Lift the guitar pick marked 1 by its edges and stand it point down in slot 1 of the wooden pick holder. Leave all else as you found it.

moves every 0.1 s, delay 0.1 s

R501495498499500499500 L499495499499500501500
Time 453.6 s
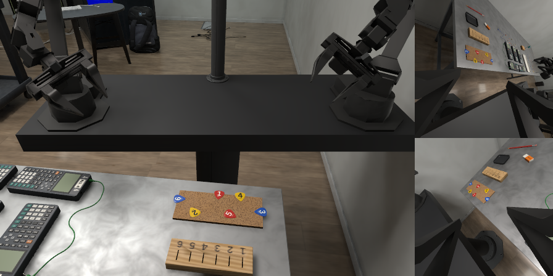C536 R438581386573556461438529427066 L564580398433554450426454549066

L490501495501501499500
L477510489505502495500
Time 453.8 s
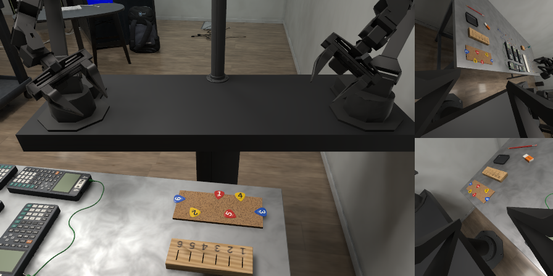C536 R438581386573556461438529427066 L564580398433554450426454549066

L459520482509503490500
L444526478511503487482
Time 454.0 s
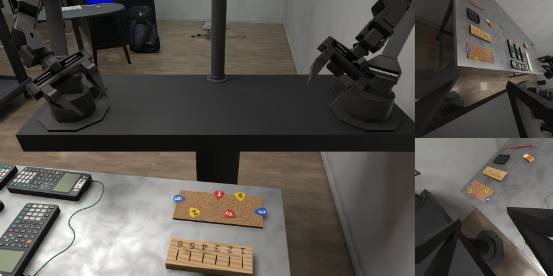C536 R438581386573556461438529427066 L561583397434559453425455548066

L435531476511502484500
L432534475509501483500
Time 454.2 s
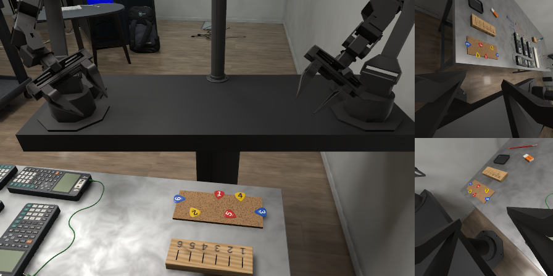C536 R438581386573556461438529427066 L553588393439567458422457545048

L432536474506499482500
L434537473503496482500
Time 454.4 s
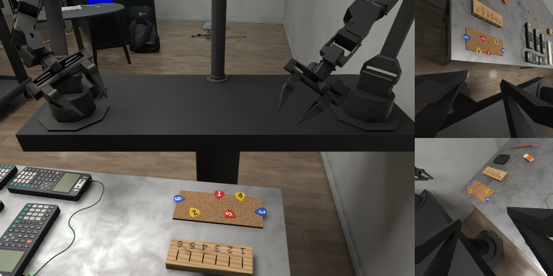C536 R438581386573556461438529427066 L542595389446576463417462542048

L435538472498492482500
L435538471493488482500
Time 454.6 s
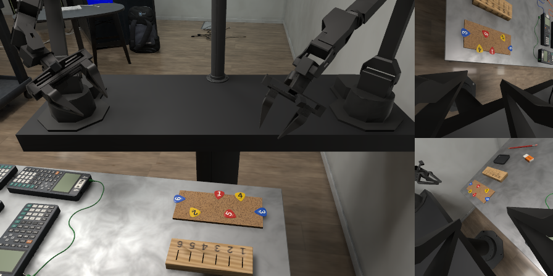C536 R438581386573556461438529427066 L532602385456582464412470538048

L439538471486485483500
R500496498 L446537472480483485500
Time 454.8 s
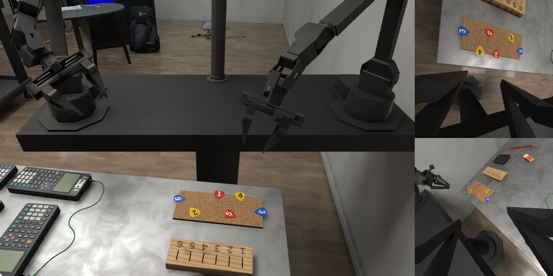C536 R438581386573556461438529427066 L523610381468586459407480531048

L457533475478484489500
L469527480480487492500
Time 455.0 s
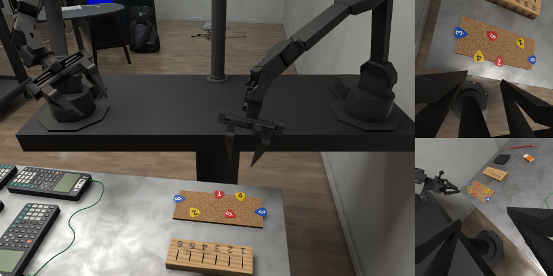C536 R438581386573556461439529427066 L515618377481584449403491521048

L480517484485492496500
L488505489490496498500
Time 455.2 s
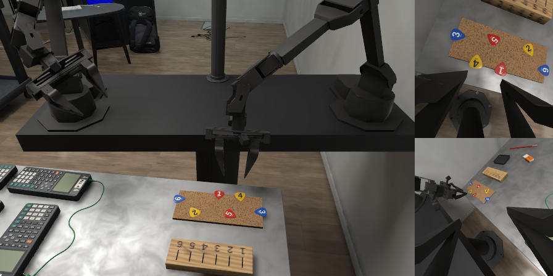C536 R438581386573556461439529427066 L510624375489579439401498515048

hold
hold
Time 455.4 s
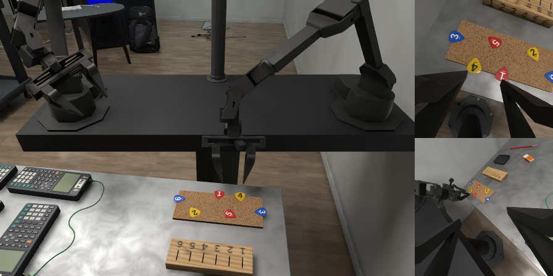C536 R438581386573556461439529427066 L510626374492576436401500513048

L493491497497501502487
L488492497496502503500
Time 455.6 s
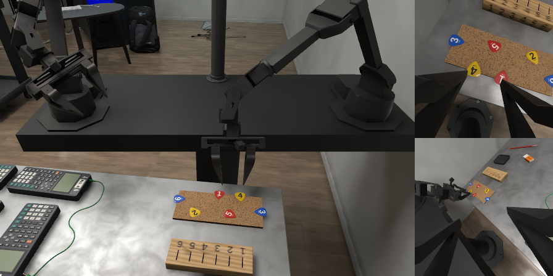C536 R438581386573556461439529427066 L509626373492576435401501513045

L481494496493504504500
L476495496491506505500
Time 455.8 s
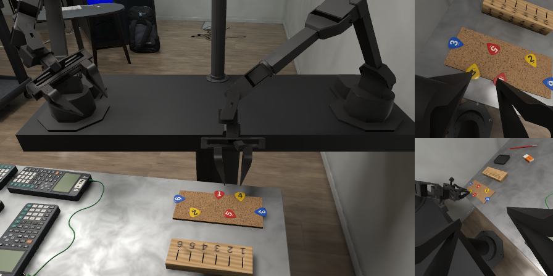C536 R438581386573556461439529427066 L509626373492575435401501513035

L474496496490507505500
L475497496491507505500
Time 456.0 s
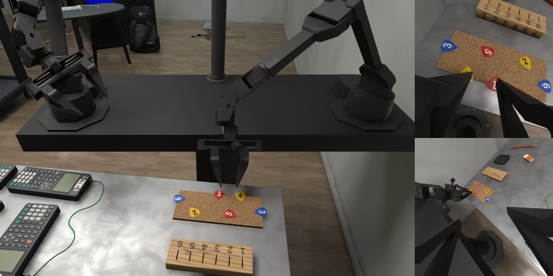C536 R438581386573556461439529427066 L506627373489572432401500516035

L478498497492506504500
L482499497494504504500
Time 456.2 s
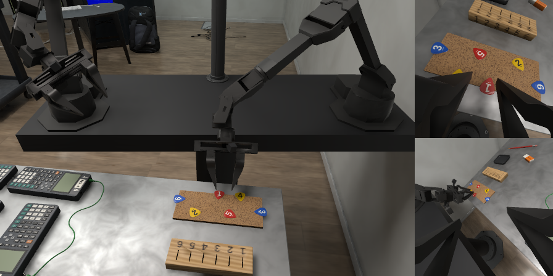C536 R438581386573556461439529427066 L503628372486569429402499519035

L487499498
L490499499
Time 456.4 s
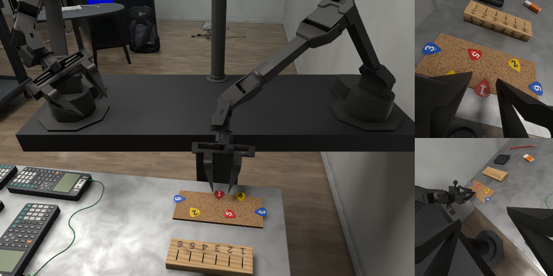C536 R438581386573556461439529427066 L501630372484567428402498521035

L492497499
L493495498
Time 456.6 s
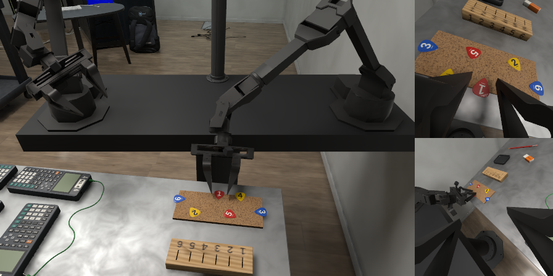C536 R438581386573556461439529427066 L501631372483567427402498521035

L493494499
hold
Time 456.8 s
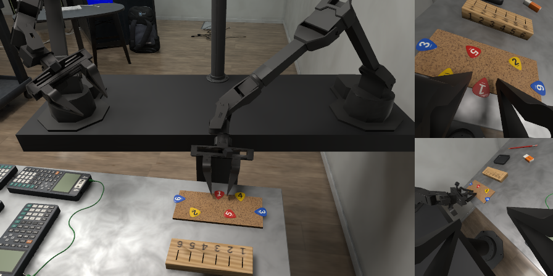C536 R438581386573556461439529427066 L501632372483567427402498521035

hold
hold
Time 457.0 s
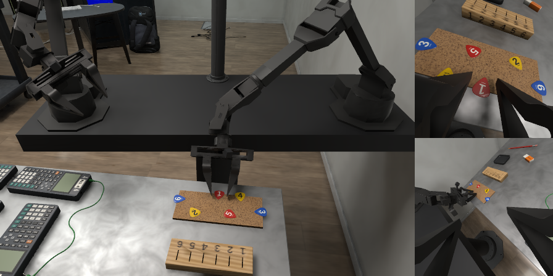C536 R438581386573556461439529427066 L501632372483567427402498521035

L495486503499502502500
L497482507500502502500
L498482511501503502500
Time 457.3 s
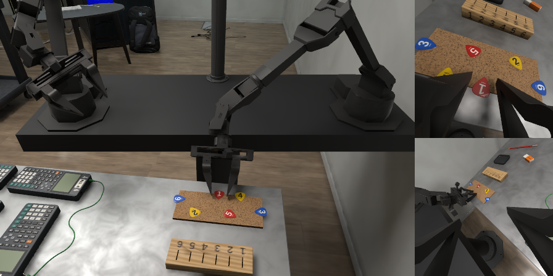C536 R438581386573556461439529427066 L501632372483567428402499521035

L497481511501503502500
L496487509502503502500
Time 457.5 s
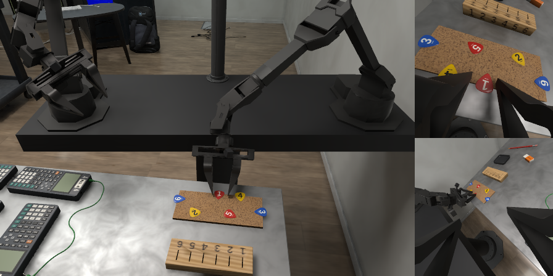C536 R438581386573556461439529427066 L502633374484568429403500522035

L496493505502502501500
L495495500
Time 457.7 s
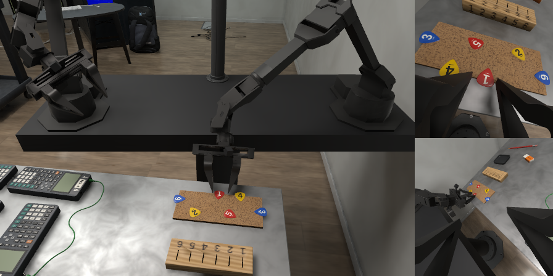C536 R438581386573556461439529427066 L502634375483569430403501524035

L495495496500501502500
L494495495
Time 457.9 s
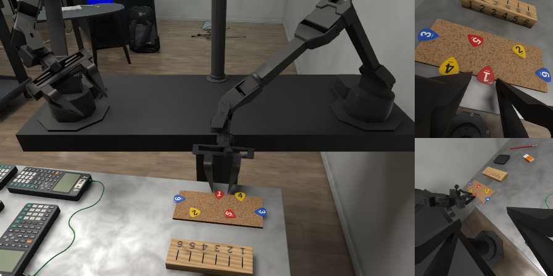C536 R438581386573556461439529427066 L502634376483570431403501524035

hold
hold
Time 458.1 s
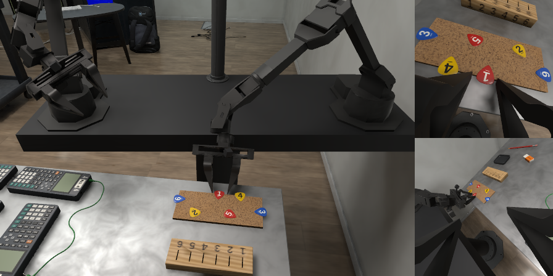C536 R438581386573556461439529427066 L501634376483570431403500525036

L495493495499500502486
hold
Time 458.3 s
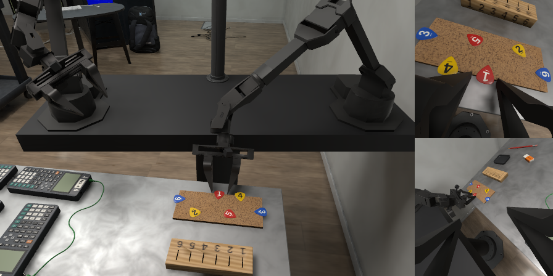C536 R438581386573556461439529427066 L501634376483570431403500525036

hold
L495493495499501502495
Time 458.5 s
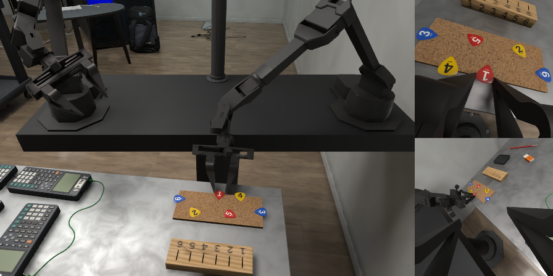C536 R438581386573556461439529427066 L501634376483570431403500524024

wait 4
L494481497499500503500
L493469498498500504500
L493462498498500505500
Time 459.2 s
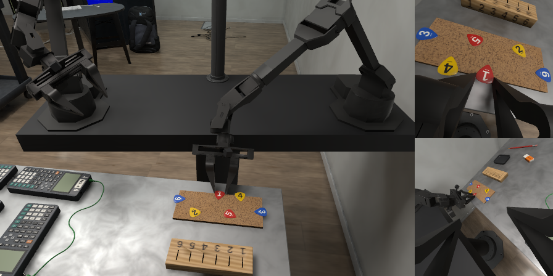C536 R438581386573556461439529427066 L501634376483570431403501524024

L493456498
L493455499
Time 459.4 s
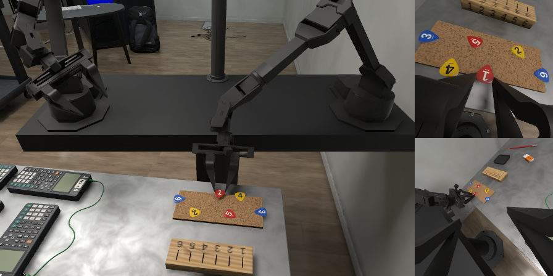C536 R438581386573556461439529427066 L501632376483570431403501524024

L495460499
L495467499
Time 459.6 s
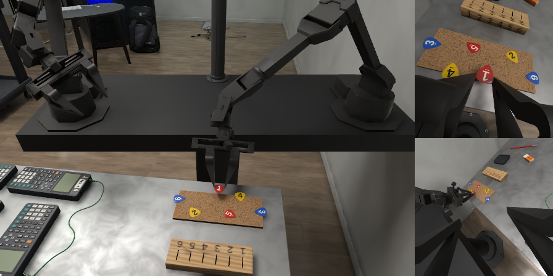C536 R438581386573556461439529427066 L501629376482570430403500524024

hold
L495476499
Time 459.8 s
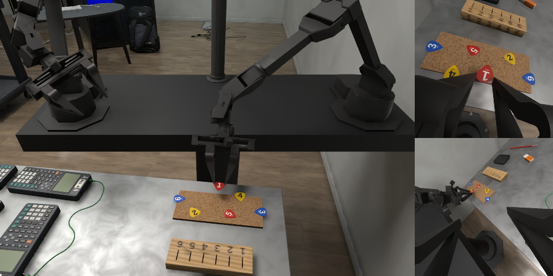C536 R438581386573556461439529427066 L501627376482570430403500524024

hold
L495475499
L496469496500496508500
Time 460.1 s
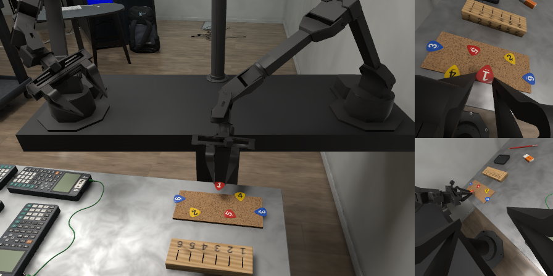C536 R438581386573556461439529427066 L501627376482570431403500524024

L498462491503491512500
L502457481510482518500
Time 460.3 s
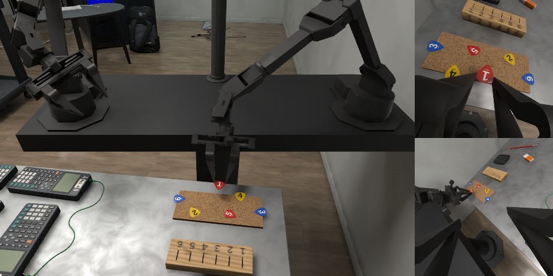C536 R438581386573556461439529427066 L501626376482570431403498523024

L504455471516475522500
L507463461522468525500
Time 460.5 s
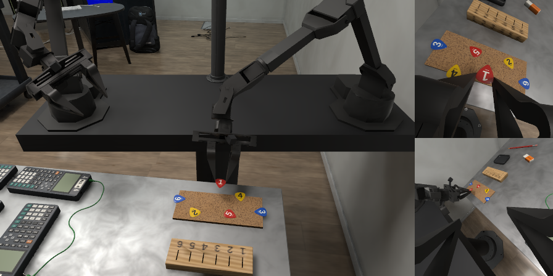C536 R438581386573556461439529427066 L502623374484573434401490513024

L509472457525466525500
L510476456528465527500
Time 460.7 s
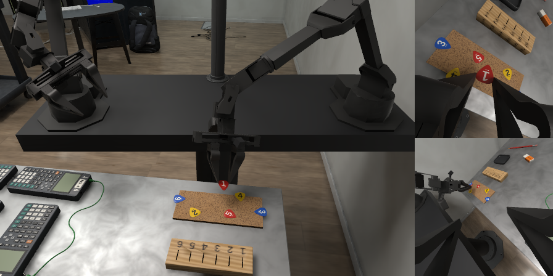C536 R438581386573556461439529427066 L504619368486579441403478494024

L509481456529467527500
L509483456530468528500
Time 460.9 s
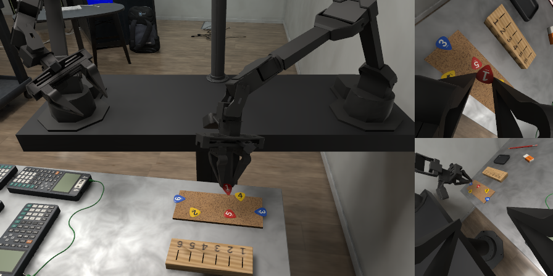C536 R438581386573556461439529427066 L506617361485586451410468471024

L507483455530469529500
L507483454531471530500
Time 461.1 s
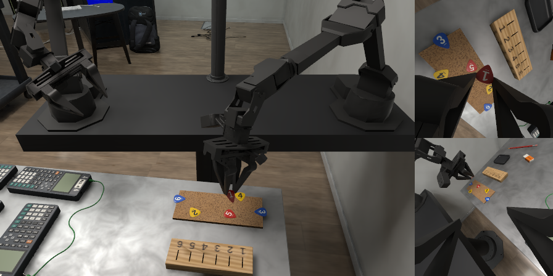C536 R438581386573556461439529427066 L508616354480591463422462450024

L506484454531472531500
L505486453531474533500
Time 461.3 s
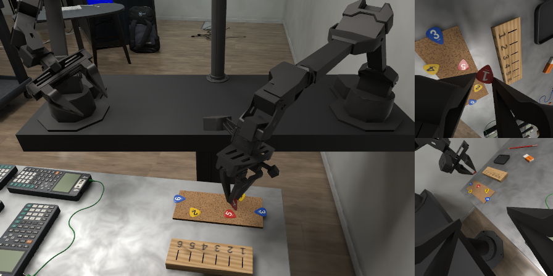C536 R438581386573556461439529427066 L510615347471592475438462432024

L504489453531476533500
L503492457529479532500
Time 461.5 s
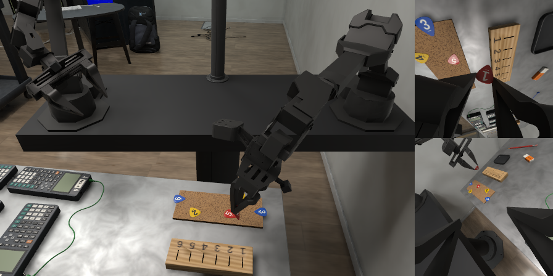C536 R438581386573556461439529427066 L511614340459590486455466417024

L502495463526483529500
L500499473520488524500
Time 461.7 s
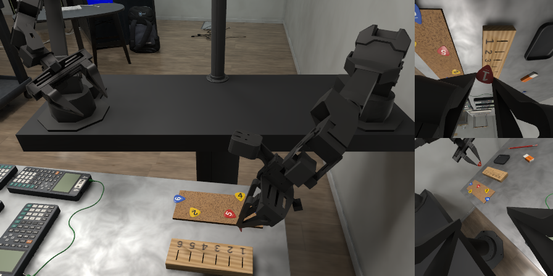C536 R438581386573556461439529427066 L512615333446584494471475408024

L497502482515492518500
L495499490
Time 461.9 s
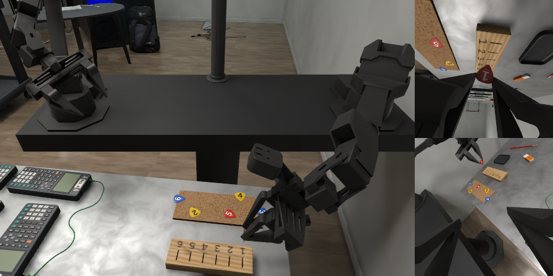C536 R438581386573556461439529427066 L514617329436577500480483404024

hold
hold
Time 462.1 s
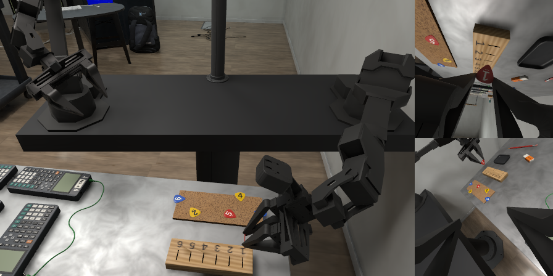C536 R438581386573556461439529427066 L513619327433574502483488402024

hold
L498496495499499502500
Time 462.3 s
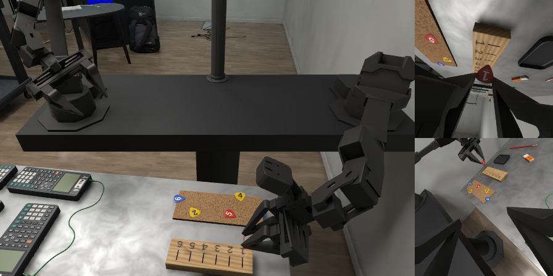C536 R438581386573556461439529427066 L513619327432573503483488402024

L499503492
L500507491499498502500
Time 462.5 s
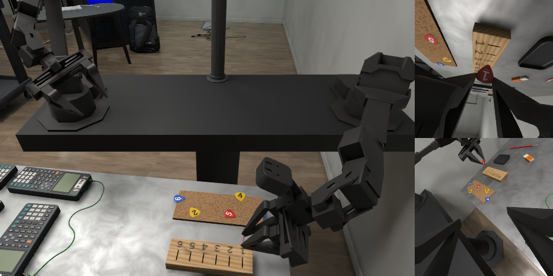C536 R438581386573556461439529427066 L513620327432573503483488402024

L501505490
L501500490
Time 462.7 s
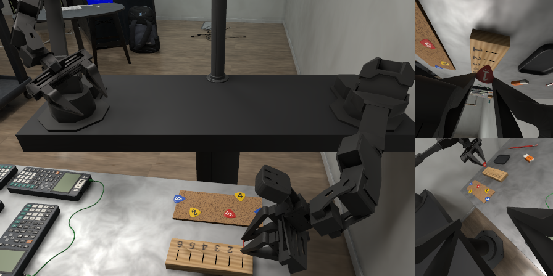C536 R438581386573556461439529427066 L513624327432574503484489402024

L500497492
hold
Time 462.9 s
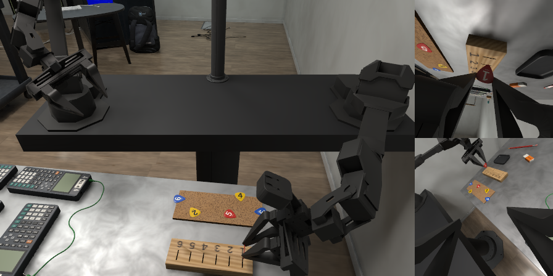C536 R438581386573556461439529427066 L514626326432574503484489402024

hold
hold
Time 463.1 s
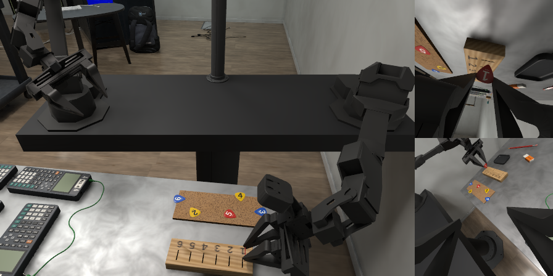C536 R438581386573556461439529427066 L514627325432574503484489402024

hold
L496491497499500503500
L496493499
L496494499
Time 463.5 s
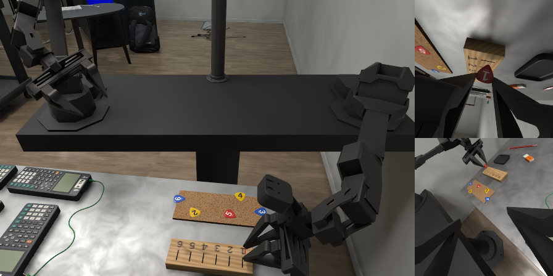C536 R438581386573556461439529427066 L514627325432573503484489402024

hold
L497491499499500502500
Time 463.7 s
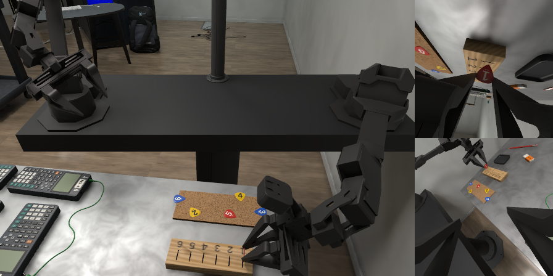C536 R438581386573556461439529427066 L514627326432573503484489402024

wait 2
L497491499
L497492499
L497493499
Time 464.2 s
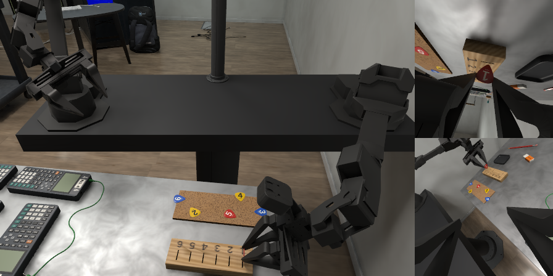C536 R438581386573556461439529427066 L514628326432573503484489402024

L497495499
L497496498
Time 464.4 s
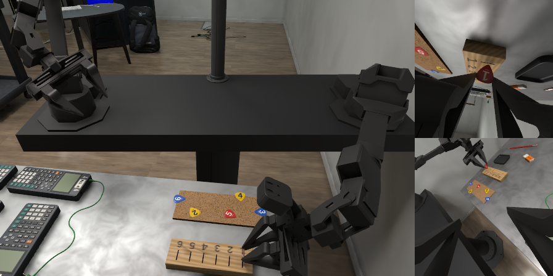C536 R438581386573556461439529427066 L514628326432573503484489402024

L498497498
hold
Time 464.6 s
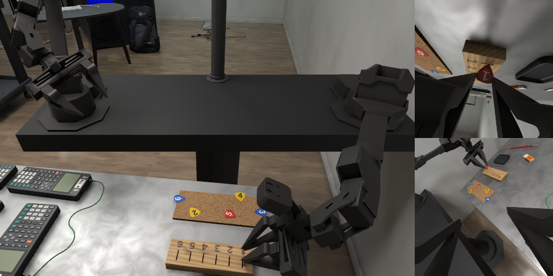C536 R438581386573556461439529427066 L514629326432573503484489402024

hold
hold
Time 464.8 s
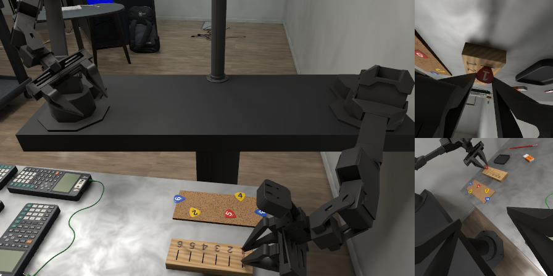C536 R438581386573556461439529427066 L514629326431573503484489402024

L499494498
L499495499499500501500
L499496498
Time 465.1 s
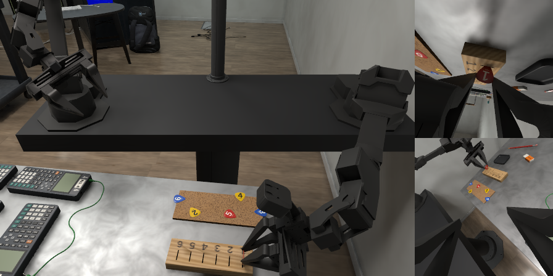C536 R438581386573556461439529427066 L514629326431573503484489402024

L499496497499500501510
L499496497499500501509
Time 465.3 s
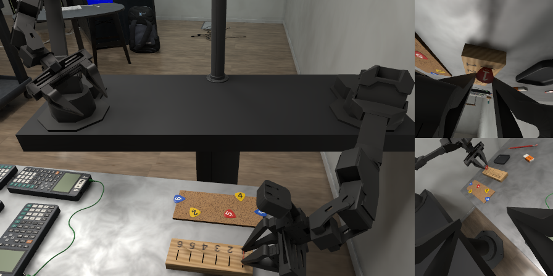C536 R438581386573556461439529427066 L514630326432573503484489402024

hold
hold
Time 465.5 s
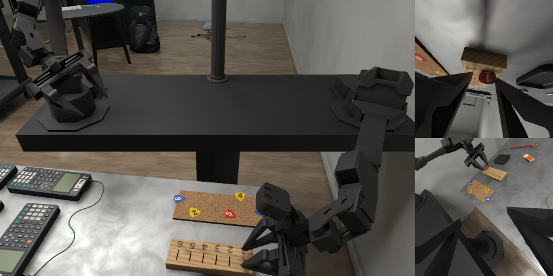C536 R438581386573556461439529427066 L514632326432573504484490402034

hold
hold
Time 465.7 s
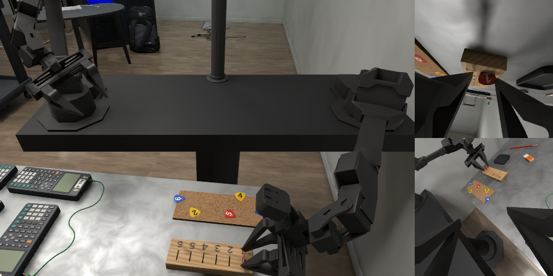C536 R438581386573556461439529427066 L514632326432573504484490402033

L502473495
L507458494497500502500
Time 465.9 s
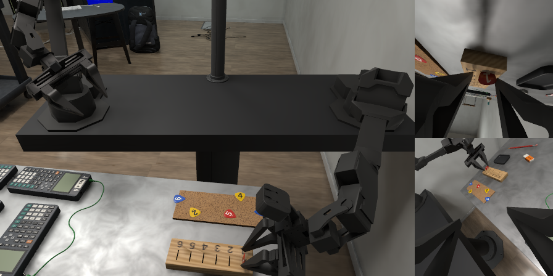C536 R438581386573556461439529427066 L514632326432573504484490402033

L515440493
L521422492496499503517
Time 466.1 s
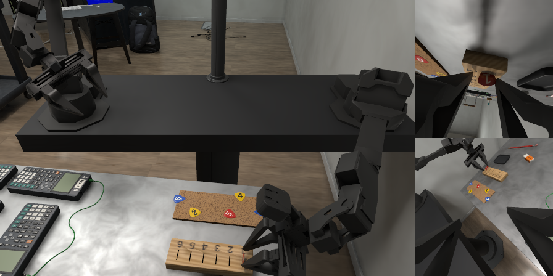C536 R438581386573556461439529427066 L515632326433574505483492402033

L524415492
L525419495
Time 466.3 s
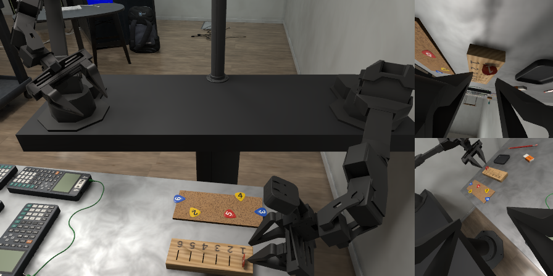C536 R438581386573556461439529427066 L517625326432574505483491402039

L521432498
L515445500
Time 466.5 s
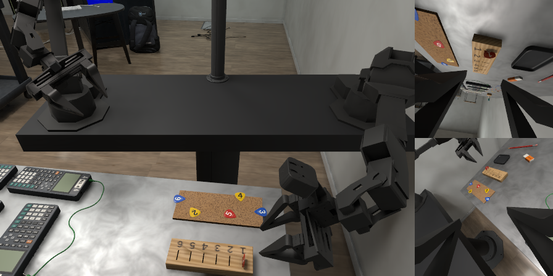C536 R438581386573556461439529427066 L522615325432573504484491402050

L507458500
hold
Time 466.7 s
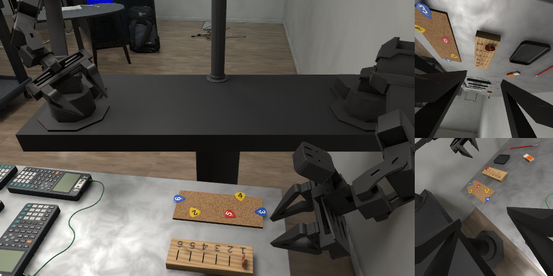C536 R438581386573556461439529427066 L525609325432573504484491402050

L500472500
hold
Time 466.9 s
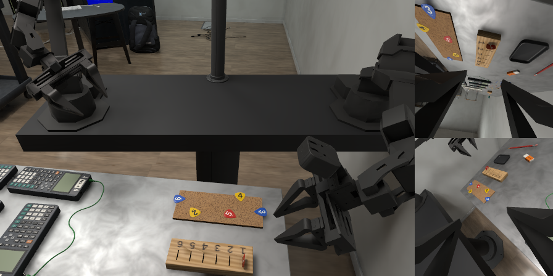C536 R438581386573556461439529427066 L526608325432573505484491402050

hold
L492490496497500504490
L485507493499500507500
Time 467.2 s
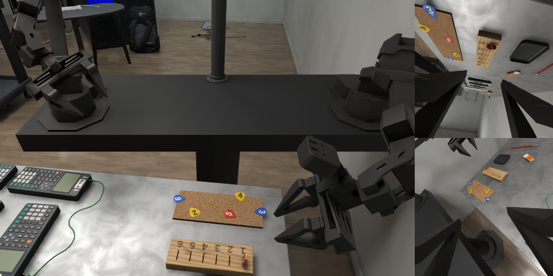C536 R438581386573556461439529427066 L526608325432573505484492402050

L479521491500499509500
L477533493502498510500
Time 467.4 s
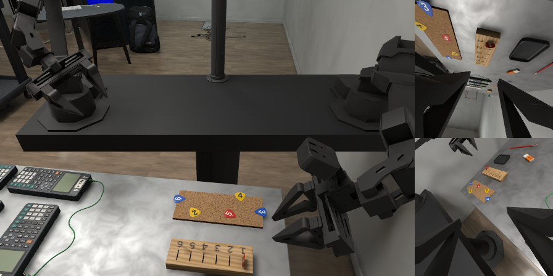C536 R438581386573556461439529427066 L524610324430571505484491402040

L478529494501498510500
L479524494501498509500
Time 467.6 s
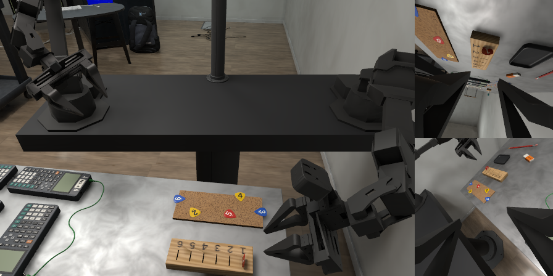C536 R438581386573556461439529427066 L521618324427568506486493401040

L483516495500498508500
L486510495500498507500
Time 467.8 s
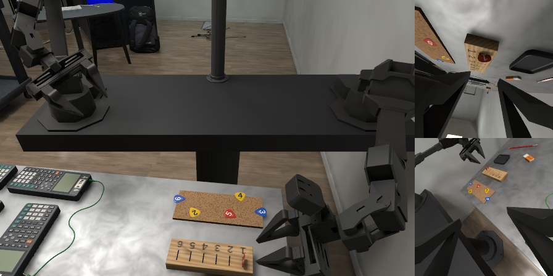C536 R438581386573556461439529427066 L519623323425565506487494401040

L490501496
L493495496
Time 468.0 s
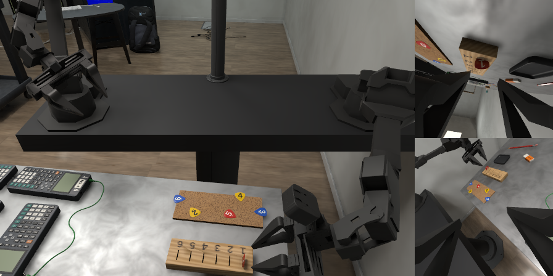C536 R438581386573556461439529427066 L517627323423563506488494401040

L495491496
hold
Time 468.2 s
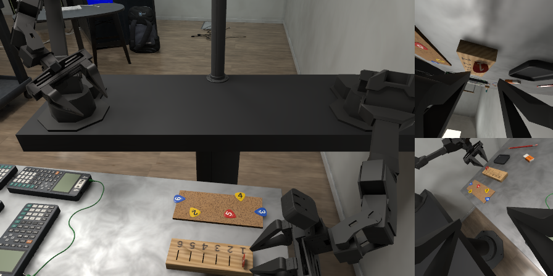C536 R438581386573556461439529427066 L517628323422563506488495401040

hold
hold
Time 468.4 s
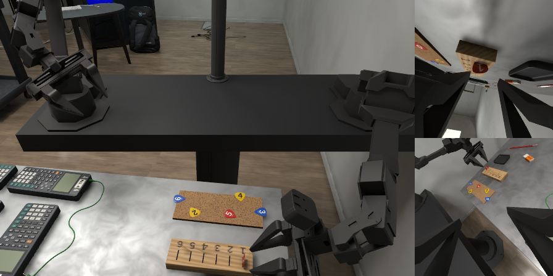C536 R438581386573556461439529427066 L517628323422563506488495401040

L494493502499500502500
L493498506
L491503508500500501500
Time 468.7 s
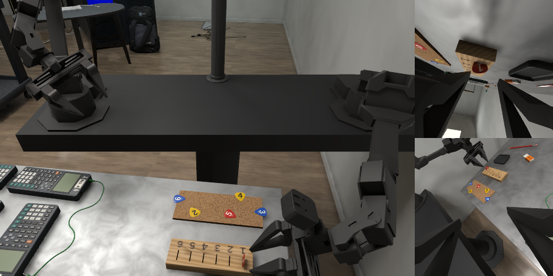C536 R438581386573556461439529427066 L516629323422563506488495401040

L489500507
L489495502
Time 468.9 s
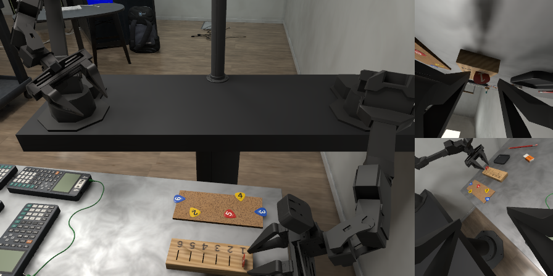C536 R438581386573556461439529427066 L516633325423563507488496401040

L492496500
L495497498
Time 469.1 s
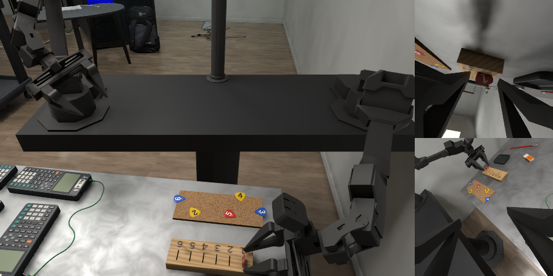C536 R438581386573556461439529427066 L514633326423563507488496401040

hold
hold
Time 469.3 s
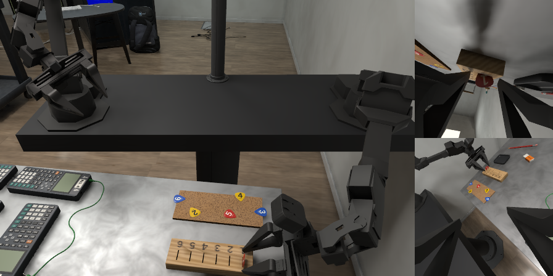C536 R438581386573556461439529427066 L514633326422563507488496401040

hold
L497491497498500501490
L496488496497500502482
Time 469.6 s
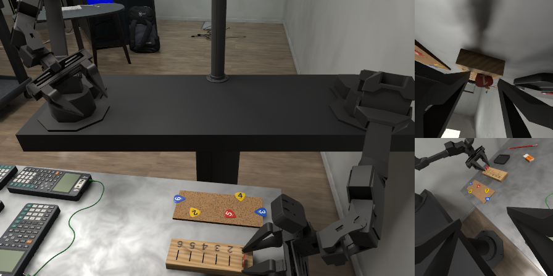C536 R438581386573556461439529427066 L514633326422562507488496401040

hold
L496488497
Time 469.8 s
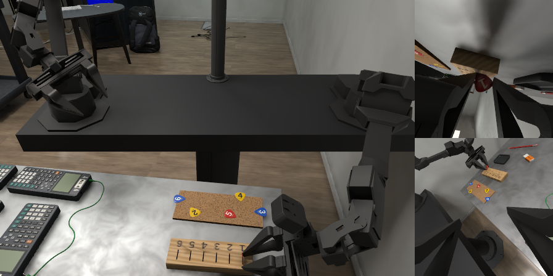C536 R438581386573556461439529427066 L514633325422562506488496401022

hold
hold
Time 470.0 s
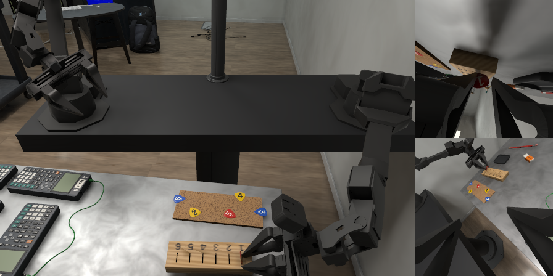C536 R438581386573556461439529427066 L514633325422562506488495401022

hold
hold
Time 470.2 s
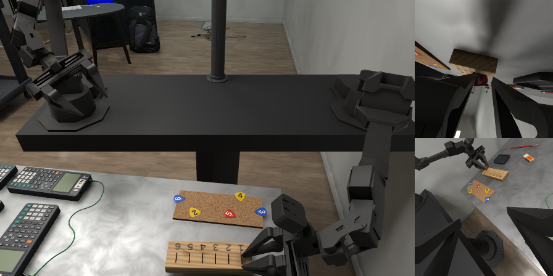C536 R438581386573556461439529427066 L514633325422562506488495401022

hold
hold
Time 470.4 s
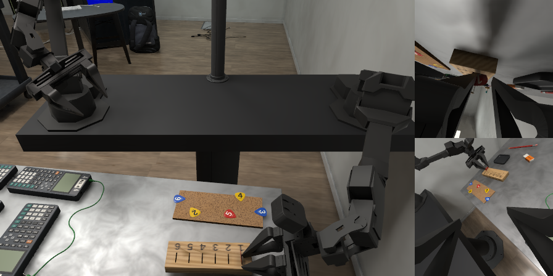C536 R438581386573556461439529427066 L514633325422562506488495401022

hold
hold
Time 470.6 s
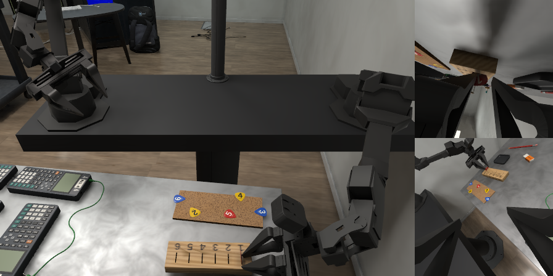C536 R438581386573556461439529427066 L514633325422562506488495401022

hold
hold
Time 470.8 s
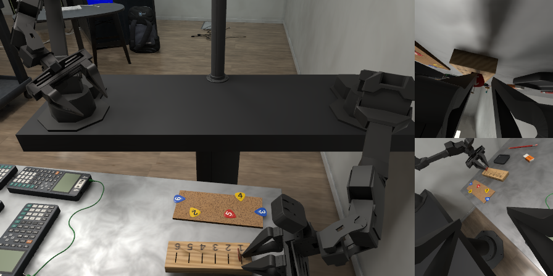C536 R438581386573556461439529427066 L514633325422562506488495401022

hold
hold
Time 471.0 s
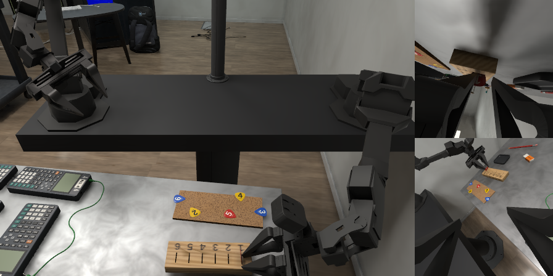C536 R438581386573556461439529427066 L514633325422562506488495401022

hold
hold
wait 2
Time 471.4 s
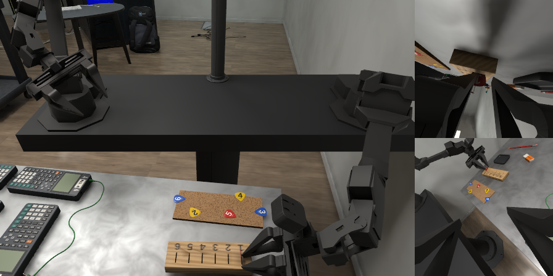C536 R438581386573556461439529427066 L514633325422562506488495401022

hold
hold
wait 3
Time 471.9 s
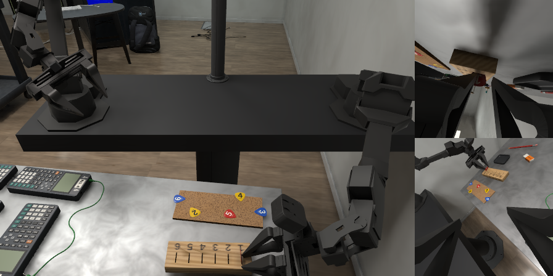C536 R438581386573556461439529427066 L514633325422562506488495401022

hold
hold
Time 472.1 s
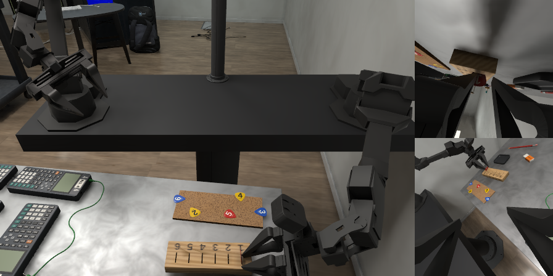C536 R438581386573556461439529427066 L514633325422562506488495401022

hold
hold
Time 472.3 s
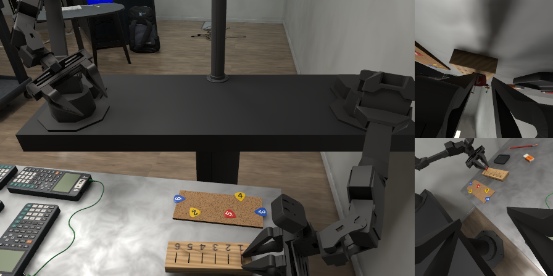C536 R438581386573556461439529427066 L514633325422562506488495401022

hold
hold
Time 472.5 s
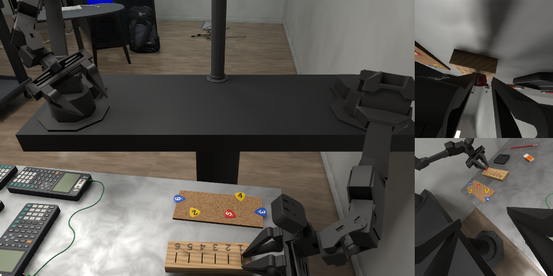C536 R438581386573556461439529427066 L514633325422562506488495401022

hold
hold
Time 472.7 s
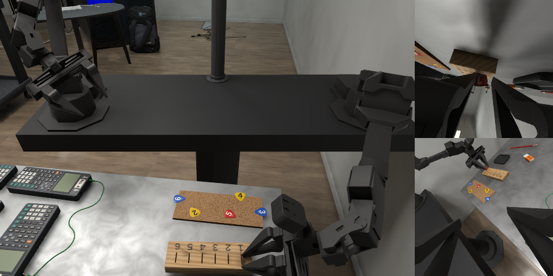C536 R438581386573556461439529427066 L514633325422562506488495401022

hold
hold
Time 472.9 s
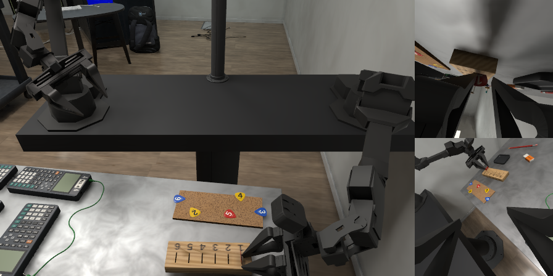C536 R438581386573556461439529427066 L514633325422562506488495401022

hold
hold
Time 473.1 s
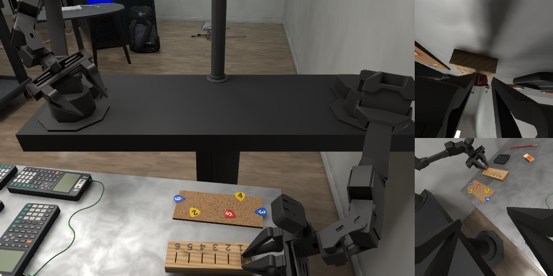C536 R438581386573556461439529427066 L514633325422562506488495401022

hold
hold
hold
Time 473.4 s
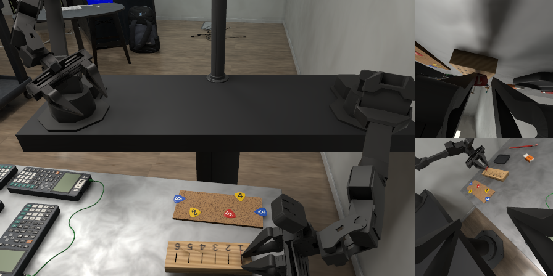C536 R438581386573556461439529427066 L514633325422562506488495401022

hold
hold
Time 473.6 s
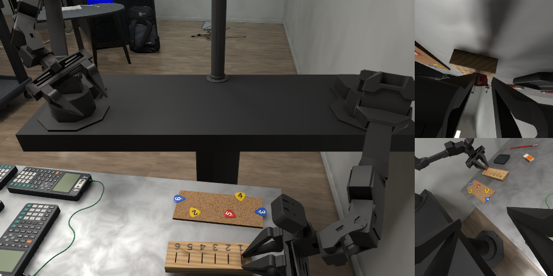C536 R438581386573556461439529427066 L514633325422562506488495401022

hold
hold
hold
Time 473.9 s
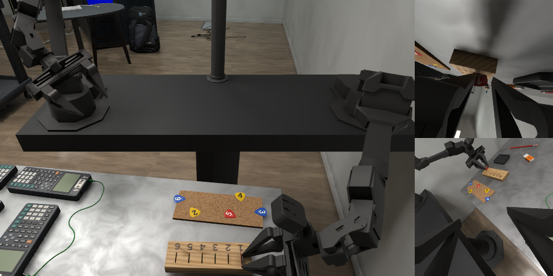C536 R438581386573556461439529427066 L514633325422562506488495401022

hold
hold
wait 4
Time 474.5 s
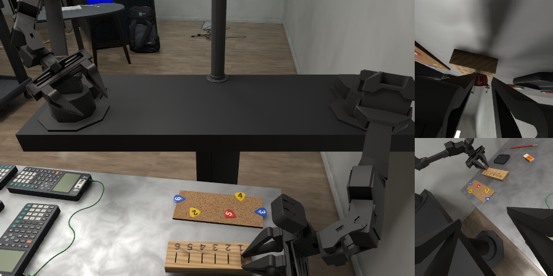C536 R438581386573556461439529427066 L514633325422562506488495401022

hold
hold
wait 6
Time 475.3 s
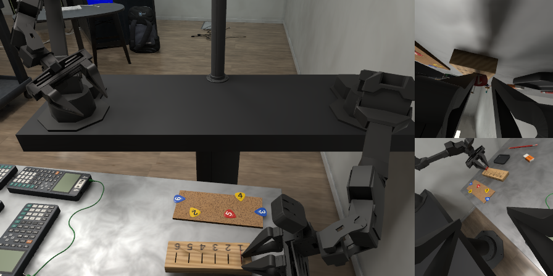C536 R438581386573556461439529427066 L514633325422562506488495401022

hold
hold
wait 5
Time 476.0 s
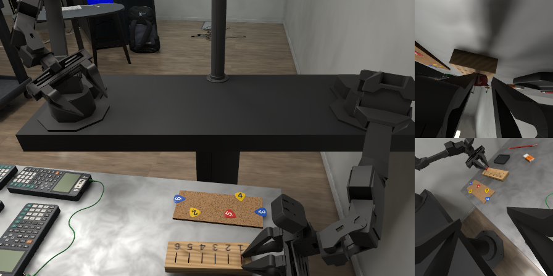C536 R438581386573556461439529427066 L514633325422562506488495401022

hold
hold
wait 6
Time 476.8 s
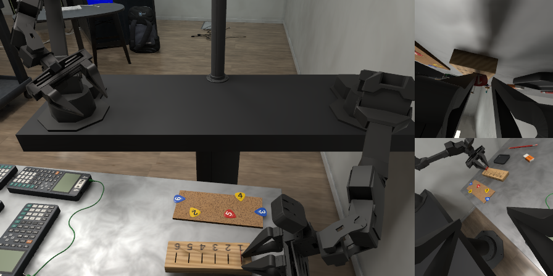C536 R438581386573556461439529427066 L514633325422562506488495401022

hold
hold
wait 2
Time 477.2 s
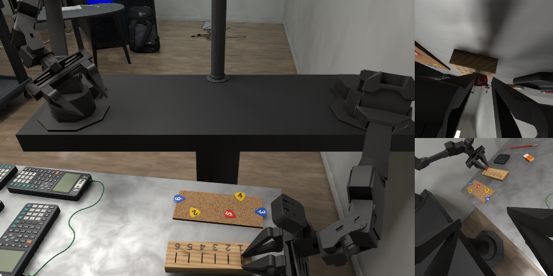C536 R438581386573556461439529427066 L514633325422562506488495401022

hold
hold
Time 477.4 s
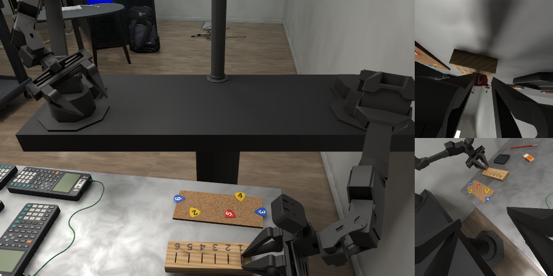C536 R438581386573556461439529427066 L514633325422562506488495401022

hold
hold
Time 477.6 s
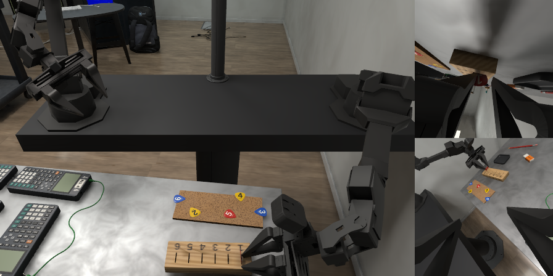C536 R438581386573556461439529427066 L514633325422562506488495401022

hold
hold
hold
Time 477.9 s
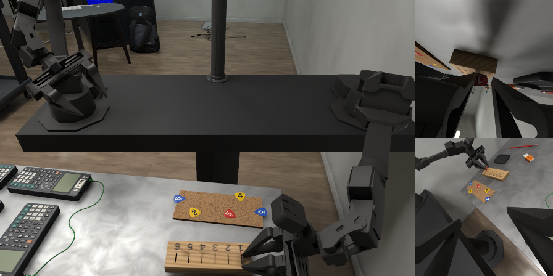C536 R438581386573556461439529427066 L514633325422562506488495401022

hold
hold
hold
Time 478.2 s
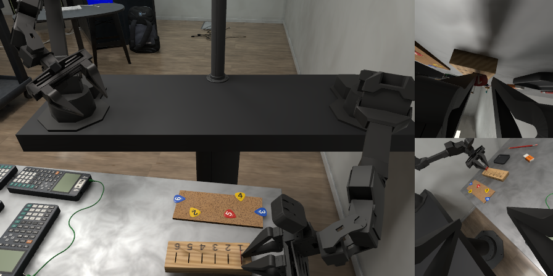C536 R438581386573556461439529427066 L514633325422562506488495401022

hold
hold
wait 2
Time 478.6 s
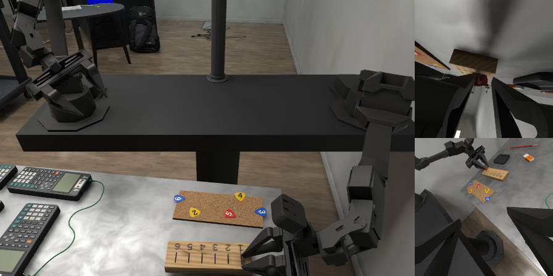C536 R438581386573556461439529427066 L514633325422562506488495401022

hold
hold
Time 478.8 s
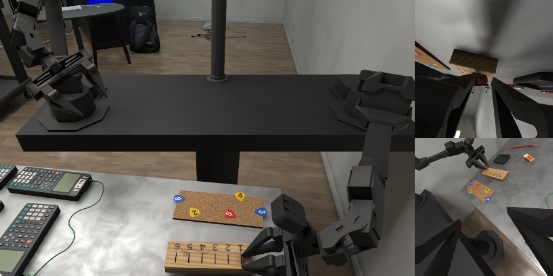C536 R438581386573556461439529427066 L514633325422562506488495401022

hold
hold
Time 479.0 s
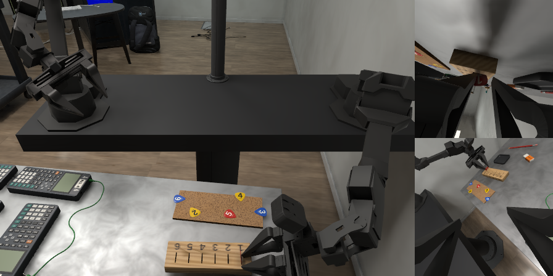C536 R438581386573556461439529427066 L514633325422562506488495401022

hold
hold
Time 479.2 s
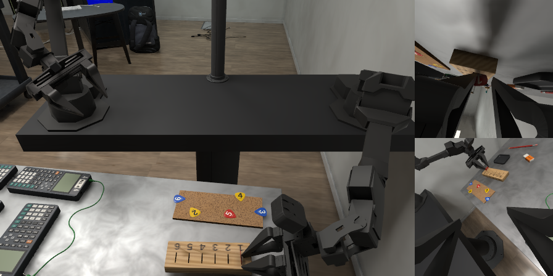C536 R438581386573556461439529427066 L514633325422562506488495401022

hold
hold
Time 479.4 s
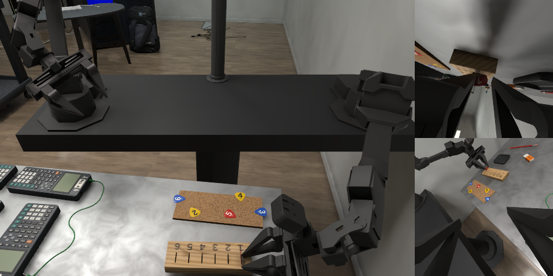C536 R438581386573556461439529427066 L514633325422562506488495401022

hold
hold
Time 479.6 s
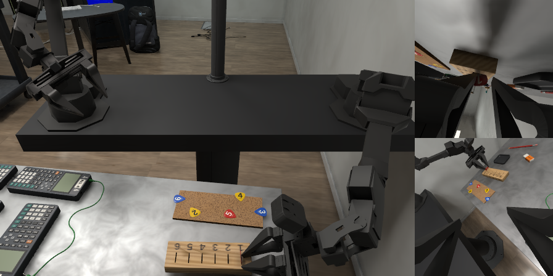C536 R438581386573556461439529427066 L514633325422562506488495401022

hold
hold
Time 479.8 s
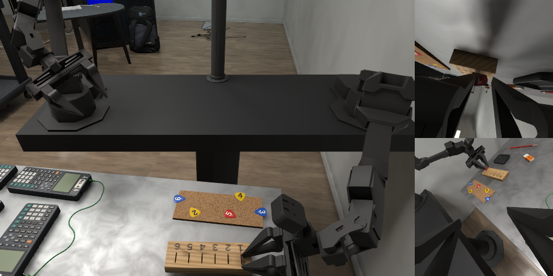C536 R438581386573556461439529427066 L514633325422562506488495401022

hold
L500479493497499502500
L504470489496498502500
L511461489
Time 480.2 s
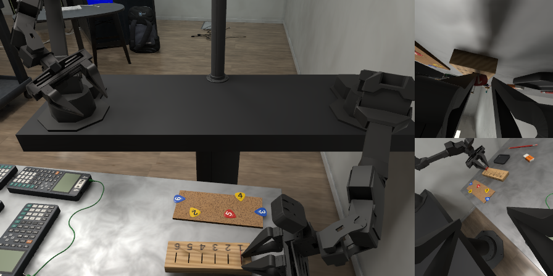C536 R438581386573556461439529427066 L514633325422562506488495401022

L518451491496499502528
L524438494
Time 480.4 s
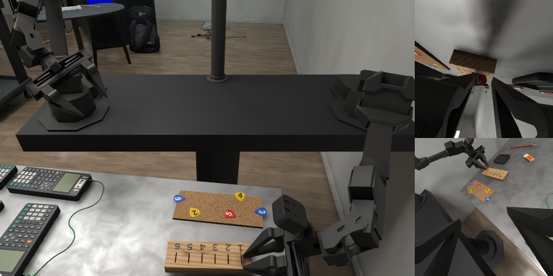C536 R438581386573556461439529427066 L515633325422563506489496401022

L528430498496501502500
L528429501
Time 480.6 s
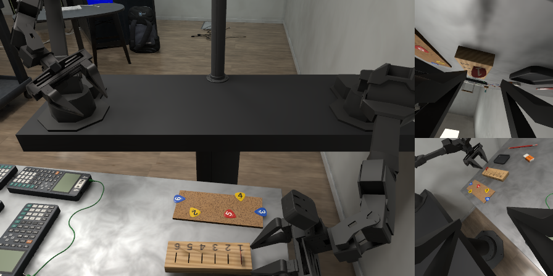C536 R438581386573556461439529427066 L519628324423563505489496401050

L526433503
L520444503
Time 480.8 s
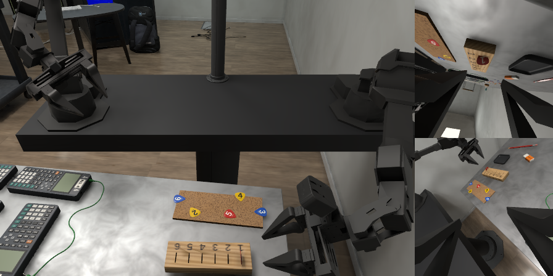C536 R438581386573556461439529427066 L523621325423563506489496401050

L514454503
L507464502
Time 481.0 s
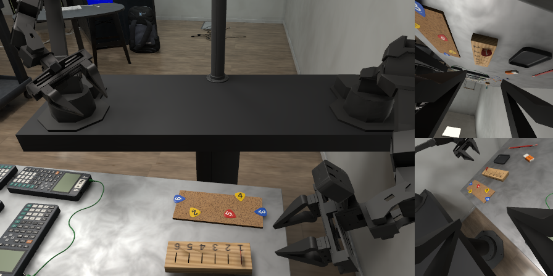C536 R438581386573556461439529427066 L527615325423563506489496401050

L503471501496501502500
L500474500
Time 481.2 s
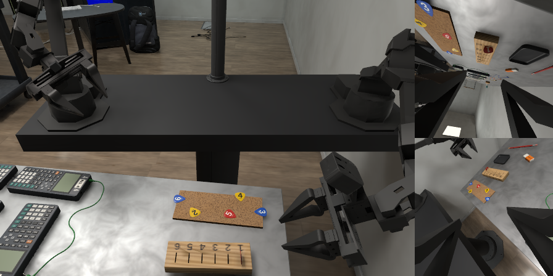C536 R438581386573556461439529427066 L529612326423563506489496401050

hold
L498478498496500502500
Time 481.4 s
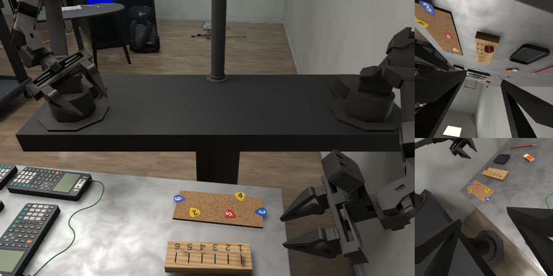C536 R438581386573556461439529427066 L529612326423563506488496401050

L490492498497499501500
L480509498499497499500
L470521499500495498500
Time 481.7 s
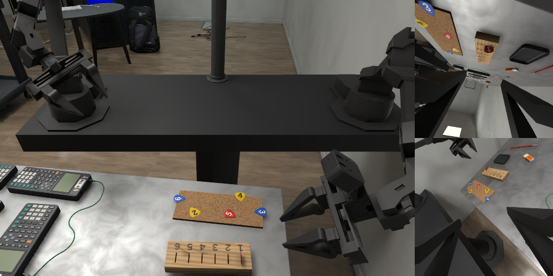C536 R438581386573556461439529427066 L529612326423563505489495401050

L463529501500495498500
L462525502499496498500
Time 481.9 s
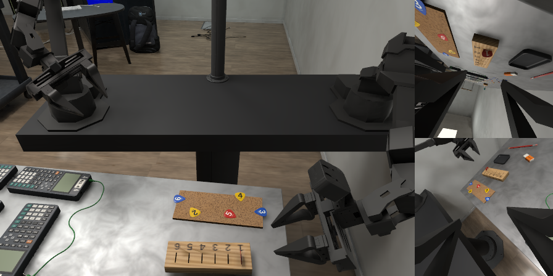C536 R438581386573556461439529427066 L525618326424565504493498400050

L464520500498496499500
L471513499
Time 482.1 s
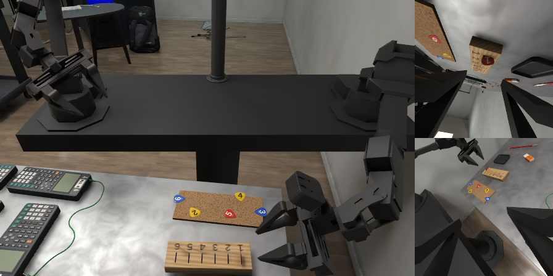C536 R438581386573556461439529427066 L519624327425566503494498400050

L479507497497497500500
L486500496
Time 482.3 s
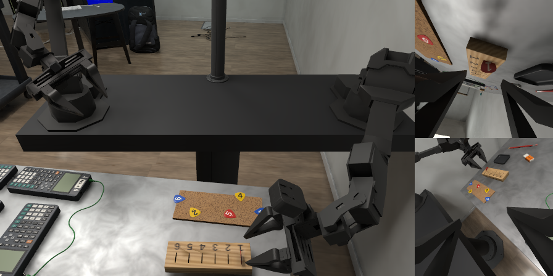C536 R438581386573556461439529427066 L514628328426567502496499400050

L491495495
hold
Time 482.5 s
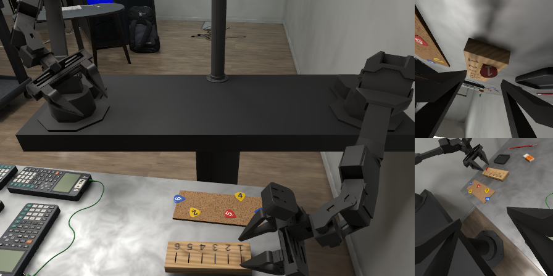C536 R438581386573556461439529427066 L513630328426567501497498400050

hold
hold
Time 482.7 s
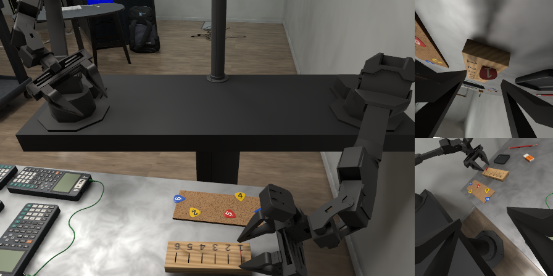C536 R438581386573556461439529427066 L512630328426567501497498400050

L496489496
L496489496498500502484
L497492496498499502500
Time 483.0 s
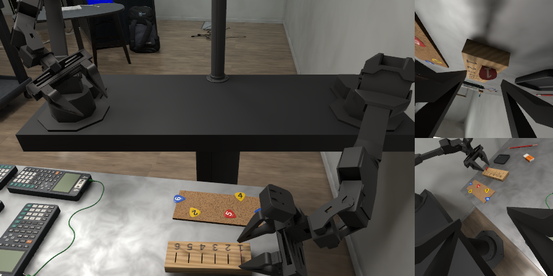C536 R438581386573556461439529427066 L512630328426567501497498400050

L498495495498498502500
L498496495
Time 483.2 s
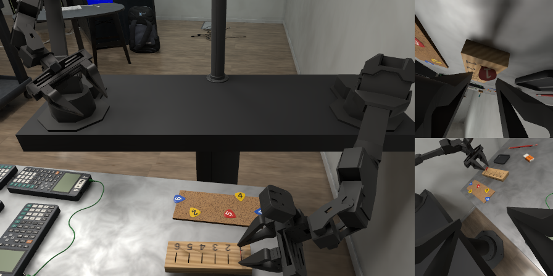C536 R438581386573556461439529427066 L512630327426567500498498400034

L498496496
L498495497
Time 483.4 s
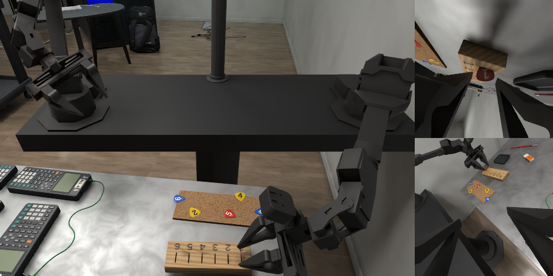C536 R438581386573556461439529427066 L512631327426567499499497400034

L498494497499499502500
hold
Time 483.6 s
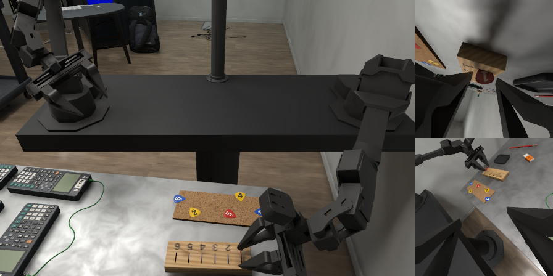C536 R438581386573556461439529427066 L512632327426567499499498400034

hold
L498492498499499501488
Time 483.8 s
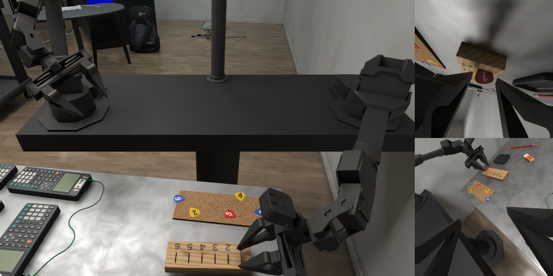C536 R438581386573556461439529427066 L512632327426567499499497400034

hold
hold
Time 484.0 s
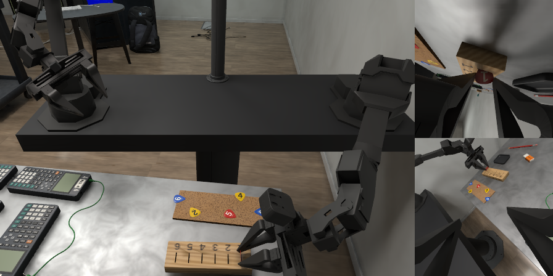C536 R438581386573556461439529427066 L512632327426567499499497400024

L498491498499500501495
hold
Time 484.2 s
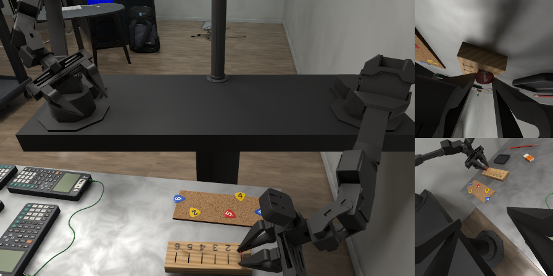C536 R438581386573556461439529427066 L512632327426567499499497400024

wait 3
L497478495497500503500
L495466493495500504500
L495459492494500504500
L494455491493500505500
L494452493488501507500
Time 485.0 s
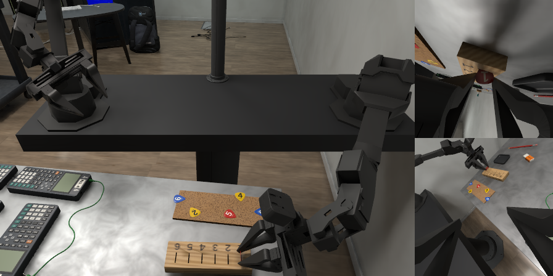C536 R438581386573556461439529427066 L512632327426567499499497400024

L495454496483501508500
L496459499480501509500
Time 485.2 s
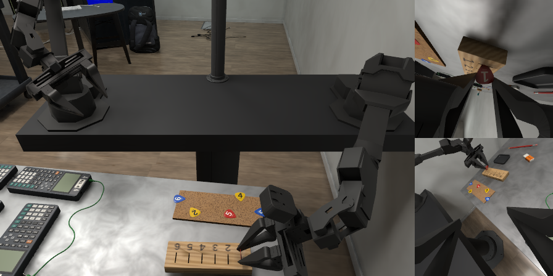C536 R438581386573556461439529427066 L512629326425566498498495400024

L497466501480501508500
L497470502483501508500
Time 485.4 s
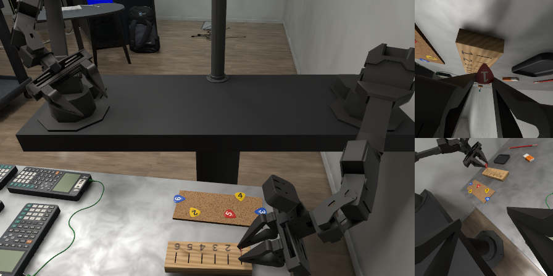C536 R438581386573556461439529427066 L512626326423563493497485401024

L498475500487500507500
L499484499492499505500
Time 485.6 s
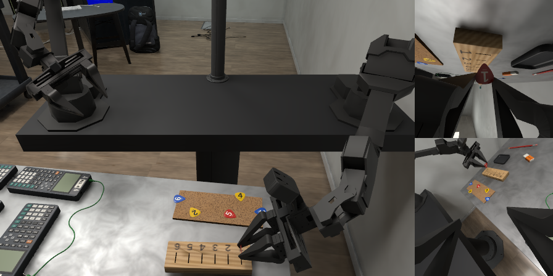C536 R438581386573556461439529427066 L512626327421560488496476403024

L499492497496498503500
L499491497
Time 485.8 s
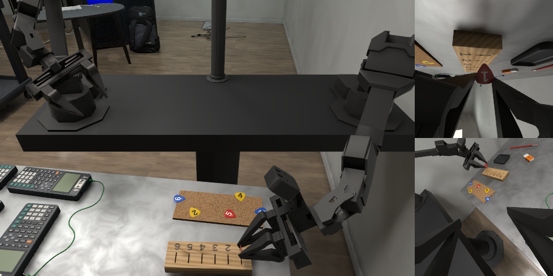C536 R438581386573556461439529427066 L512627328420558486496472404024

L498488497499499502500
hold
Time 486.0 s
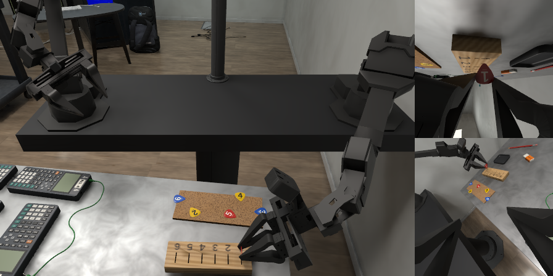C536 R438581386573556461439529427066 L512628328420558485497471404024

hold
L498490499498501501500
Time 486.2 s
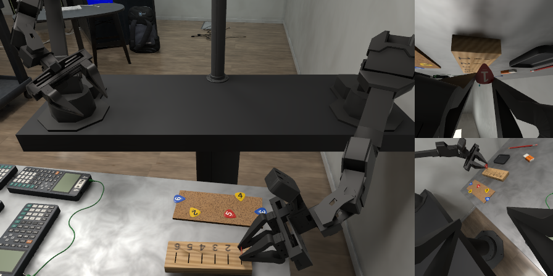C536 R438581386573556461439529427066 L512628328420558485497471404024

L498492499498502500500
L498494500498503500500
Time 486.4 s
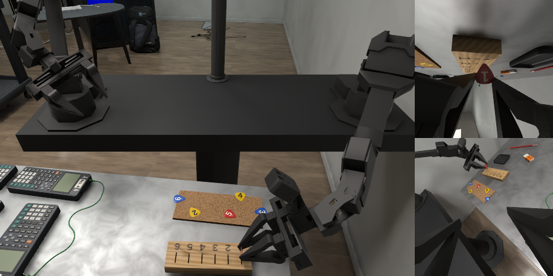C536 R438581386573556461439529427066 L513628328420558485497471404024

L498495500
L498495498498501501500
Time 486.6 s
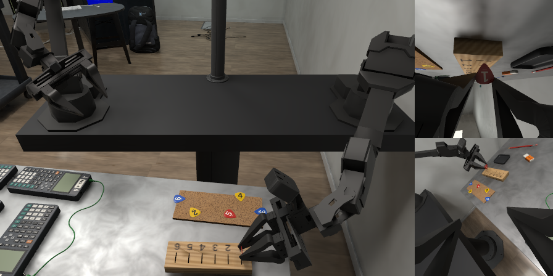C536 R438581386573556461439529427066 L513629328420559486495471404024

L498495497
hold
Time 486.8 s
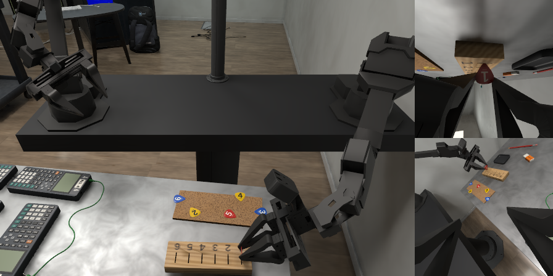C536 R438581386573556461439529427066 L513629329420559487494471404024

hold
hold
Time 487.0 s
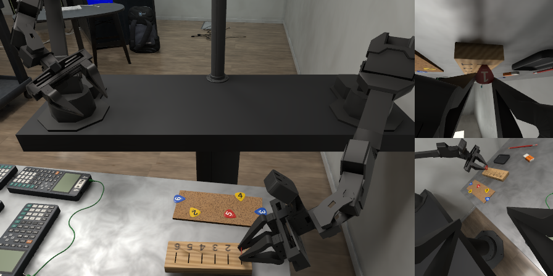C536 R438581386573556461439529427066 L513630329420559487494471405024

hold
L498492496
L497493496
L497494495
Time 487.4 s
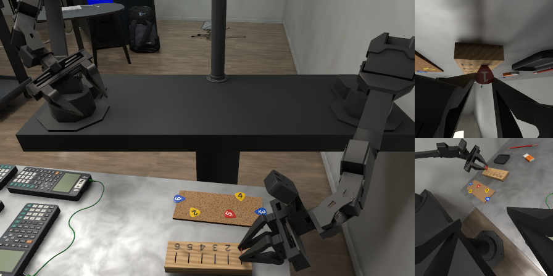C536 R438581386573556461439529427066 L513630329420559487494471405024

L497493495498499502500
hold
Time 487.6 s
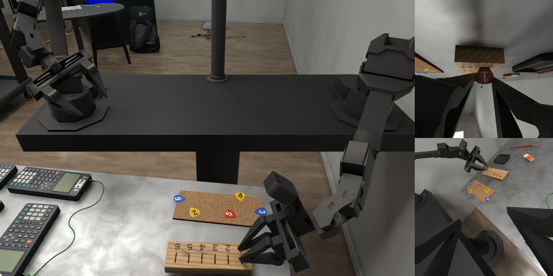C536 R438581386573556461439529427066 L513631329420559487494471404024

L497490495
hold
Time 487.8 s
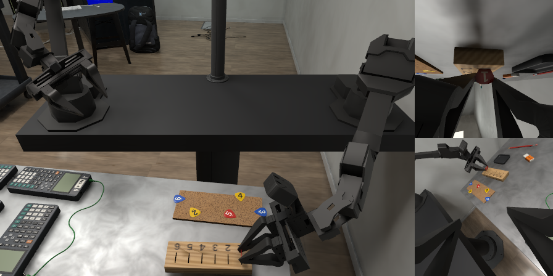C536 R438581386573556461439529427066 L513631329420559487494471405024

hold
L498492497
L498493497
hold
L498494497499499501510
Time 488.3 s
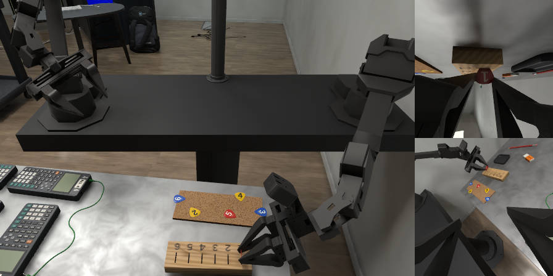C536 R438581386573556461439529427066 L513631328420558486495470405024

L498493497499499501507
hold
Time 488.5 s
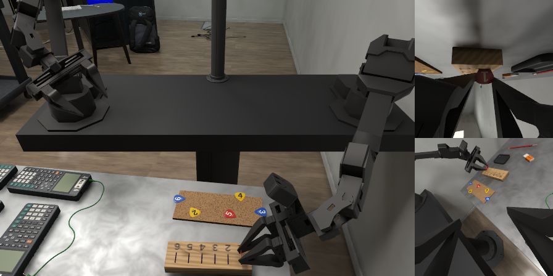C536 R438581386573556461439529427066 L513631328420558486495470405032

L498492498
hold
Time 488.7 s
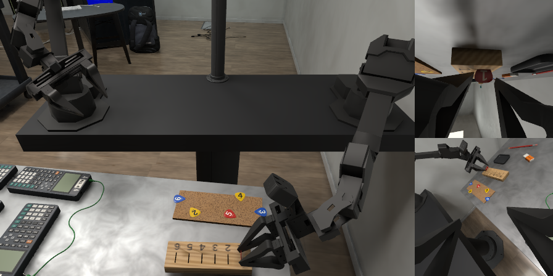C536 R438581386573556461439529427066 L513631328420559486495470405031

hold
L498492498499500501510
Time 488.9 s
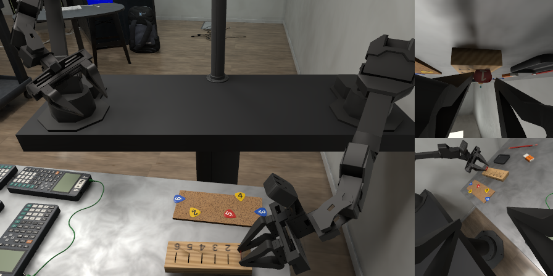C536 R438581386573556461439529427066 L513631328420559486495470405031

hold
hold
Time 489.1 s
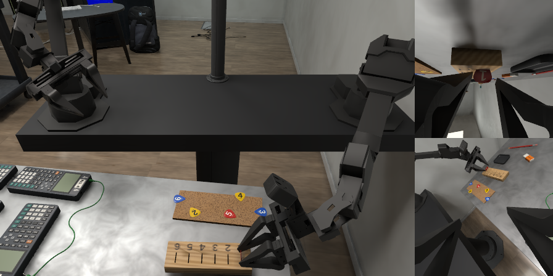C536 R438581386573556461439529427066 L513631328420559486495470405034

hold
L498483497498500502509
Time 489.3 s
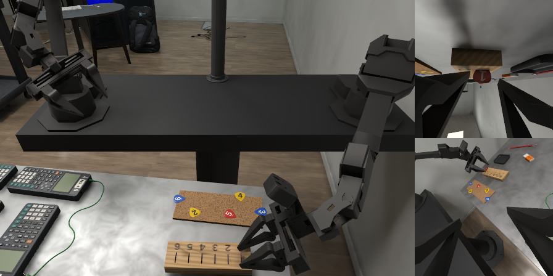C536 R438581386573556461439529427066 L513631328420559486495470405041

L497466495497501504500
L502454495496502504500
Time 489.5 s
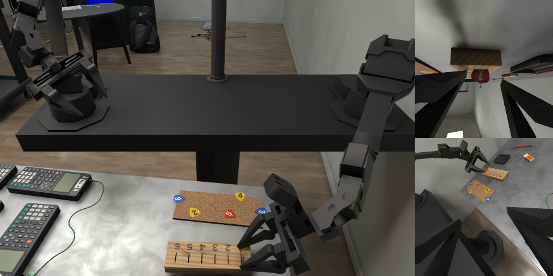C536 R438581386573556461439529427066 L513631328420559486495471405050

L510446496
L520437497495500503500
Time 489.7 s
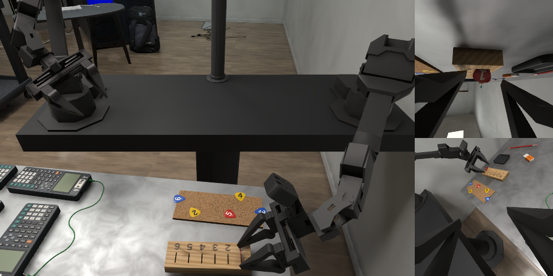C536 R438581386573556461439529427066 L513631329420559487494471404050

L529435500
L533436504
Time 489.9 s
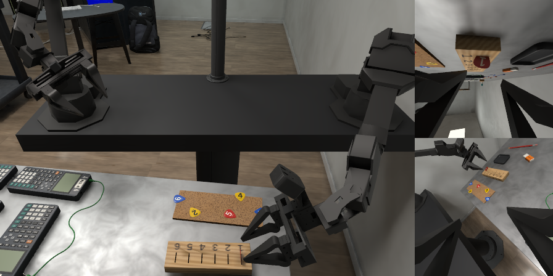C536 R438581386573556461439529427066 L515625329419558487494470405050

L533438507
L529446508496500502500
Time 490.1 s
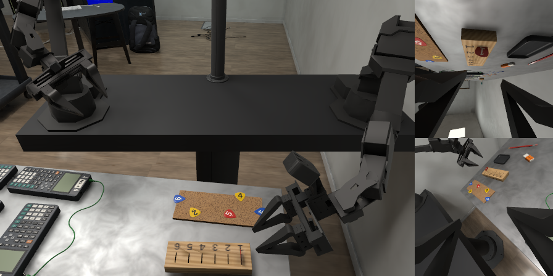C536 R438581386573556461439529427066 L520618329420558487494470405050

L522456507
L514465506
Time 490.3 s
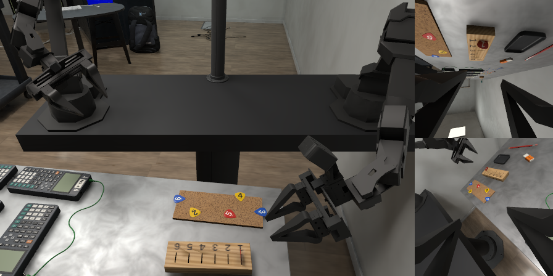C536 R438581386573556461439529427066 L526612331420558486495470405050

hold
hold
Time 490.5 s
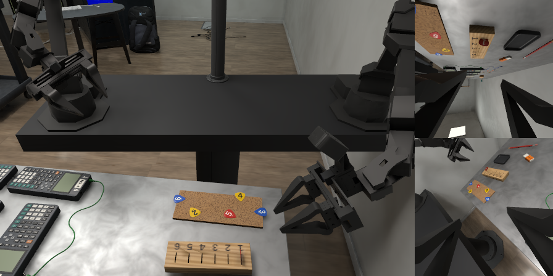C536 R438581386573556461439529427066 L529609332420558486495469405050

hold
hold
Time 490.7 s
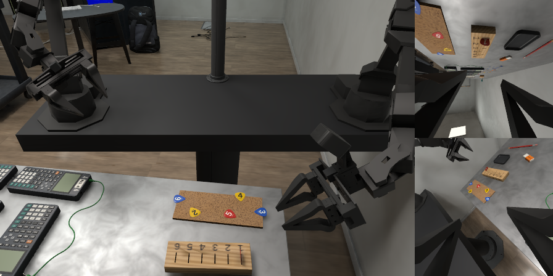C536 R438581386573556461439529427066 L529609332420558486494470405050

hold
L500477498496500502500
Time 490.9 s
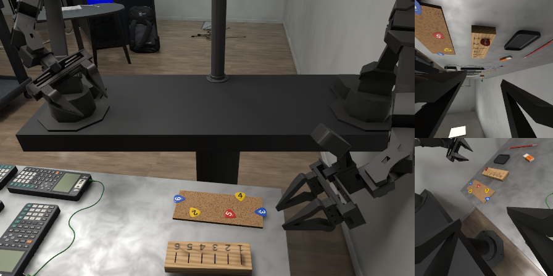C536 R438581386573556461439529427066 L529609333420558486494470405050

hold
hold
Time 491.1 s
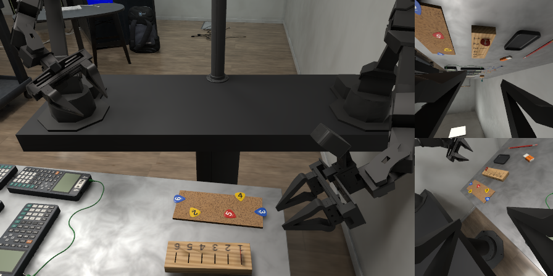C536 R438581386573556461439529427066 L529609333420558486494470405050

hold
hold
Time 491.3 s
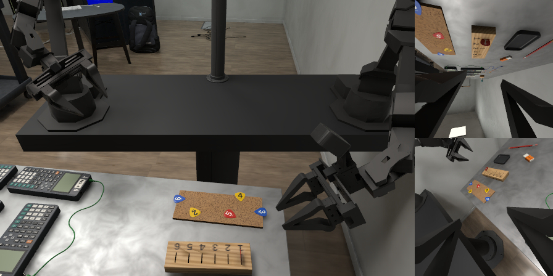C536 R438581386573556461439529427066 L529609333420558486494470405050

hold
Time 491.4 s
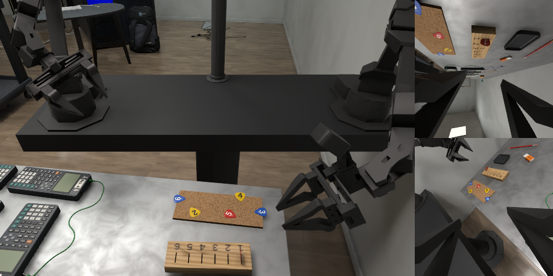C536 R438581386573556461439529427066 L529609333420558486494470405050

hold
hold
hold
hold
hold
hold
hold
hold
hold
hold
hold
hold
hold
hold
hold
hold
hold
hold
hold
hold
hold
hold
hold
hold
hold
hold
hold
hold
hold
hold
hold
hold
hold
hold
hold
hold
hold
hold
hold
L499478498
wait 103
done
